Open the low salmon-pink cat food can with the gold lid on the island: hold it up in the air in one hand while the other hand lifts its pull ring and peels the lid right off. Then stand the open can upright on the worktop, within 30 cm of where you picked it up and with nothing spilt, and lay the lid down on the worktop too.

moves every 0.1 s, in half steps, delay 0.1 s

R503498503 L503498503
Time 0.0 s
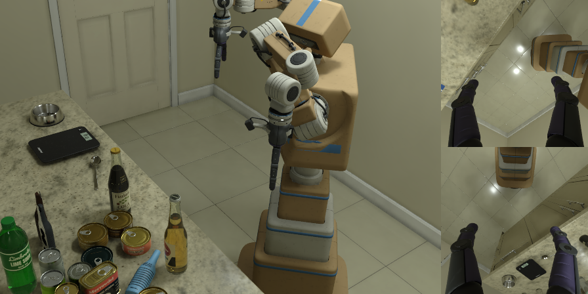C532 R503683679500600500484500401126t500426646i500574647e561631711 L541695541500600500516500599126t500575646i500426647e537626598

R503492503 L503492503e493500496
R504480501e497486497 L504480501e483492489
R504466501e499470499 L504466501e479480485
R503454503e499462496 L504452501e483470486
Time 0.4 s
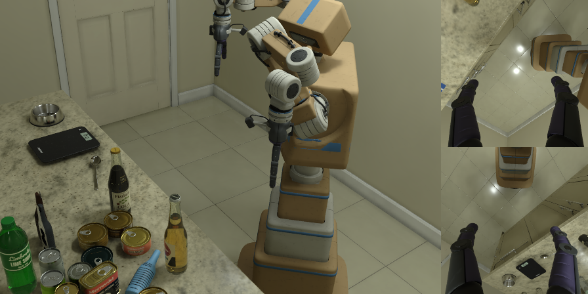C532 R503680679500600500484500401126t500426646i500574647e561629711 L541693541500600500516500599126t500575646i500426647e536626598

R503498503e496494499 L503496503e493496499
Re496524499 L503522503e504518504
hold
hold
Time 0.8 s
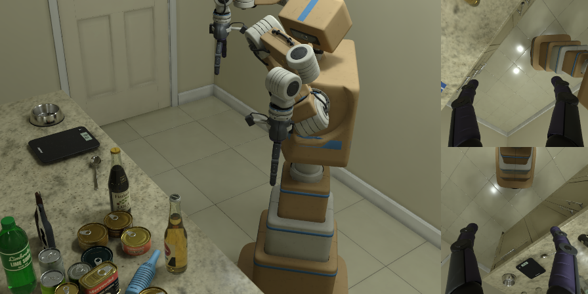C532 R503679679500600500484500401126t500426646i500574647e561627711 L541692541500600500516500599126t500575646i500426647e534624597

hold
R504500504
R500506511
R496516524
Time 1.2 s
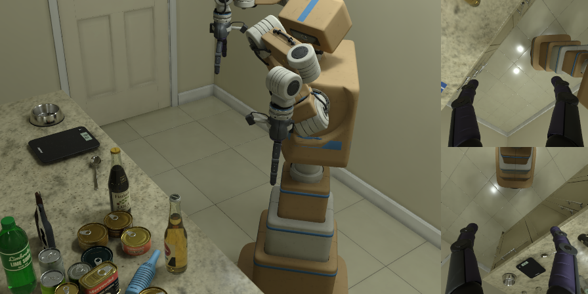C532 R503679679500600500484500401126t500426646i500574647e561627711 L541691541500600500516500599126t500575646i500426647e535624597

R489532542
R485544558
R480550568
R479552569
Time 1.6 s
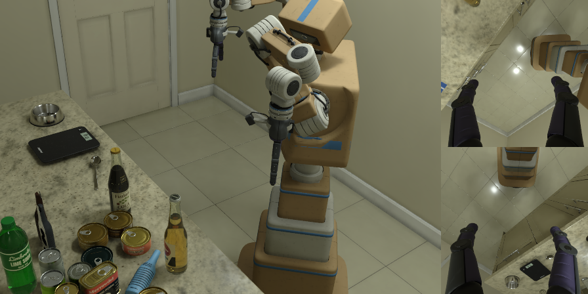C532 R500687689500600500484500401126t500426646i500574647e560626717 L541691541500600500516500599126t500575646i500426647e535624597

R480552565
R483548562e472510537
R489534545e472512528
R493522530e479512518
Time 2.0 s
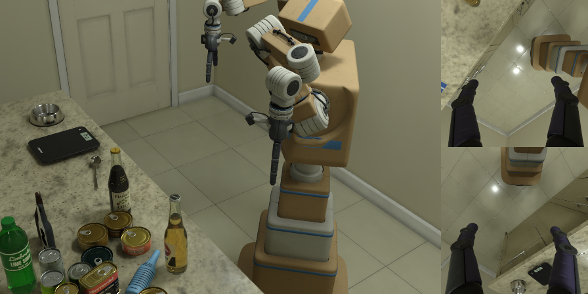C532 R495699702501600499484500401126t500426646i500574647e555627727 L541691541500600500516500599126t500575646i500426647e535624597

R499508516
R503500506
hold
hold
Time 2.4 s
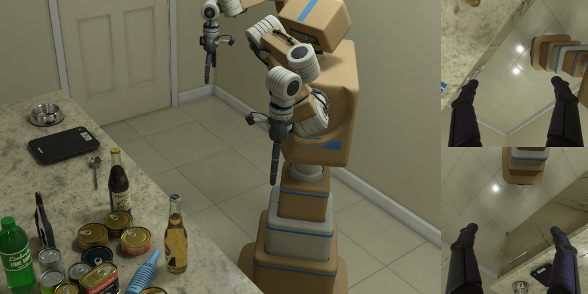C532 R494701705500600500484500401126t500426646i500574647e552628730 L541691541500600500516500599126t500575646i500426647e535624597

hold
hold
R506496503
hold
hold
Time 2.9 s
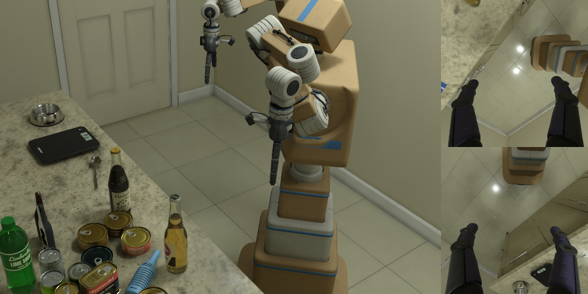C532 R494701705500600500484500401126t500426646i500574647e553628730 L541691541500600500516500599126t500575646i500426647e535624597

hold
R503492503 L503494503
R503482503e489494500 L503482503e487494493
R504466501e482480501 L504466501e479482487
R504454501e483470497 L503454500e487466490
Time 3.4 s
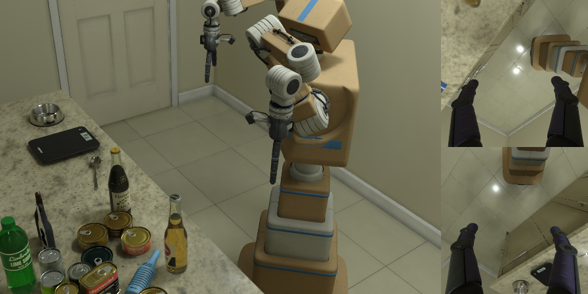C532 R494699705500600500484500401126t500426646i500574647e552627730 L541690541500600500516500599126t500575646i500426647e534624596

R503446503e489468492 L504444501e504456496
R503450503e491470489 L504448504e507456499
R504456501e490470490 L503456503e503460500
R504460501e490470493 L501458501e499462499
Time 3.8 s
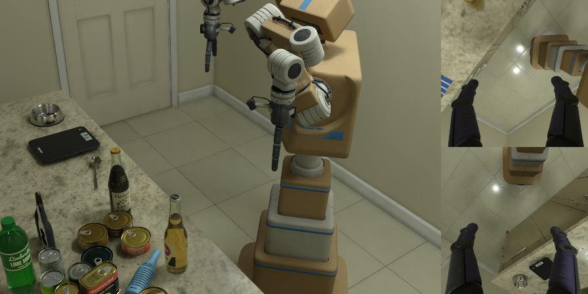C532 R494688705500600500484500401126t500426646i500574647e550620730 L541679541500600500516500599126t500575646i500426647e534615595

R501460501e489470494 L501458501e499462499
R503462503e489472494 L503460503e497462500
R504464501e487474496 L503464503e496464501
R504474501e482478501 L504472501e489470500
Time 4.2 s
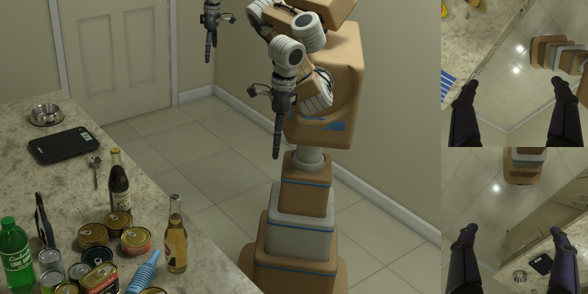C532 R494680705500600500484500401126t500426646i500574647e548612729 L541671541500600500516500599126t500575646i500426647e534606595

R504488501e484492501
Re492502497
hold
hold
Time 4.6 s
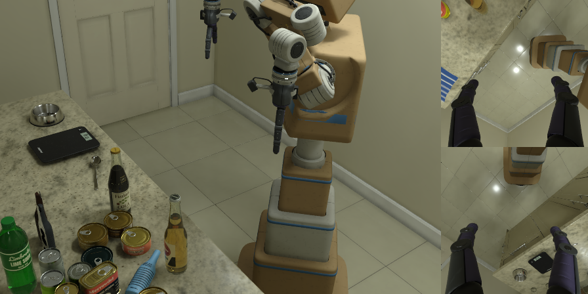C532 R494677705500600500484500401126t500426646i500574647e546610730 L541668541500600500516500599126t500575646i500426647e532602595

hold
L503496503
hold
R503498503 L503498500499496499500
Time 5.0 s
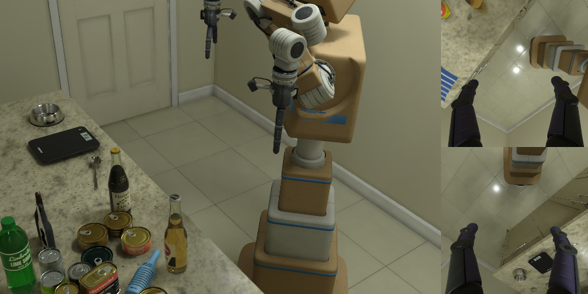C532 R494677705500600500484500401126t500426646i500574647e546610730 L541667541500600500516500599126t500575646i500426647e533602595

L504500499497494494500
L504500496497492492500
L504502493494488489500
L506504491493484487500
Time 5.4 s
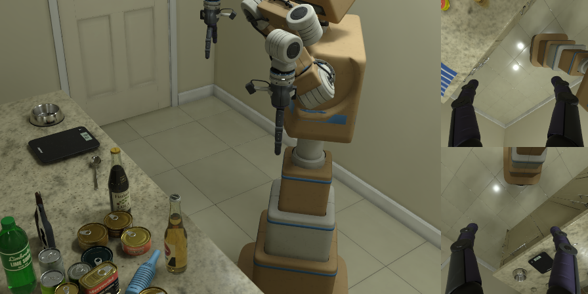C532 R494677705500600500484500401126t500426646i500574647e546610730 L541668540505600499511501599126t500575646i500426647e531603595

L507504490490480484500
L507504487490478482500e462532502
L507506484487476479500e458538500
L507506482484474479500e458542503
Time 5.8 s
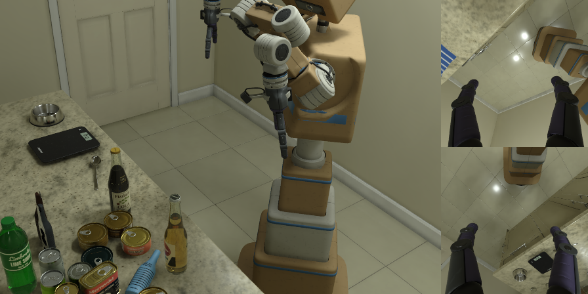C532 R494677705500600500484500401126t500426646i500574647e546610730 L542670537519598493496508600126t500575646i500426647e524608596

L507506482480472477500e456546504
L508506480477470475500e455552506
L510506479474470475500e456558504
L510506476470470473500e456566504
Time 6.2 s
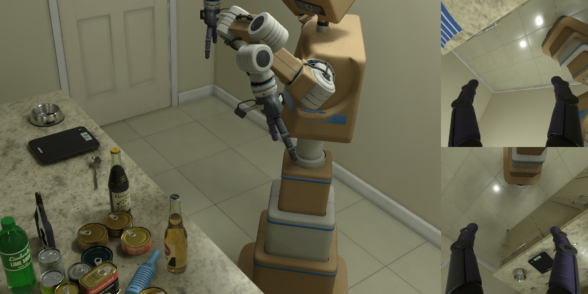C532 R494677705500600500484500401126t500426646i500574647e546610730 L544672531539591485477525594126t500575646i500426647e515618596

L508504475466468472500e456574504
L507504473462468470500e458582503
L507504470457470469500e462588502
L507504467452472469500e467596502
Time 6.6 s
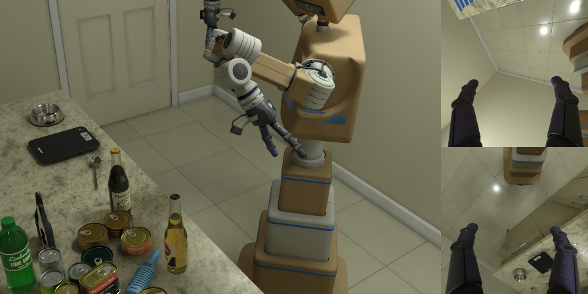C532 R494677705500600500484500401126t500426646i500574647e546610730 L546673525562574475465555576126t500575646i500426647e505634597

L506502469446476469500e475604503
L504502467442480471500e483608503
L503502466439484471500e489612497
L500502466438488472500e501614493
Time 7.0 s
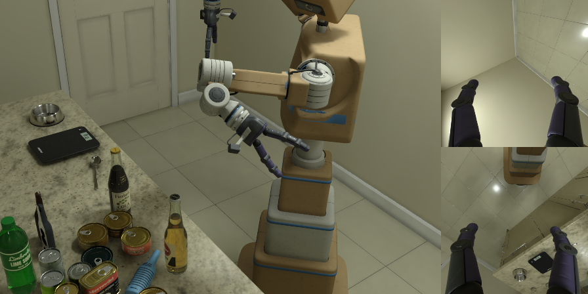C532 R494677705500600500484500401126t500426646i500574647e546610730 L546673517582545463471587541126t500575646i500426647e500656597

L497504466435494472500e510616493
L498506465432500472500e521622490
L500502463432508472500e532620487
L503496460435514469500e545616483
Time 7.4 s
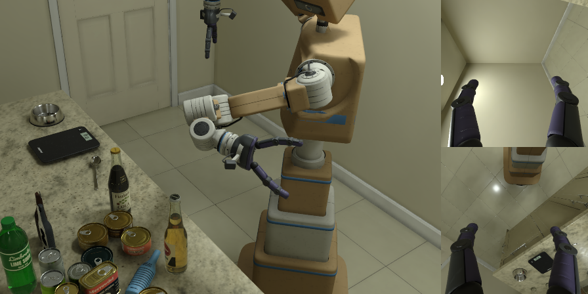C532 R494677705500600500484500401126t500426646i500574647e546610730 L546674508588505454491599492126t500575646i500426647e502682594

L510486459439518465500
L515466459442520459500
L518440462443520449500e585600454
L510416473446520441500e595588447
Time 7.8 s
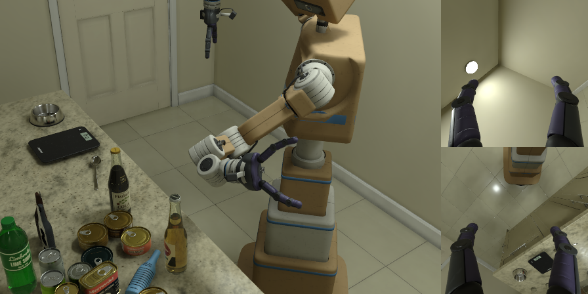C532 R494677705500600500484500401126t500426646i500574647e546610730 L547667499576457451514584448126t500575646i500426647e514707588

L493398490446520435500e604574443
L470390513446518430500e613560437
L446394537445520422500e621546434
L427416557447520420500e623528436
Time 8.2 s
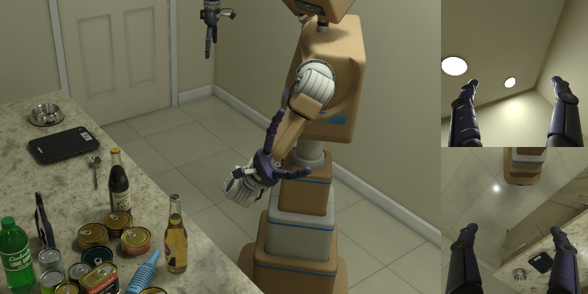C532 R494677705500600500484500401126t500426646i500574647e546610730 L542645498536412470536543417126t500575646i500426647e536723576

L404438577447522417500e626512433
L387470591449530415500e624494432
L366512604457550404500e621478432
L349562604488580393500e603470444
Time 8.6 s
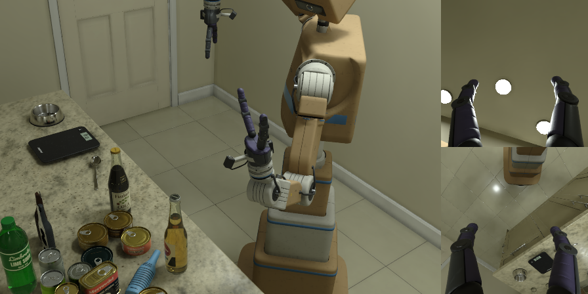C532 R494677705500600500484500401126t500426646i500574647e546610730 L517635516473404506524487404126t500575646i500426647e562726562

L356594583529594394500
L386598553560582408500
L410590532575566422500
L427582523580552430500
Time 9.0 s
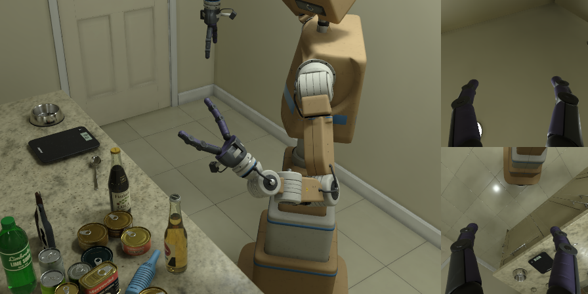C532 R494677705500600500484500401126t500426646i500574647e546610730 L487656531424438521459520411126t500575646i500426647e577722555

L439578521582542437500e501498499
L448578521583534444500
L453580521585526446500
L461578523582520449500e497502500
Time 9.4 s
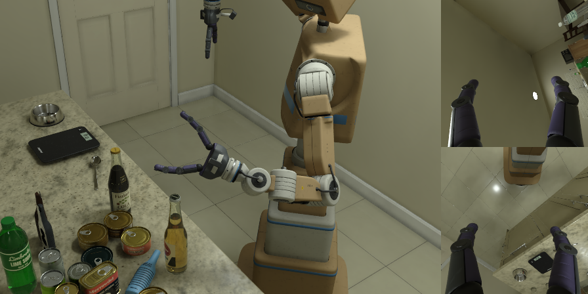C532 R494677705500600500484500401126t500426646i500574647e546610730 L473675535408465516462582458126t500575646i500426647e578722555

L468580524580516450500
L475578523578508453500
L482574521573502454500
L489572523571498457500
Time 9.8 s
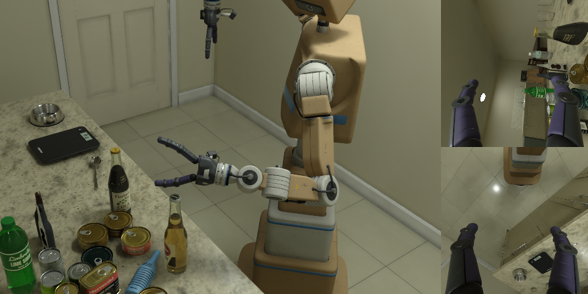C532 R494677705500600500484500401126t500426646i500574647e546610730 L465694539401492512494598518126t500575646i500426647e577724557

L493570521568494460500
L497564520562490463500e499498499
L500560517556486466500e500498497
L504556516554484469500
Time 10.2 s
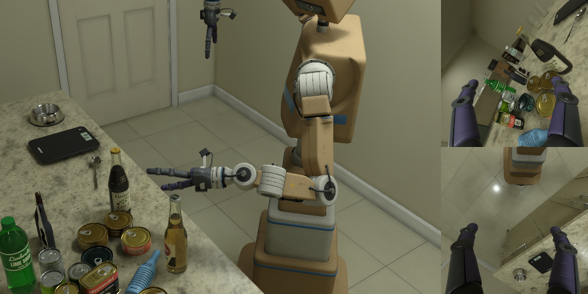C532 R494677705500600500484500401126t500426646i500574647e546610730 L463711543402517509518576563126t500575646i500426647e576724558

L507552516551482471500
L510546513544480473500
L511544511541480476500
L511540511535480479500
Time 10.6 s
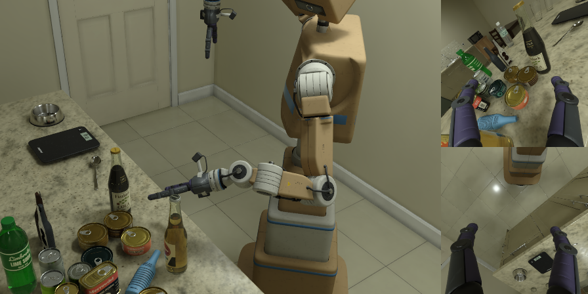C532 R494677705500600500484500401126t500426646i500574647e546610730 L465723546406535504520543588126t500575646i500426647e575725558

L513536510532480481500
L513528507528482483500
L513526507527482484500e497496494
L511522506521482487500e499498496
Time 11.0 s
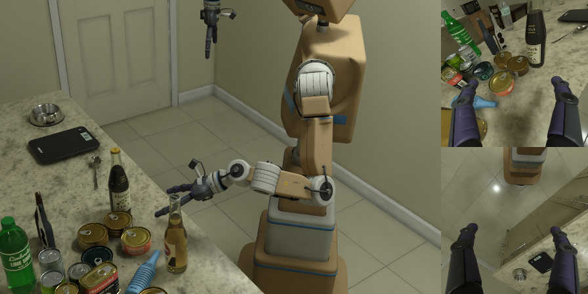C532 R494677705500600500484500401126t500426646i500574647e546610730 L467732547412547501510518598126t500575646i500426647e575726560

L511518503517484489500
L511516503516486490500
L510512504513488493500
L507508504510490496500
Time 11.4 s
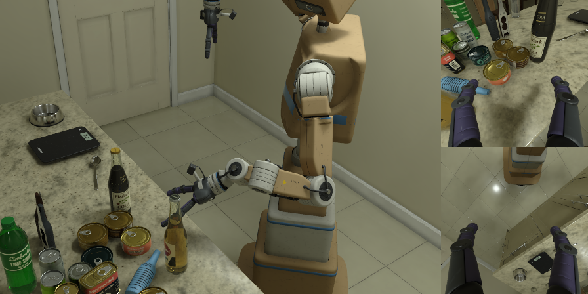C532 R494677705500600500484500401126t500426646i500574647e546610730 L469737548416554497499504600126t500575646i500426647e575725559

L506504503506494497500
L504500501503496497500
L503498503
hold
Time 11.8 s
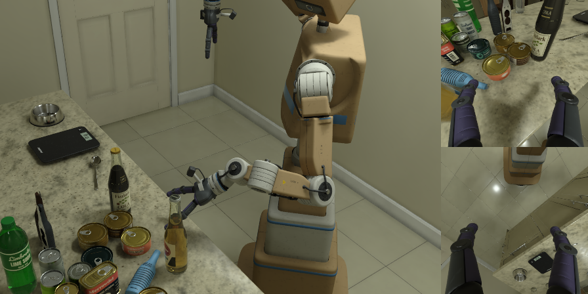C532 R494677705500600500484500401126t500426646i500574647e546610730 L470738548417556496495500600126t500575646i500426647e574726560

hold
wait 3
L506492503
hold
hold
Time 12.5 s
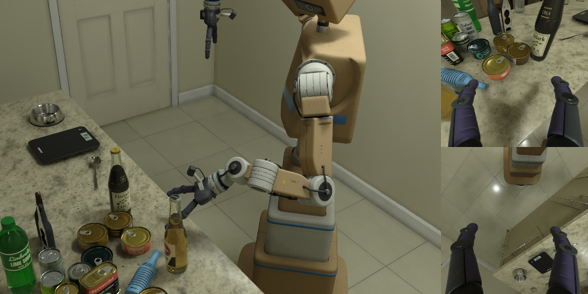C532 R494677705500600500484500401126t500426646i500574647e546610730 L470738548417556496495500600126t500575646i500426647e574726560

hold
L493502496501502496500t500492500i500508500
L482508487501502493500t500488500i500512500
L466514478501504487500t500489500i500511500
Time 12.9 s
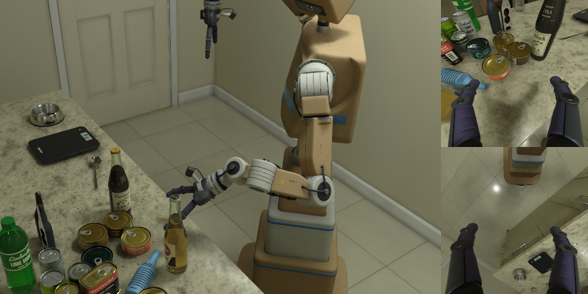C532 R494677705500600500484500401126t500426646i500574647e546610730 L468739547418558497496500600123t500570646i500430647e573725558

L455520472500506483500t500491500i500509500
L459518473500504486500t500497501i500508501
L470512479501502490500t500502500i500503500
L486506489t500501499
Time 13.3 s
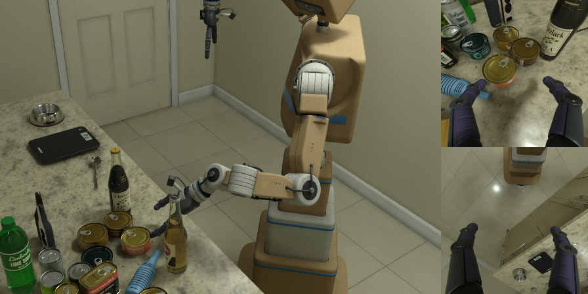C532 R494677705500600500484500401126t500426646i500574647e546610730 L459744541425566500499499600101t500560647i500442647e562719552

L496500496499500499500t500498499
L499498499t500496500i500506500
Lt500487501i500521500
L501496501t500495501i500506501
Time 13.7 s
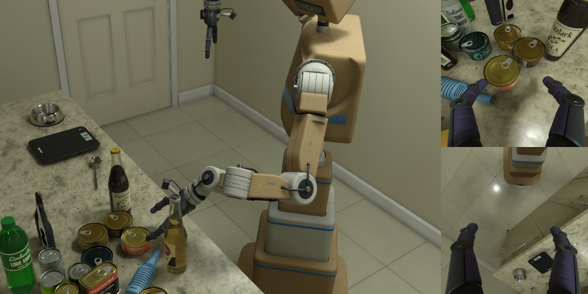C532 R494677705500600500484500401126t500426646i500574647e546610730 L458745540426567500499500600097t500559646i500445647e559718551

L503496503t500502499i500493499
Li500487499
hold
L503496500
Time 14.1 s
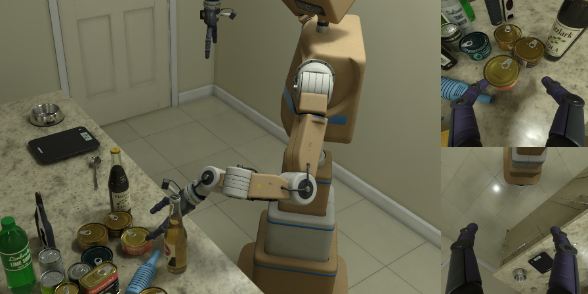C532 R494677705500600500484500401126t500426646i500574647e546610730 L457745540426567500499500600097t500558646i500444647e559718551

L497500494
L490504484
L482510476
L477514472
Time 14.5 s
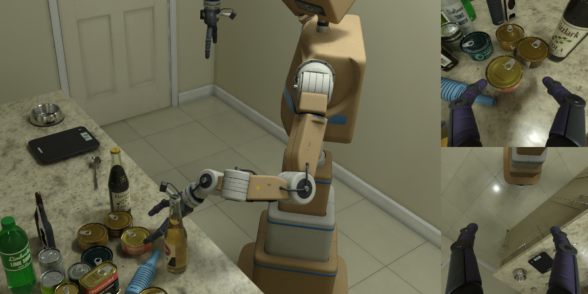C532 R494677705500600500484500401126t500426646i500574647e546610730 L456746537426567500499500600099t500558646i500442647e558717550

L479518479
L480520489
L482522496
L483520500
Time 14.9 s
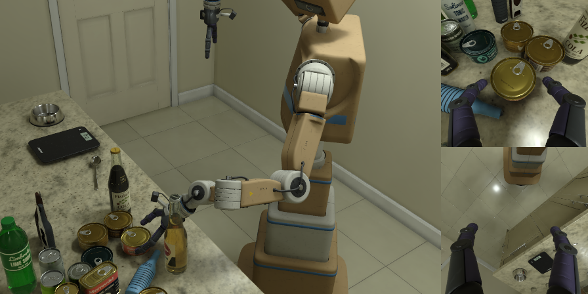C532 R494677705500600500484500401126t500426646i500574647e546610730 L450751533426567500499499600099t500558646i500442647e554716550

L489516503
L494512503
L499504501
hold
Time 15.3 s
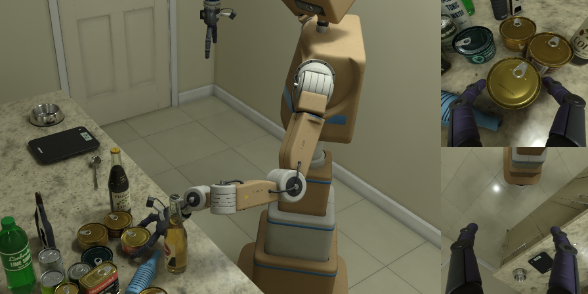C532 R494677705500600500484500401126t500426646i500574647e546610730 L447756533426567500499500600099t500558646i500442647e552716551

hold
Lt500493500i500505500
hold
Li500505500
Li500505500
Li500505500
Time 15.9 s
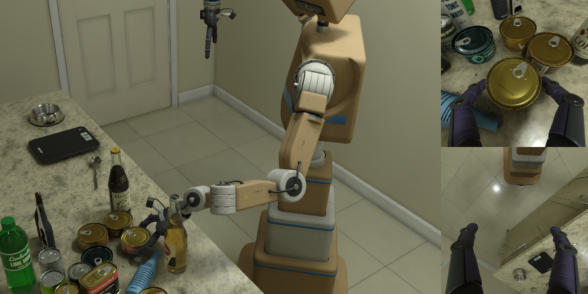C532 R494677705500600500484500401126t500426646i500574647e546610730 L447756533426567500499500600088t500552646i500447647e552716552

Li500505500
Lt500498500i500505500
Lt500496500i500505500
Li500501500
Lt500496500i500499500
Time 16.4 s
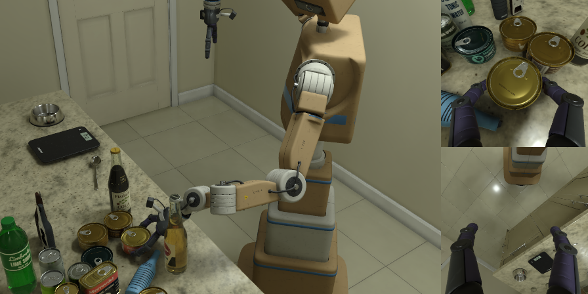C532 R494677705500600500484500401126t500426646i500574647e546610730 L447756533426567500499500600081t500550646i500452646e552716552

Lt500498501i500506500
Lt500488500i500522498
Lt500478498i500536494
Lt500474497i500538492
L503492503t500472496i500539491
L503486503
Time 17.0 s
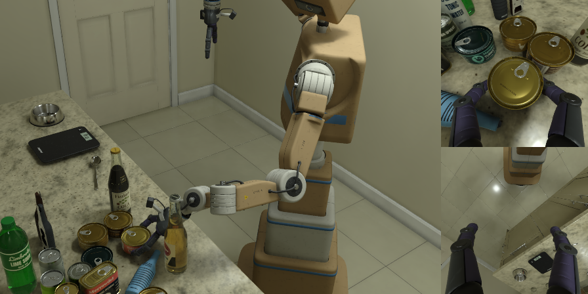C532 R494677705500600500484500401126t500426646i500574647e546610730 L447756533426567500499500600075t500547646i500456647e552716552

L501478501t500472495
L501468501
L503464500
L504470501
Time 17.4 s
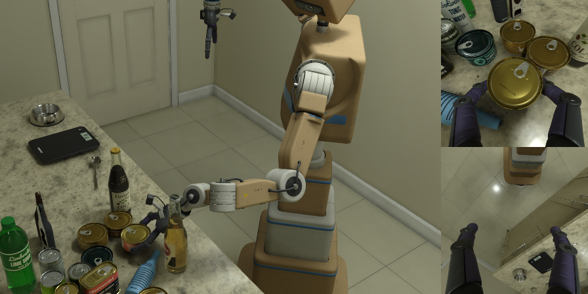C532 R494677705500600500484500401126t500426646i500574647e546610730 L447752533426567500499500600074t500546646i500456647e551715551

L503482503
hold
L501494501
hold
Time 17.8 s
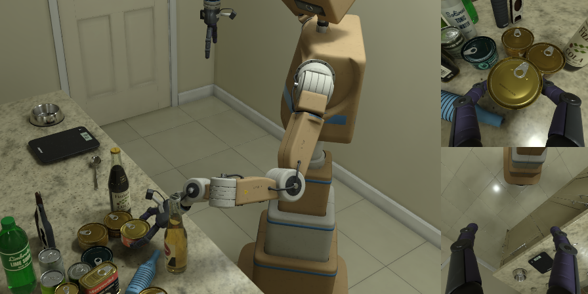C532 R494677705500600500484500401126t500426646i500574647e546610730 L447749533426567500499500600074t500546646i500455647e550714550

hold
L511494511500506500500
L523494523500512500500
L536496535500518500500
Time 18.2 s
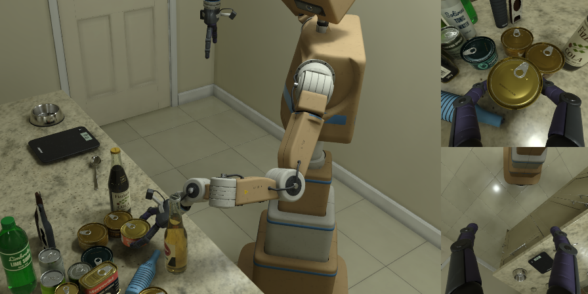C532 R494677705500600500484500401126t500426646i500574647e546610730 L448749534426567501501500600074t500546646i500455647e551714550

L547496549500526500500
L553498555500532500500
L554500556501534501500e534498489
L555504558501534501500e540490480
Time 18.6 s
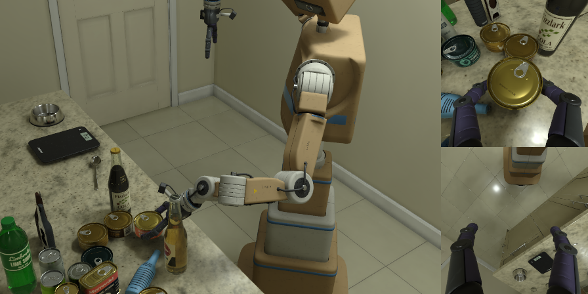C532 R494677705500600500484500401126t500426646i500574647e546610730 L457749543427567514519500598074t500546646i500455647e557716549

L553506555500532500500e538484476
L544510549500526500500e532482479
L531512537500520500500
L520516520500512500500
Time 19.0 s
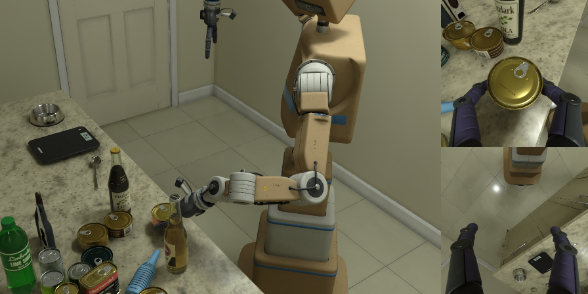C532 R494677705500600500484500401126t500426646i500574647e546610730 L467751555432567530540500592074t500546646i500455647e566713545

L510518510
L504512504
L501506501t500480498i500531495
Lt500493500i500511500
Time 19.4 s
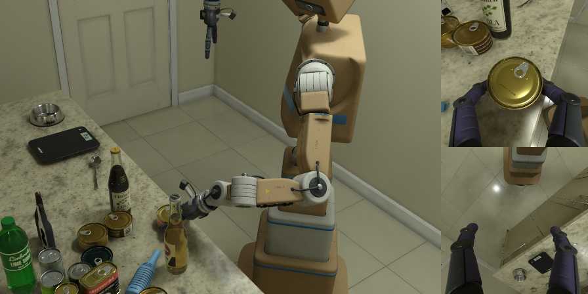C532 R494677705500600500484500401126t500426646i500574647e546610730 L469755558434567534545500589074t500546646i500455647e568714546

Lt500501500i500499500
Lt500503500i500497500
Lt500505500i500495500
hold
Lt500502500
L504496501
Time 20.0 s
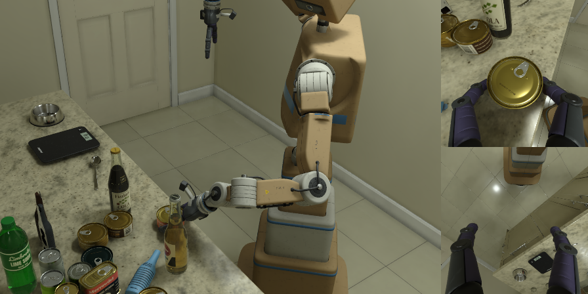C532 R494677705500600500484500401126t500426646i500574647e546610730 L469756558434567534545500589085t500552646i500450647e568714546

Lt500504500i500495500
L503496503503498503500t500511500i500489500
L500496503504492507500
L499496504506486514500
L500496506506482520500
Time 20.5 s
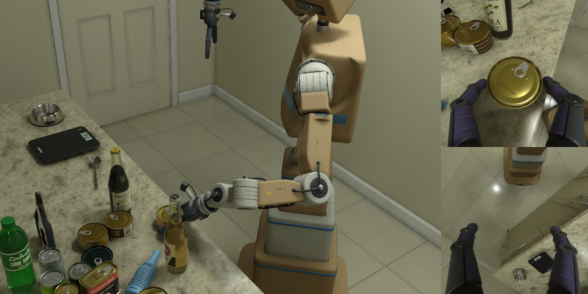C532 R494677705500600500484500401126t500426646i500574647e546610730 L469756558431565533542499591103t500560646i500441647e569716547

L499496504507478521500
L496496504507478524500
L493496504506476525500
L493498504506476525500
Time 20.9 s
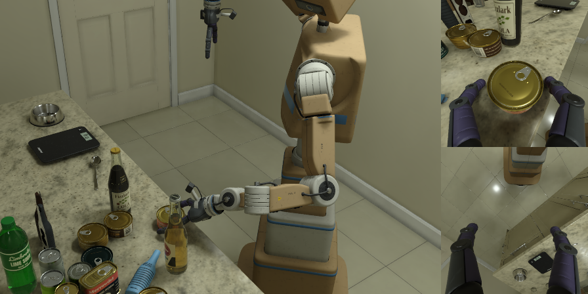C532 R494677705500600500484500401126t500426646i500574647e546610730 L468755558418551525529500596107t500562646i500439647e577724558

L493500504504476524500
L492500503503476525500
L489500503503476525500
L489502500502476524500
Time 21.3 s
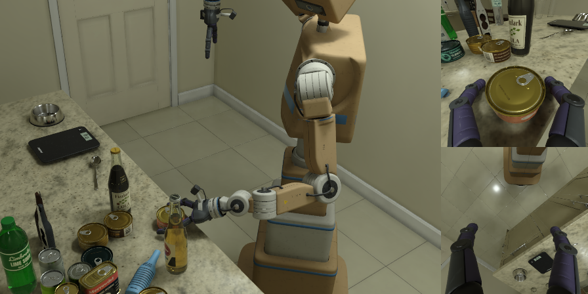C532 R494677705500600500484500401126t500426646i500574647e546610730 L465755558407534511511500599107t500562646i500439647e582731573

L489502500500476525500
L489502500500478523500
L492500500499484516500
L496500501499490510500
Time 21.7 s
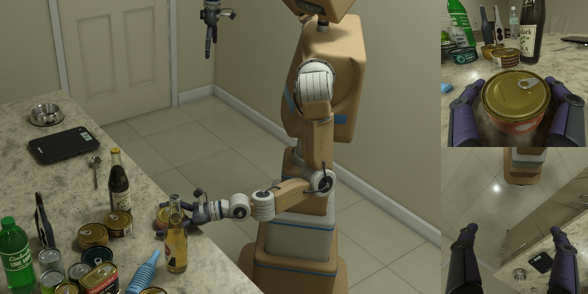C532 R494677705500600500484500401126t500426646i500574647e546610730 L462756558402517494494499600107t500562646i500439647e581735587

L499498501499494507500
L501496501
L503496500500500500500
Lt500493500i500504500
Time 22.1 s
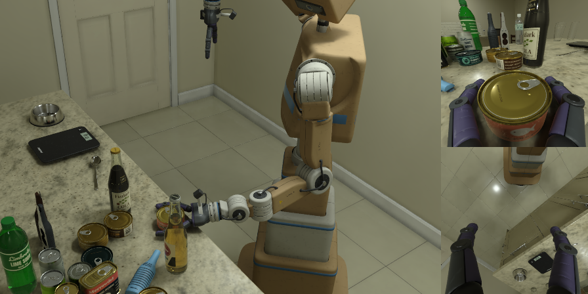C532 R494677705500600500484500401126t500426646i500574647e546610730 L461756557401512489489500599107t500562646i500439647e579736591

hold
L503496503
Li500504500
Li500504500
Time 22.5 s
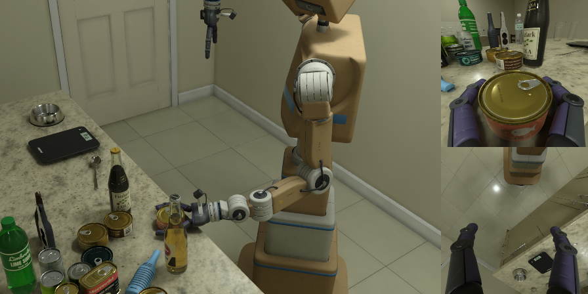C532 R494677705500600500484500401126t500426646i500574647e546610730 L461756557401513489489500599097t500556646i500442647e579736590

Lt500499500
Lt500498500i500504500
Lt500497500i500504500
Lt500497500i500504500
Lt500497500i500504500
Lt500497500i500504500
Lt500497500i500504500
Lt500502500i500504500
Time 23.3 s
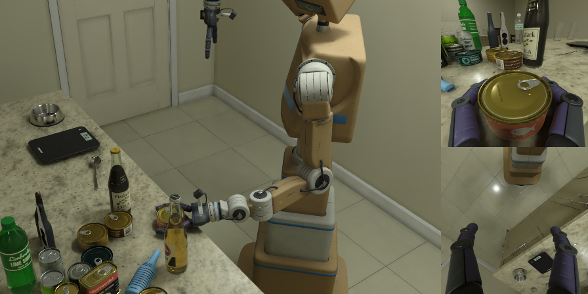C532 R494677705500600500484500401126t500426646i500574647e546610730 L461756557401513489489500599082t500550646i500452647e580736590

Li500504500
Li500505500
Li500505500
Li500505500
Li500505500
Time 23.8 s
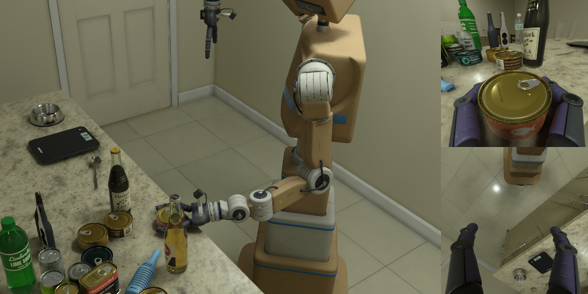C532 R494677705500600500484500401126t500426646i500574647e546610730 L461756557401513489489500599079t500553646i500457647e580736590

Li500505500
Li500505500
Li500505500
Li500505500
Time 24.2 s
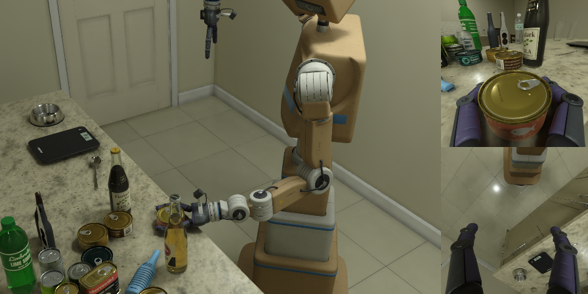C532 R494677705500600500484500401126t500426646i500574647e546610730 L461756557401513489489500599074t500553646i500463647e580736590

Li500505500
Li500505500
Li500505500
Li500506500
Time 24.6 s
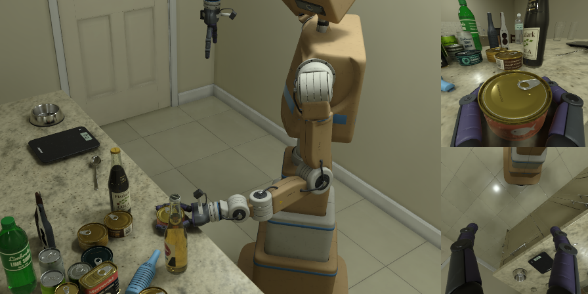C532 R494677705500600500484500401126t500426646i500574647e546610730 L461756557401513489489500599068t500553646i500468647e580736590

Lt500490500i500508498
Lt500481499i500519494
Lt500473497i500529488
Lt500476496i500530487
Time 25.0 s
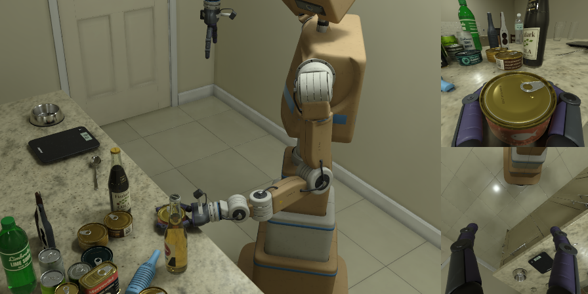C532 R494677705500600500484500401126t500426646i500574647e546610730 L461756557401513489489500599047t500542646i500478644e580736590

Lt500475495i500530488
L503490500
L503480500i500527491
L501470501
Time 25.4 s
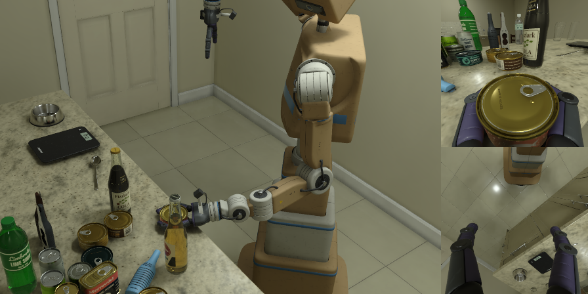C532 R494677705500600500484500401126t500426646i500574647e546610730 L461755557401513489489500599038t500537645i500482643e580736590

L501466501
L501466501
L503476503
L503486503
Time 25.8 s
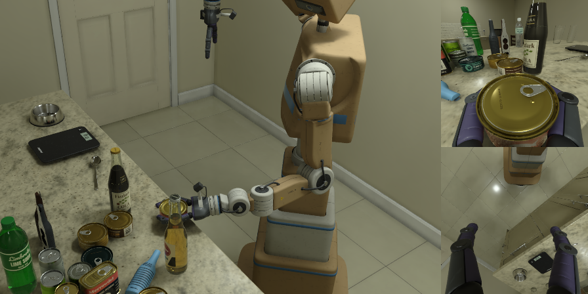C532 R494677705500600500484500401126t500426646i500574647e546610730 L461749557401513489489500599038t500537645i500482643e580736590

hold
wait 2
E492501
E468504
E436508
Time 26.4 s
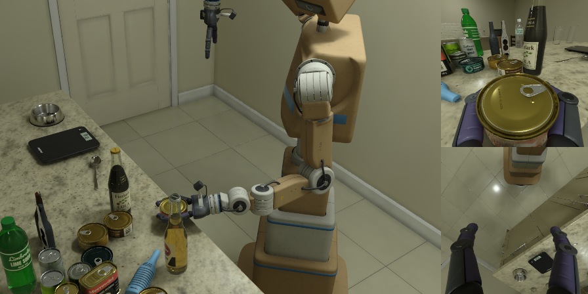C532 R494677705500600500484500401126t500426646i500574647e546610730 L461748557401512489489500599038t500537645i500482643e581736590

E408511
E396512
E404511
E432508
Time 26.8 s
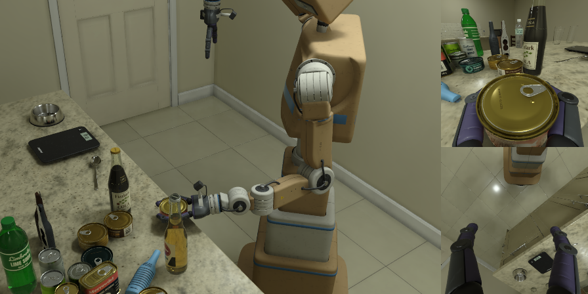C532 R494677705500600500484500401126t500426646i500574647e546610730 L461748557401512489489500599038t500537645i500482643e581736590

hold
hold
hold
hold
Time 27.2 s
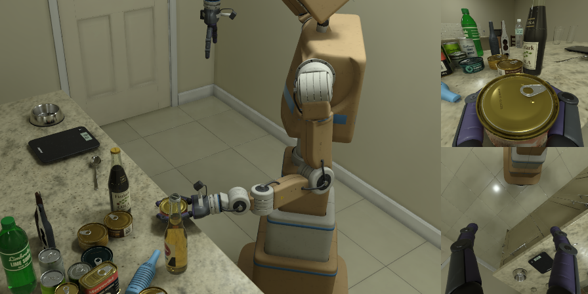C532 R494677705500600500484500401126t500426646i500574647e546610730 L461748557401512489489500599038t500537645i500482643e581736590

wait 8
Lt500478495i500526491
hold
hold
R504498503500498500500t500501500i500499500 L501496504
R504504503500492500500t500512500i500488500 L505496517500504500500
R502510502500484500500 L507494534500508500500
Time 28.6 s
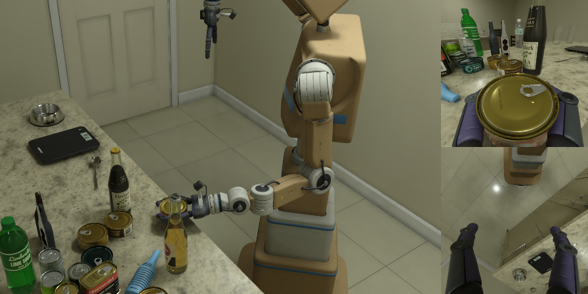C532 R494677705500600500486500401126t500426646i500573647e546610730 L461749558401512490490500599038t500536645i500482643e581736591

R502518502500474500500t500511499i500489499e501500504 L510494559500512500500
R500526502498462500500t500507499i500490499 L514494582500516500500
R500530502498456498500t500506500i500489500 L517494597500520500500
R498532502498452498500t500505500i500488500 L518494602500522500500
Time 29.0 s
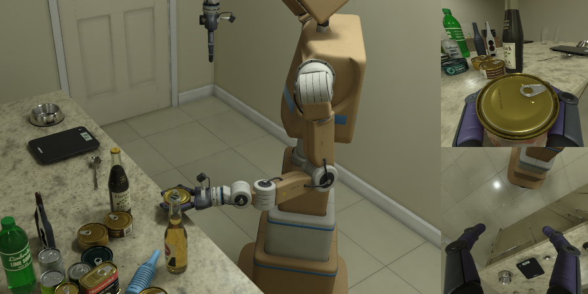C532 R494682705501600500509500400100t500441646i500557646e545610732 L463748572401512500500500600038t500536645i500482643e584736594

R498532502500452500500t500506500i500488499 L516496601500522500500
R498532502500454500500t500507500i500488495 L516496601500522500500
R500532502498454500500t500508500i500488489 L516494599500522500500
R500532502498452500500t500508500i500487485 L516492601500522500500
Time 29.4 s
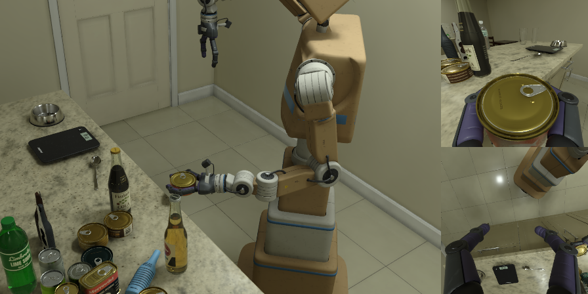C532 R493690705503600500544499410077t500448646i500542644e543612732 L467748595402513516516499599038t500536645i500482643e588735599

R498532502498452500500t500508497i500489489 L516494603500522500500
R498532500498452500500t500508494i500496494 L517496604500522500500
R498532500500452498500t500508490i500497498 L516494601500522500500
R498532502500452498500t500512487i500498499 L516494603500524500500
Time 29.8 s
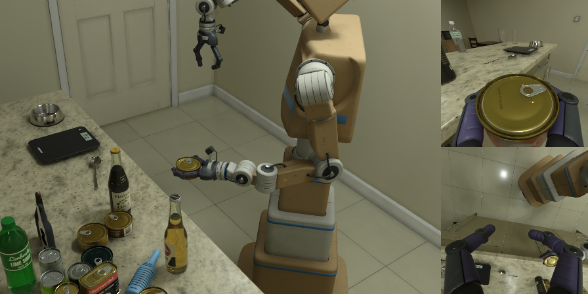C532 R492697705504600500573498432055t500459642i500530631e541614733 L470747618406513531531499595038t500536645i500482643e591734605

R498532500498452500500t500511490e484520499 L516494603500524500500e493500505
R498532500498452500500t500507499i500494498e481524502 L516494601500524500500e493502496
R498532502498452500500t500495505i500499500e482524498 L516494601500524500500e487502503
R498532502500454500500t500497500e482524498 L516494601500524500500e482502510
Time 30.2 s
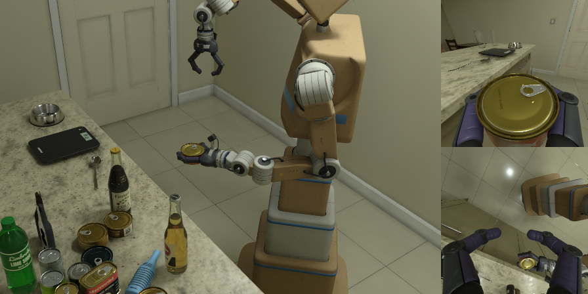C532 R490705704505600501593496463040t500470633i500527630e538618732 L473747641413512547548500588038t500536645i500482643e590734607

R500530500500454500500t500501496e480526498 L516494601500522500500e478504499
R500532498498454498500e482526496 L516496601500522500500e473506501
R501532496498454498500t500504497e485524495 L516496599500524500500e469506510
R503530496500454500500t500503499i500492498e487524495 L516494601500524500500e460506504
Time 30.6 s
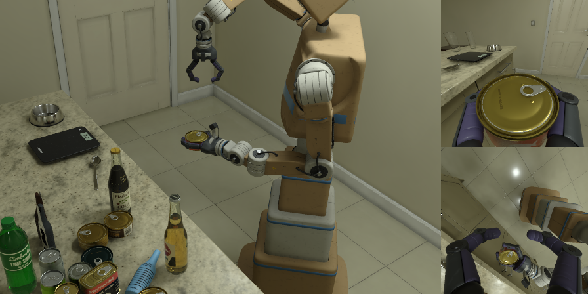C532 R490713704506600502600495498042t500470631i500528630e534623732 L476746664422512561562500579038t500536645i500482643e586734608

R503528496500456500500t500501499i500501500e486524497 L516494601500524500500e458504506
R505530495500458500500e487522495 L516494599500524500500i500525492e453504509
R505530495498456500500i500504501e487524495 L514494599500522500500e449502512
R505528495498456498500e487524495 L514496591498520498500e447500510
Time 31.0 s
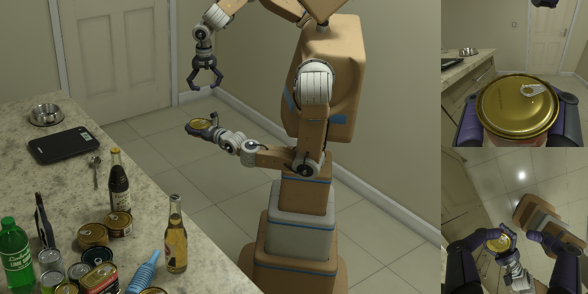C532 R490720703505600504595494531039t500471630i500527630e531628731 L479746686434511574575500567038t500536645i500481644e578735610

R503530495498456498500e487526495 L513494578498516498500e451498510
R503530495500458500500e489524494 L509494557500510500500e462498506
R506530493500458500500e489526496 L509494537e471498502
R507528493500462500500e489526496 L507496518500502500500e482498500
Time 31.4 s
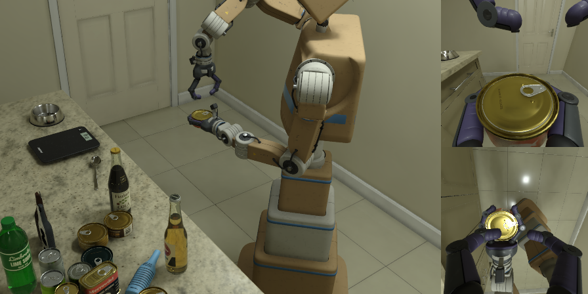C532 R490727702505600505579493561040t500471630i500528630e529633730 L481745702442511580581500559039t500536645i500481644e569735613

R507526493500474500500e491524496 L503498507
R507522493500484500500e493522496
R505514495e495516497
R505508497500498500500e494514499 L502496498
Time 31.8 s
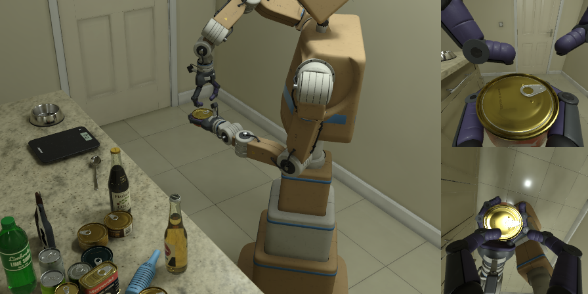C532 R491733701504600506567493574040t500471630i500528630e527638730 L481746704442512581581499558038t500536645i500481644e567735612

hold
R502500498
hold
hold
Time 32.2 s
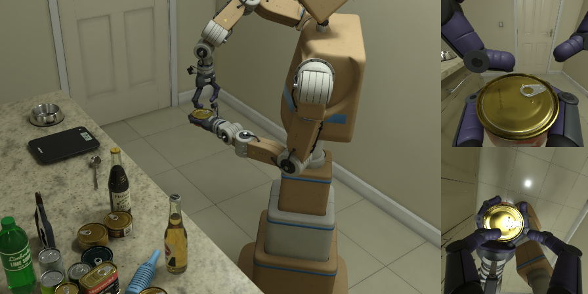C532 R491734700504600506567493574040t500471630i500528630e526639730 L482746704442512581581499558038t500536645i500481644e567735612

hold
hold
hold
L502498498
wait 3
R504506499
R504516499
R504524501
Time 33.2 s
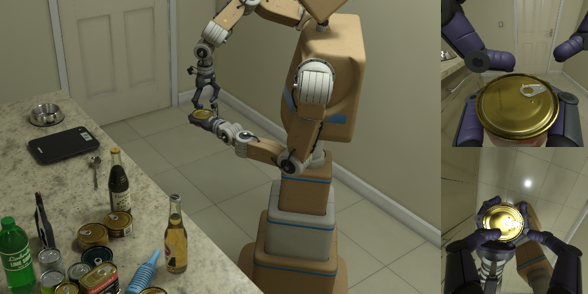C532 R491735700504600506567493574040t500471630i500528630e526640730 L482746704442512581581499558038t500536645i500481644e567735612

R502526500500498500500
R502524498e493528496
R504516499e494524501
R504510501e496516499
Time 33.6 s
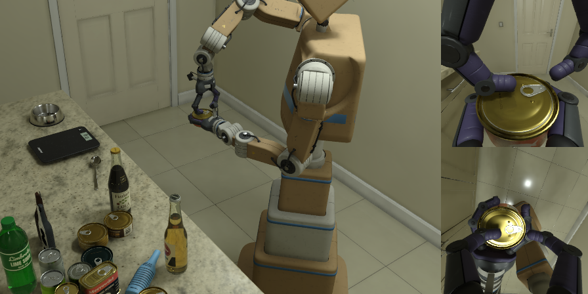C532 R491740700505600506566493575040t500471630i500528630e525644729 L482746704442512581581499558038t500536645i500481644e567735612

R504506501e496514497
R504504501t500500501e497512495
hold
R502500502502500500500
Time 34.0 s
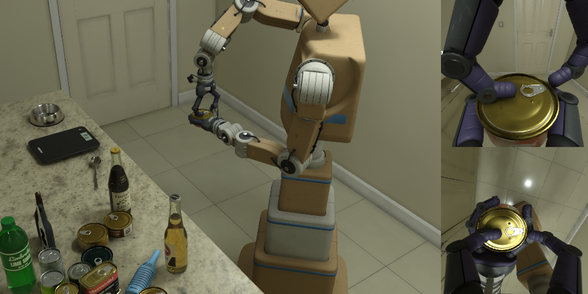C532 R491742700505600506566493575040t500472629i500528630e524647730 L482746704442512581581499558038t500536645i500481644e567735612

hold
R504500501t500499502 L500494500498500500500
hold
R505500503 L502494498
R507500506
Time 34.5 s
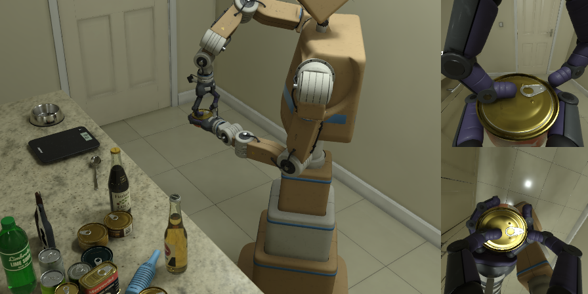C532 R491742700504600506566493575039t500472629i500528630e524646730 L481746704442511581581500559038t500536645i500481644e567735612

R511498508t500499502
R514500511
R516500513
R514498513
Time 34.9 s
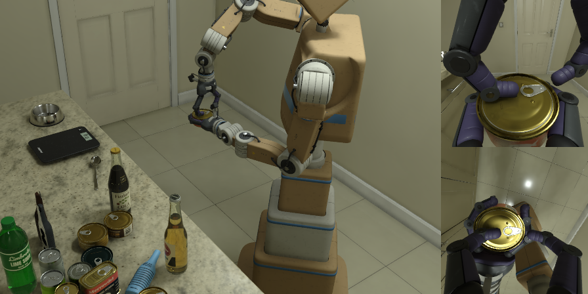C532 R492742701504600506566493575041t500470631i500528630e524646732 L482746704442511581581500559038t500537645i500481644e567735612

R512496511
R510492510t500503500
R511486508
R509482508t500506498
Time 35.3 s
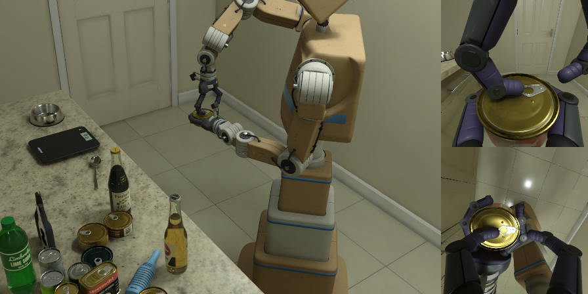C532 R494741702504600506566493575044t500467632i500528630e524644734 L482746704442511580581500559038t500537645i500482644e567735613

R507480506 Li500524493
R509480506t500509496
R509480508t500510495
R511478508t500512494
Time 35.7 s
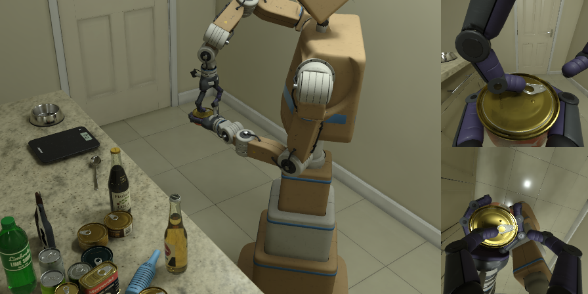C532 R494738703504600506566492575046t500465634i500528630e525642735 L482744704442511580581500559039t500537645i500482644e567735613

R512476511t500513493
R512480511t500514492
R510486510t500515491
R498498498t500503498
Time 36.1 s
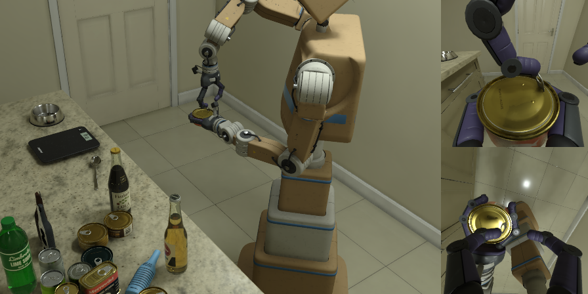C532 R496735705505600507566492575037t500474629i500528630e526640737 L481745703441512580581500559039t500537645i500482645e567735613

R490504488t500502502i500495500
R489508483t500500504
R491510484i500495500
R496514491t500501502i500495500
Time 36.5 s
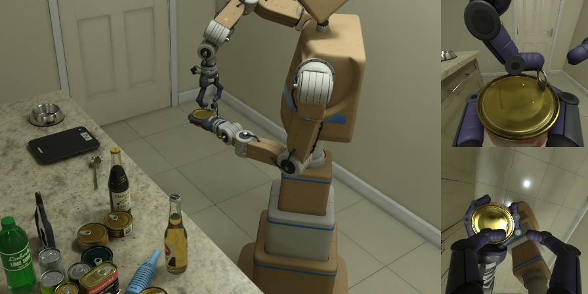C532 R494736703505600506566492575029t500479628i500525630e525641735 L481746703442512581581500559039t500537645i500482645e567735612

R498516498t500502501i500495500
R500512500i500495500
R502506500t500503500i500495500
Rt500503500i500495500
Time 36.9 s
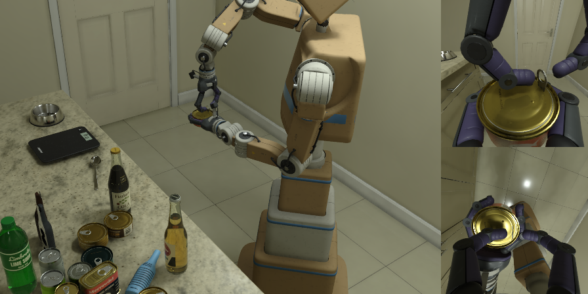C532 R493739702505600506566492575022t500481630i500519630e525644732 L481746703442512581581500558039t500537645i500482645e567735612

R504498499t500503500i500495500
Rt500503500i500495500
Rt500503500i500495500
Rt500504500i500495500
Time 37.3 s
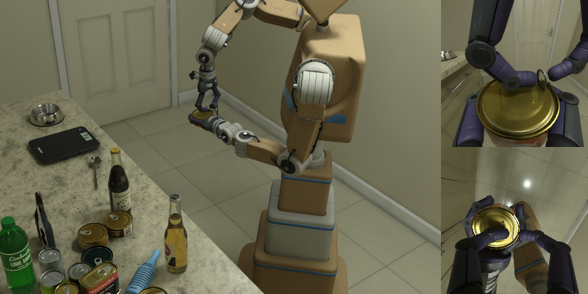C532 R493740702505600506566492575013t500484630i500514630e525644732 L481746703442512581581500558039t500537645i500482645e567735612

Rt500504500i500495500
Rt500504500i500495500
Rt500504500i500495500
Rt500504500i500496500
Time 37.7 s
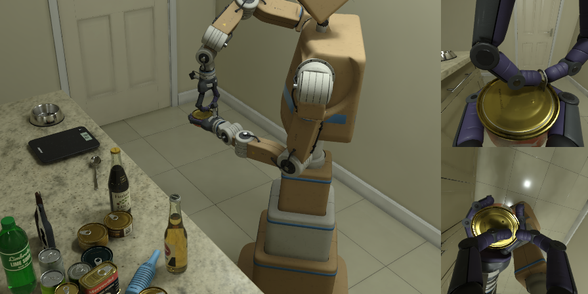C532 R493740702505600506566492575003t500489630i500508631e525644733 L481746703442512581581500558039t500537645i500482645e567735612

Rt500504500
Rt500505500
R502496500t500501498i500497498
R502494500
Rt500502498i500495498
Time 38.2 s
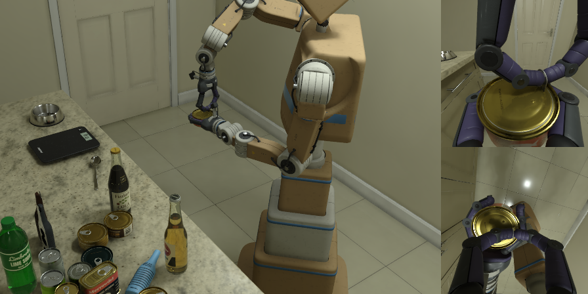C532 R493739702505600506566492575000t500492631i500506631e525644732 L481746703442512581581500559039t500537645i500482645e567735612

R502494498
R502494498t500505498i500494497
R502494500t500509494i500487491
R504494501t500514489i500480484
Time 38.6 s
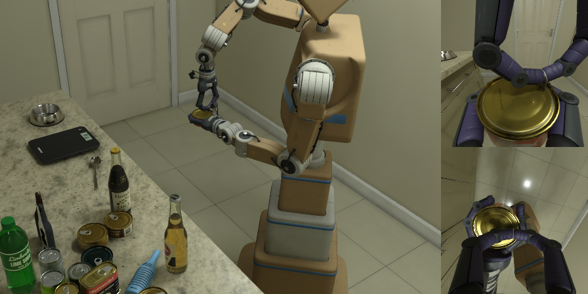C532 R493739702505600506566492575000t500493630i500503630e525644732 L481745703442512581581499558039t500537645i500482645e567735612

Rt500513490
R502492500t500513490i500480484
hold
Rt500514490
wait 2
Ri500479483
hold
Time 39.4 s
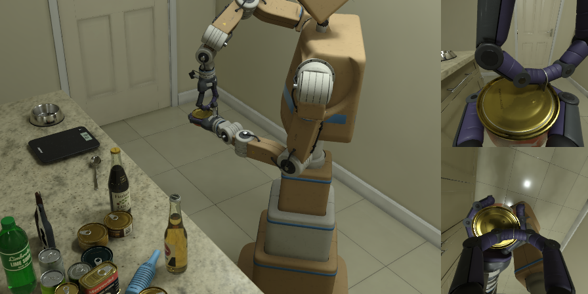C532 R493739702505600506566492575000t500494630i500502631e525644732 L481745704442512581581499559039t500537645i500482645e567735612

hold
Rt500514489
hold
R502492498
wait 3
R504490501
hold
R502488500t500515489
R502484498
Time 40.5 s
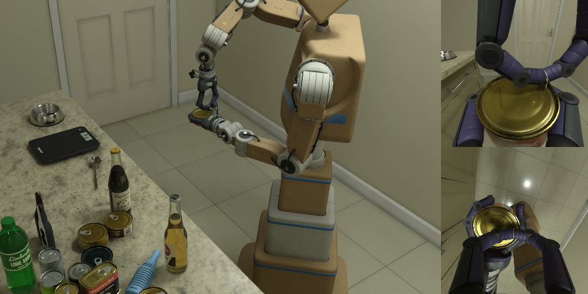C532 R493738702505600506566492575000t500494631i500502631e525643732 L481745704442512581581499558039t500537645i500482645e567735612

R502482498
R502482498t500515488i500478482
R502482498
R502480498i500478481
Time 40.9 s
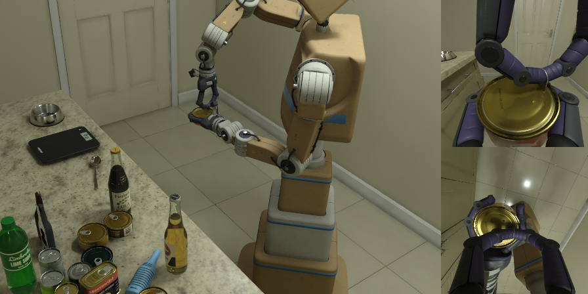C532 R493737702505600506566492575000t500494631i500502632e525643732 L481744704442512581581499558039t500537645i500482645e567735612

R502478498
R502476498
R500474498t500516487 Li500529486
R502478498 Lt500475495i500531486
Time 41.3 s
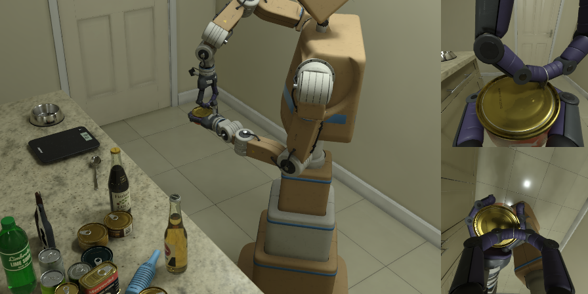C532 R493735702505600506566492575000t500494631i500502632e525641732 L481745703442513581581498558039t500537645i500482645e567735612

R502488498
R500488498
R501482496 L502496500
R501478496
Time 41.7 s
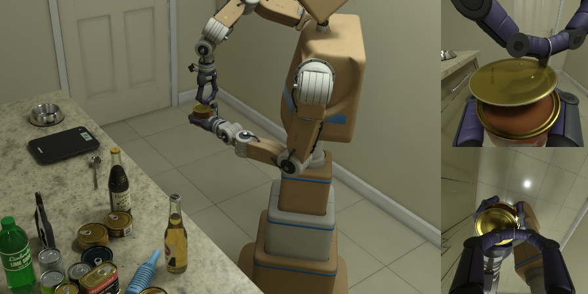C532 R492731701504600506566492575000t500494631i500503632e526639732 L481746703442512581581500558037t500537645i500483643e567735612

R497474493
R496470491
R496472491
R499478494
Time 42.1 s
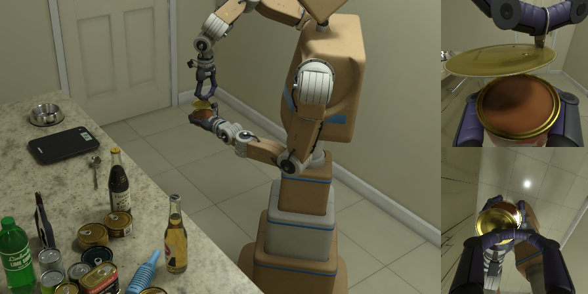C532 R491726700504600506566492575000t500494631i500503632e527636730 L481746704442512581581500558037t500537645i500483643e567735612

R500488498
hold
hold
hold
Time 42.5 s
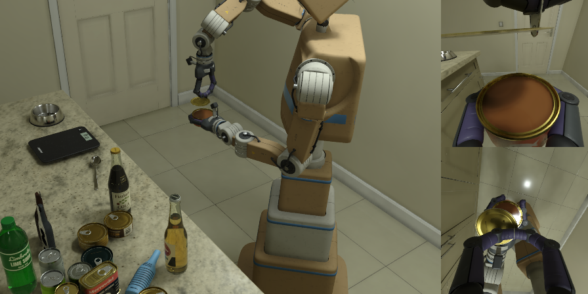C532 R490724699505600506566492575000t500494631i500503632e528635728 L481746703442512581581500558037t500537645i500483643e567735612

hold
hold
R504500501
hold
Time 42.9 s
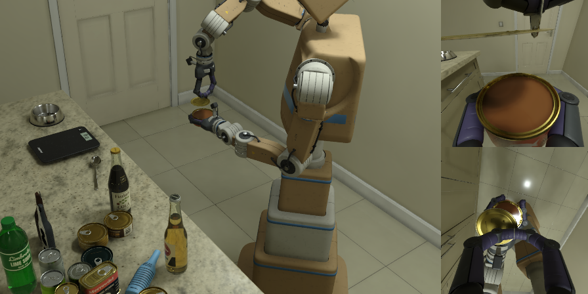C532 R490724699505600506566492575000t500494631i500503632e528635728 L481746703442512581581500558037t500537645i500483643e567735612

hold
hold
L500498490500498500500
L498498479500496500500
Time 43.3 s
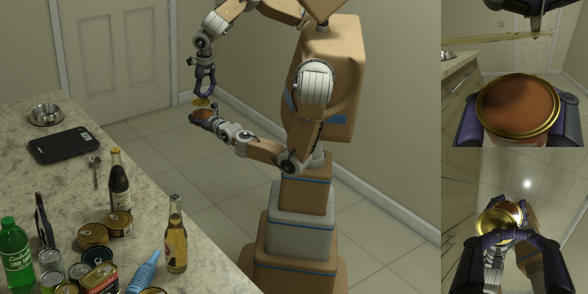C532 R491724699505600506566492575000t500494631i500503632e528635728 L481746703442512581581500558037t500537645i500483643e567735612

L497498465500494502500
L494498452502490502500
L489500434502486500500
L487502422502484500500
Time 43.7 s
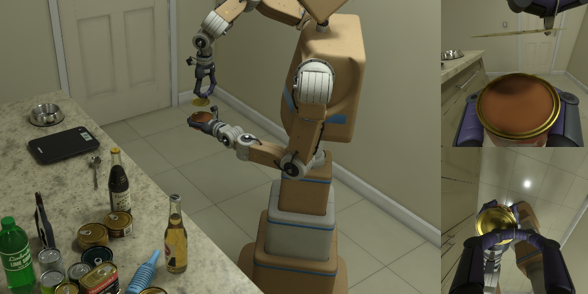C532 R490724699505600506566492575000t500494631i500502632e528635728 L480746696438511578578500562037t500537645i500483643e570736609

L487500416500482502500
L486500411500482502500
L486502411500482500500
L484502411500480500500
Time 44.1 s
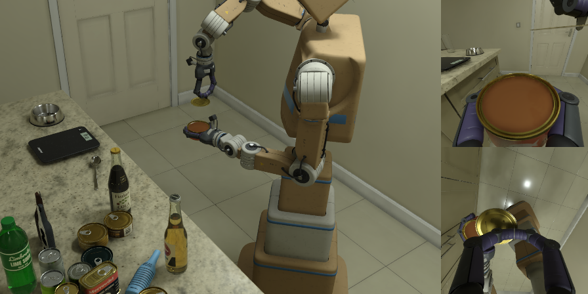C532 R491724699505600506566492575000t500494631i500502632e528635728 L476747677428510569570500572037t500537645i500483643e576736601

L484502411500480500500
L485502413500482500500
L485500413500482500500
L484500411500480500500
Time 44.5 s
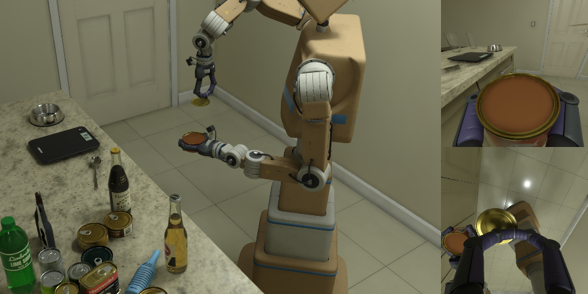C532 R490724699505600506566492575000t500494631i500503632e528636728 L472748657420510559559500581037t500537645i500483643e581736594

L484500411500480500500
L484502411500480500500
L485500413500482502500
L486500411500482502500
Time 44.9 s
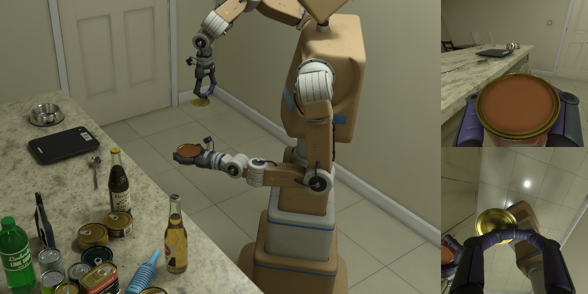C532 R490724699505600506566492575000t500494631i500503632e528636728 L468749637412510546547500588037t500537645i500483643e584735589

L485502413500480500500
L483500413500480500500
L485500413498482500500
L485502413498482500500e495496476
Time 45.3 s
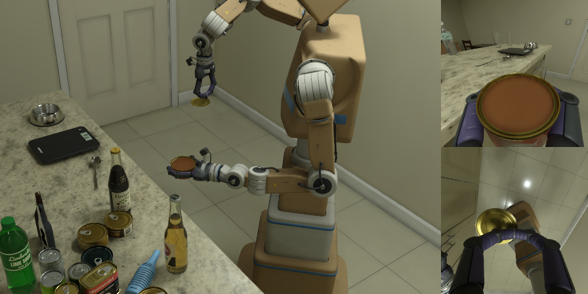C532 R490724699505600506566492575000t500494631i500503632e528636728 L464749617406510534534500594037t500537645i500483643e585734584

L485502413500480500500e492496480
L483500413500480500500
L483500413500480498500
L485500415500482500500
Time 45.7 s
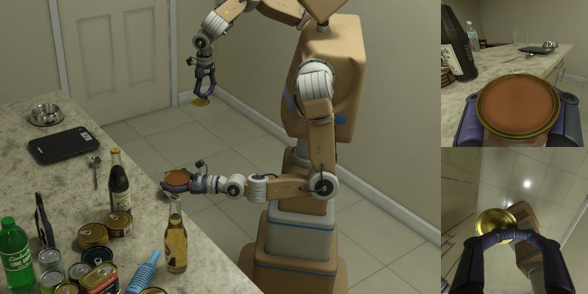C532 R490724698505600506566492575000t500494631i500503632e528635728 L460751596403510520520500598037t500537645i500483643e584733580

L482502417500482500500
L481502425498482500500
L478504436498486498500
L479506453500490498500
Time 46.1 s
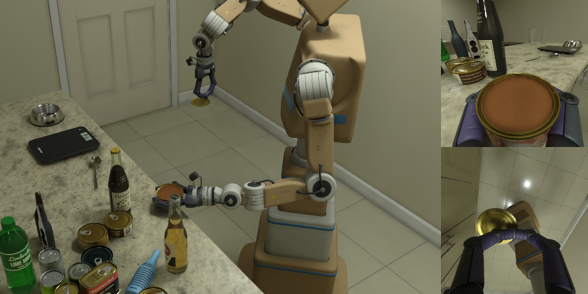C532 R490724698505600506566492575000t500494631i500503632e528635728 L456752578401510507507500600037t500537645i500483643e581733577

L480510469500492498500
L483512482498494498500
L489510494
L494506501
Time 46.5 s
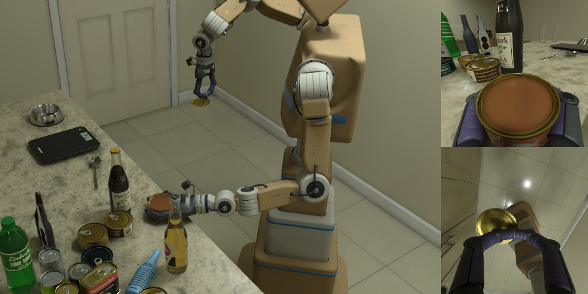C532 R490724699505600506566492575000t500494631i500503632e528635728 L451755570401511501501500600037t500537645i500483643e576733576

L500504502500500498500
L502502502t500476495i500528488
Lt500483498i500516495
Lt500497501i500492503
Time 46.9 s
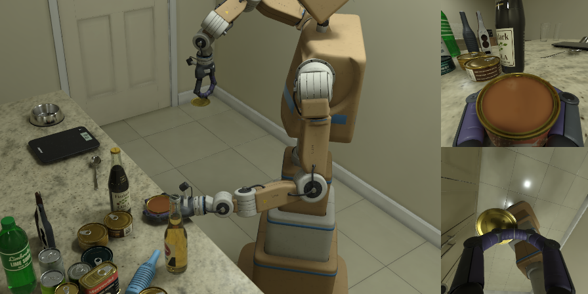C532 R491724699505600506566492575000t500494631i500503632e528635728 L450756569401512501501501600037t500537645i500483643e574733576

Lt500507501i500474503
L502502500502500500500t500508501i500472502
Lt500508500i500474500
L504496503t500506501i500488500
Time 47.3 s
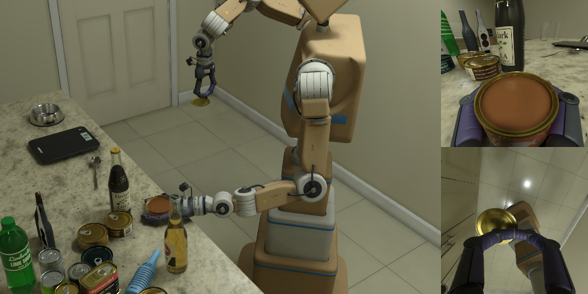C532 R490724699505600506566492575000t500494631i500502632e528636728 L450757569401512501501500600062t500543646i500464647e574733576

Li500498500
Lt500507500i500496500
L504496501t500511499i500490500
L508494502i500490500
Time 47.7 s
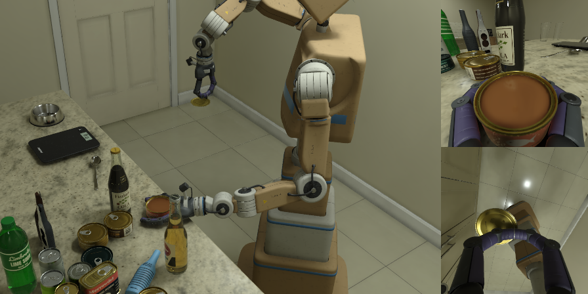C532 R490724699505600506566492575000t500494631i500502632e528635728 L450757569401512501501500600081t500549647i500452647e574733576

L512490500
L516486501t500501500
L522478502
L524468503
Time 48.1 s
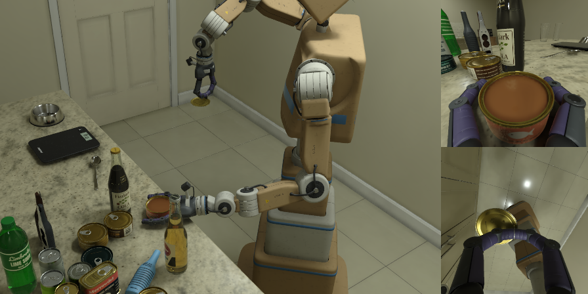C532 R490724699505600506566492575000t500494631i500503632e528635728 L452756569401512501501500600099t500559646i500443647e576733576

L526458503
L527448510497502504500t500492500i500506500
L529448528490508508500t500486500i500512500
L531452549485514513500t500488500i500512500
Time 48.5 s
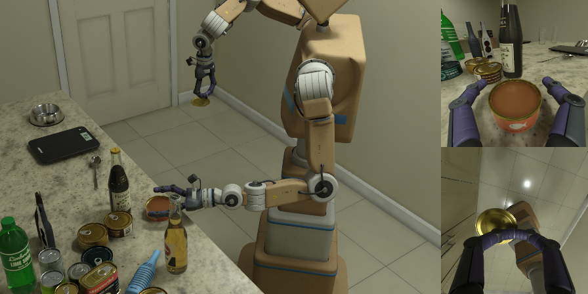C532 R490724699505600506566492575000t500494631i500503632e528635728 L457747570401512501502501600097t500557646i500443647e583732575

L533458570479520520500i500512500
L532460584474524525500t500497500i500512500
L532460592472528527500t500497500i500512500e515494489
L532460594472528527500t500495500i500512500e508492483
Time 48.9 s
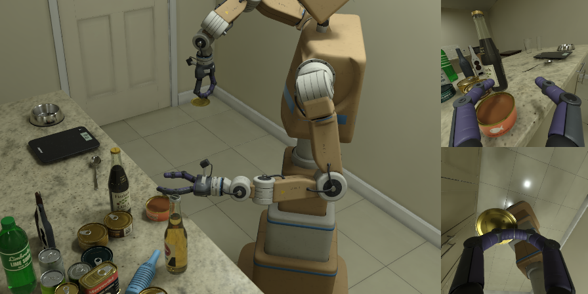C532 R491724699505600506566492575000t500494631i500503632e528636728 L463738584401500514514517598070t500545646i500458647e589731575

L532462592472526527500t500492500i500512500
L532460594472528527500t500488500i500512500
L531460596470530527500t500488500i500506500
L530464592470528527500t500488500i500505500
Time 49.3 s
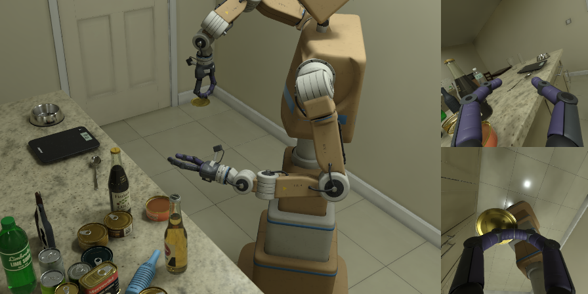C532 R490724699505600506566492575000t500494631i500503632e528636728 L470730605408486535527541587048t500536646i500472647e591729573

L531474590470530528500t500499500i500504499
L529484588468530528500t500492498i500516496
L529494588467532530500t500498499i500504499
L527500585467532530500t500488497i500513496
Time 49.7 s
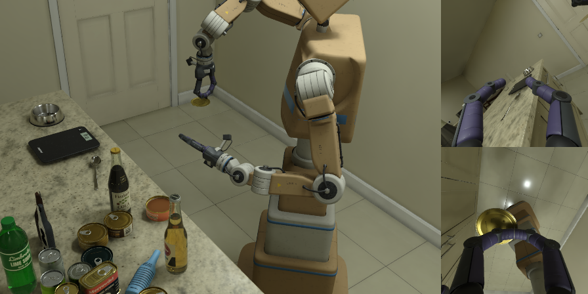C532 R490724699505600506566492575000t500494631i500503632e528636728 L477724626421479558533566567032t500528646i500479646e586729568

L527502585465534532500t500498501i500494502
L526504583465534530500t500497500i500504499
L525504585465532530500t500503502i500492503
L527502585465532530500
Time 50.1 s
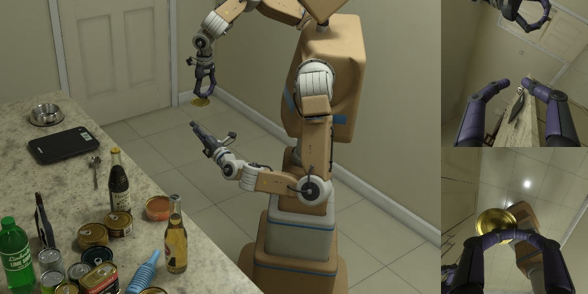C532 R490724699505600507566492575000t500494631i500503632e528636728 L483725645443481580528587540020t500521645i500484645e573728564

L528500583465532530500
L524500581468530528500
L521500568476522519500
L518500553483514513500i500499500
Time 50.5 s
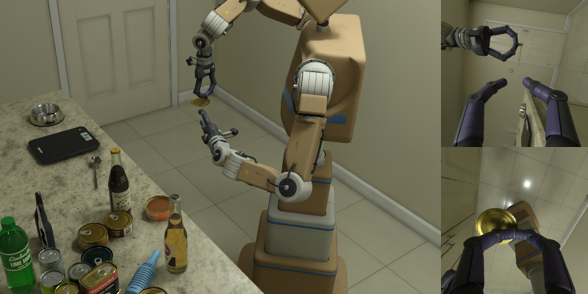C532 R490724699505600507566492575000t500494631i500503632e528635728 L489726664466493594512598512027t500522646i500479647e558727564

L513498535491508506500
L508498520
L504498509
hold
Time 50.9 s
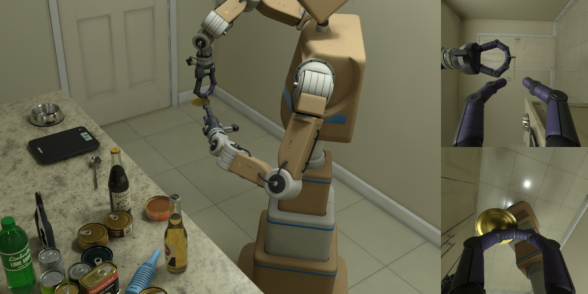C532 R490724699505600506566492575000t500494631i500502632e528635728 L491727672473498596507600504028t500522646i500478647e553727567

hold
L502496509
L501496516
L499496526500498502500
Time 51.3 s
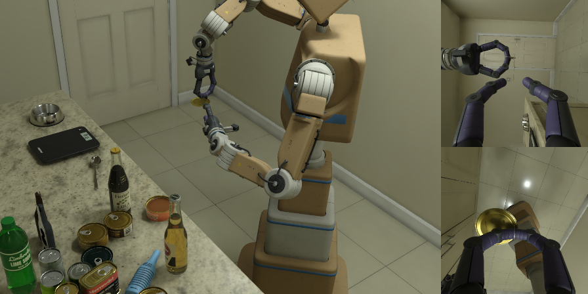C532 R490724699505600506566492575000t500494631i500503632e528635728 L491727673473498596507600504028t500522646i500478647e552727568

L497496534501498504500
L495496534502498502500
L496496532500498502500
L496496528
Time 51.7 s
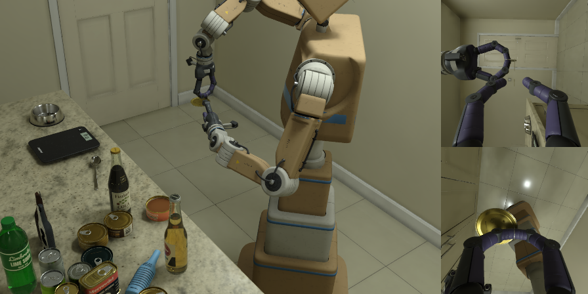C532 R490724699505600506566492575000t500494631i500503632e528635728 L490727679472497596505600504028t500522646i500478647e551729573

L497496524
L498496518
L500498512
hold
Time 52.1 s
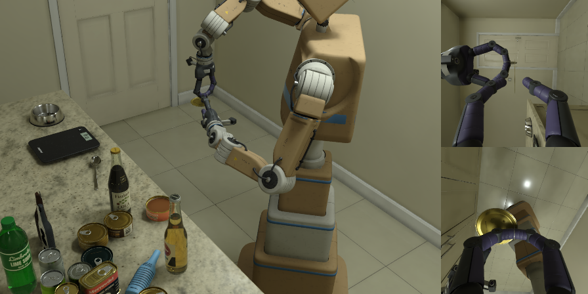C532 R490724699505600506566492575000t500494631i500503632e528635728 L489727684472497596505600504028t500522646i500478647e549730578

Rt500515489i500477482
Lt500495500i500505500
hold
Li500505500
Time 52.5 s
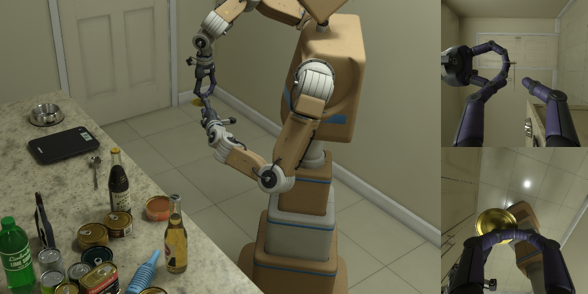C532 R490724699505600506566492575000t500494631i500503632e528635728 L489727685472498596505600504024t500520646i500480647e549730578

Lt500495500i500505500
Li500505500
Lt500495500i500505500
Lt500495500i500505500
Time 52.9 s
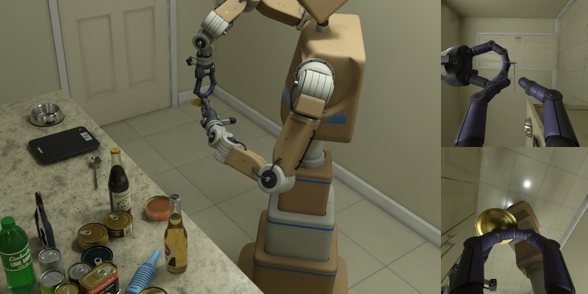C532 R490724699505600506566492575000t500494631i500503632e528635728 L489727685472498596505600504012t500515646i500486647e549730578

Lt500495500i500505500
Lt500495500i500505500
Lt500495500i500506500
Lt500495500i500506500
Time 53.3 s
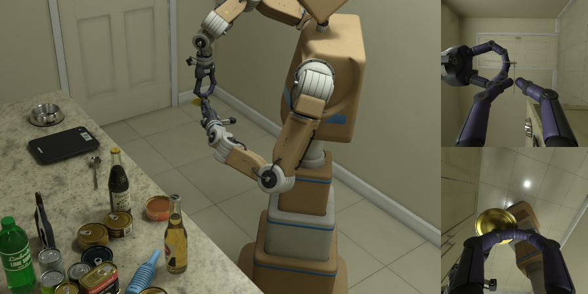C532 R490724699505600506566492575000t500494631i500503632e528635728 L489727685472498596505600504001t500509646i500491647e549730578

Lt500498499i500505498
Lt500494496i500511494
Lt500490494i500516491
Li500514492
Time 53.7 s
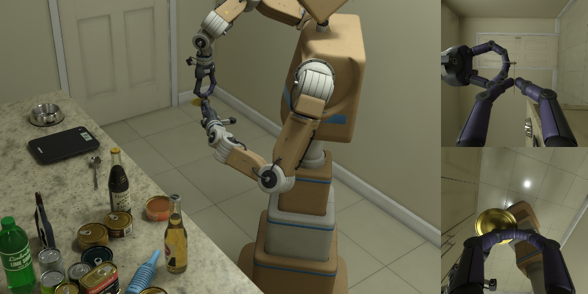C532 R490724699505600506566492575000t500494631i500503632e528635728 L489727685472498596505600504000t500508646i500494647e549730578

Lt500489495i500515492
Rt500509492i500485488 Li500515493
Rt500497498i500501496
Rt500489499i500513499
Rt500489500i500515500
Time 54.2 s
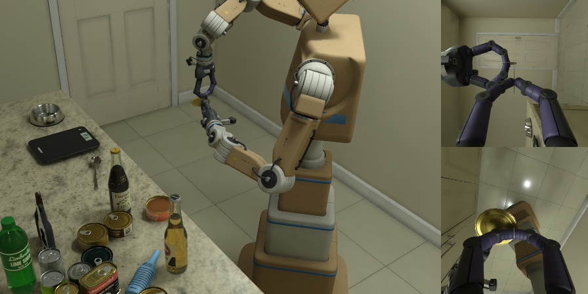C532 R490724699505600506566492575000t500494630i500502631e528635728 L488727685472498596505600504000t500507645i500494646e549730578

Rt500491501
hold
hold
hold
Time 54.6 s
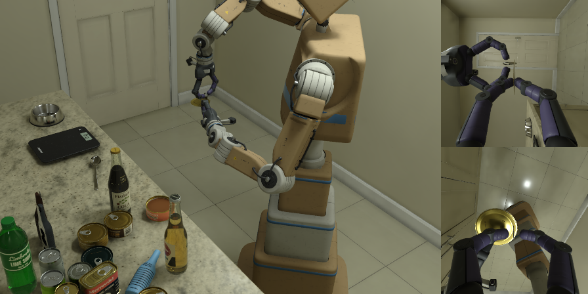C532 R490724699505600506566492575017t500483630i500516631e528635728 L488727685472498596505600504000t500507645i500494646e549730578

hold
Rt500495500i500505500
R504492501t500494500i500506500
R504484501 L500498500500498500500
R506472501 L494498491498492498500
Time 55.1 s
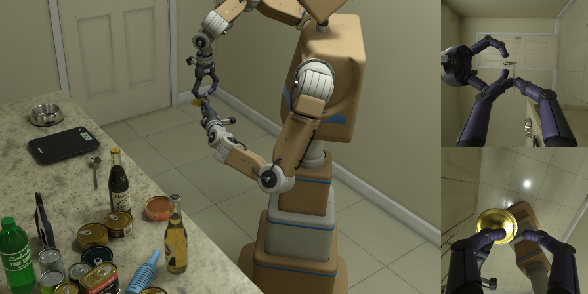C532 R490723698505600506566492575027t500478630i500521631e528635728 L488727685472498596505600504000t500507645i500494646e549730578

R509464504 L486500479495486495500
R527460510 L474502460492476490500
R544460515 L462504445490466488500
R559462522 L454506437489458485500
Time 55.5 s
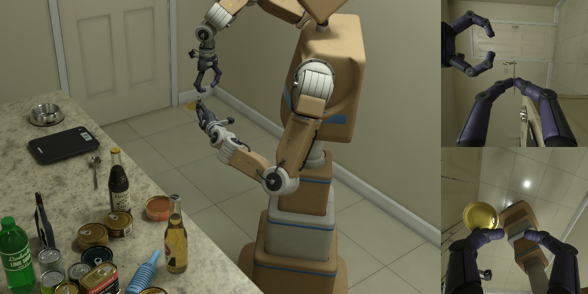C532 R494716699504600506566492575030t500476630i500523631e530630730 L483728677459504591510599501000t500507645i500494646e552730576

R564466525e522462550 L448506434487456485500
R555474521e526464534 L447506432487456483500
R538484514e516478520 L448506434487456483500
R519492508e507492507 L448508434487456485500
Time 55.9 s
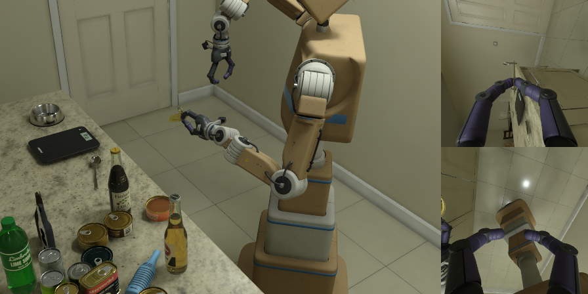C532 R506710704504600506566493575030t500476630i500523631e535622740 L471730662433518572523597496000t500507645i500494646e558731574

L446508434487456485500
L445512431487456485500
L443516431487458485500
R504498501 L445520431487462485500
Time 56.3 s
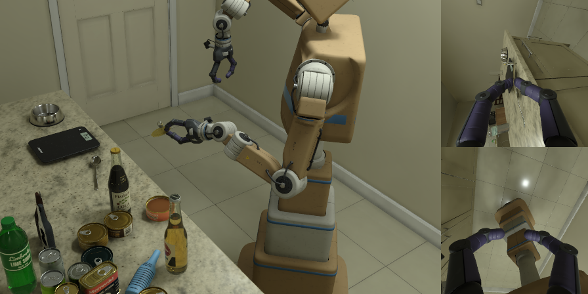C532 R507709704505600506566492575030t500476630i500523631e536621742 L458733646417533546535594497000t500507645i500494646e559733579

L445520431488462487500
L443520431488460487500
L444522433486462487500
L444522433486464487500e438482522
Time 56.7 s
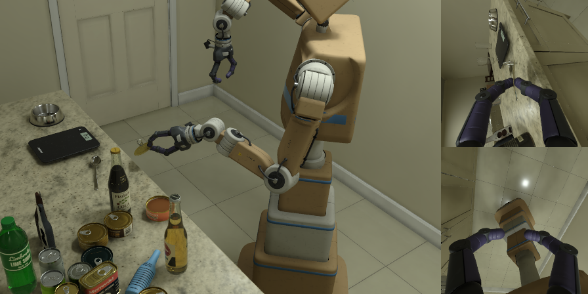C532 R507709704505600506566492575030t500476630i500523631e536621742 L445739630412545518545589500000t500507645i500494646e554733586

L446522436488466487500e435478517
L459526451492472490500e449482518
L474530468493480494500
L487530483496488497500
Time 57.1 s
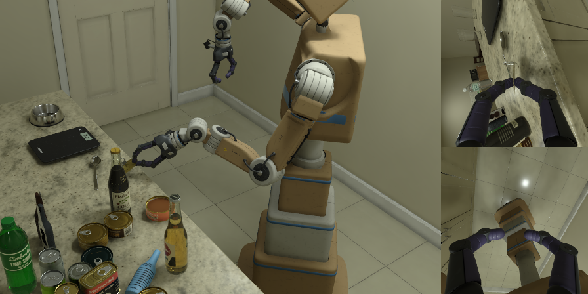C532 R507709704505600506566492575030t500476630i500523631e536621742 L435746617415552495552585505000t500507645i500494646e543730589

L497526495
L502516500
L502508502498500500500t500493497i500512495
L502506502500500492500t500498499i500504498
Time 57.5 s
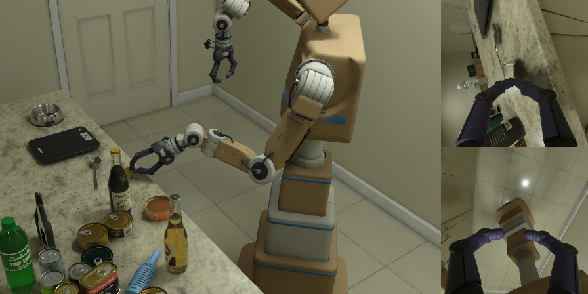C532 R507709704505600506566492575030t500476630i500523631e536621742 L434751615416553492553585506000t500507645i500494646e542730591

L502504500501500484500t500501500i500499500
L502502500503500476500t500503500i500497500
L502502500502500470500t500504500i500495500
L500502502503502468500t500517500i500482500
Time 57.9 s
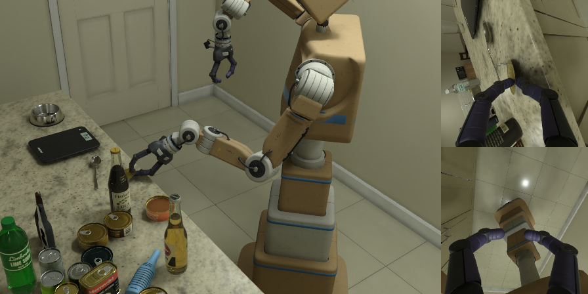C532 R507709704505600506566492575030t500476630i500523631e536621742 L434753615424564492564577507002t500510646i500491646e539729593

L500500502504500468500
L502498500504500470500t500510500i500488500
L506498501502500472500t500506501i500496500
L512498502501500476500t500506501
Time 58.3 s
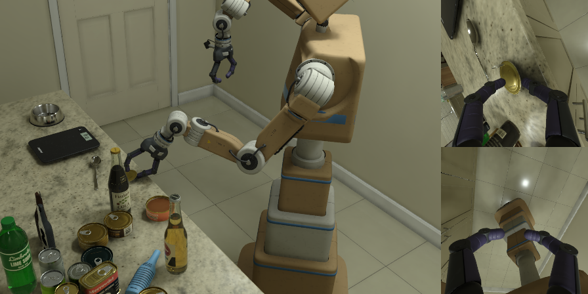C532 R507709704505600506566492575030t500476630i500523631e536621742 L434754616440580495580560508028t500521645i500476647e532724599

L516496503502500480500
L520490502t500507501
L524482501t500507502
L528466502498500508500t500503501
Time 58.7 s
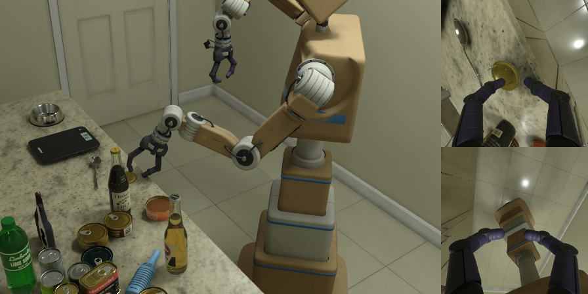C532 R507709704505600506566492575030t500476630i500523631e536621742 L437753616450587495586550509034t500526646i500476647e528722601

L530448502499500516500t500498500
L530434502498500522500
L528424504497500524500t500497500
L524426503498500522500t500498500
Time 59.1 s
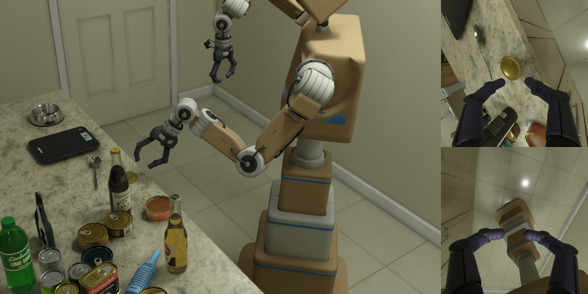C532 R507709704505600506566492575030t500476630i500523631e536621742 L443742616439579494579561508033t500526646i500476647e532724592

L518436504498500520500
L512454502500500512500
L510472502501500506500
hold
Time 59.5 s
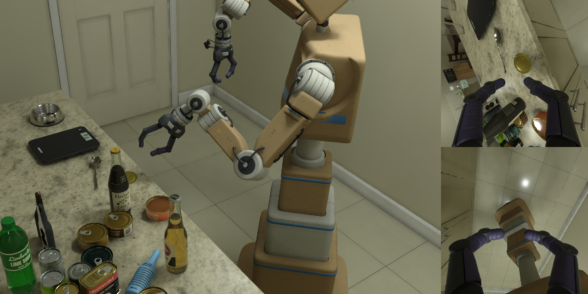C532 R507709704505600506566492575030t500476630i500523631e536621742 L446730616430572493571570507032t500525646i500476647e530721582

L504494503
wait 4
L504494503
hold
hold
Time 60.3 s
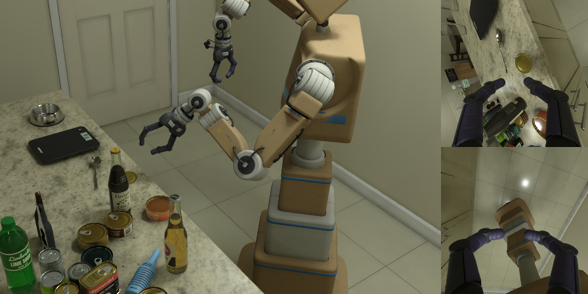C532 R507709704505600506566492575030t500476630i500523631e536621742 L446729617430571493571570508032t500525646i500476647e530720581

hold
hold
hold
hold
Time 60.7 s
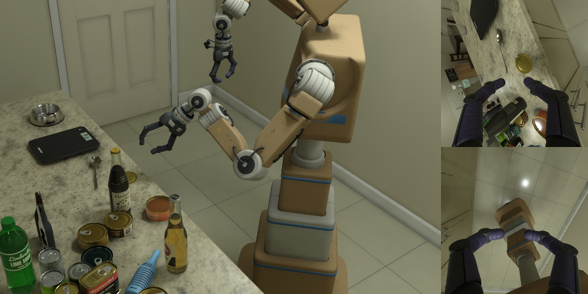C532 R507709704505600506566492575030t500476630i500523631e536621742 L446729617430571493571570508032t500525646i500476647e529720581

hold
hold
hold
hold
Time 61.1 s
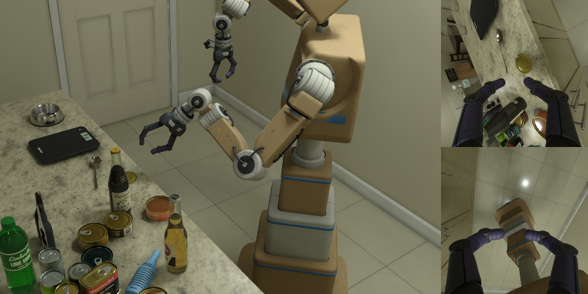C532 R507709704505600506566492575030t500476630i500523631e536621742 L446729617430571493571570508032t500525646i500476647e529720581

done
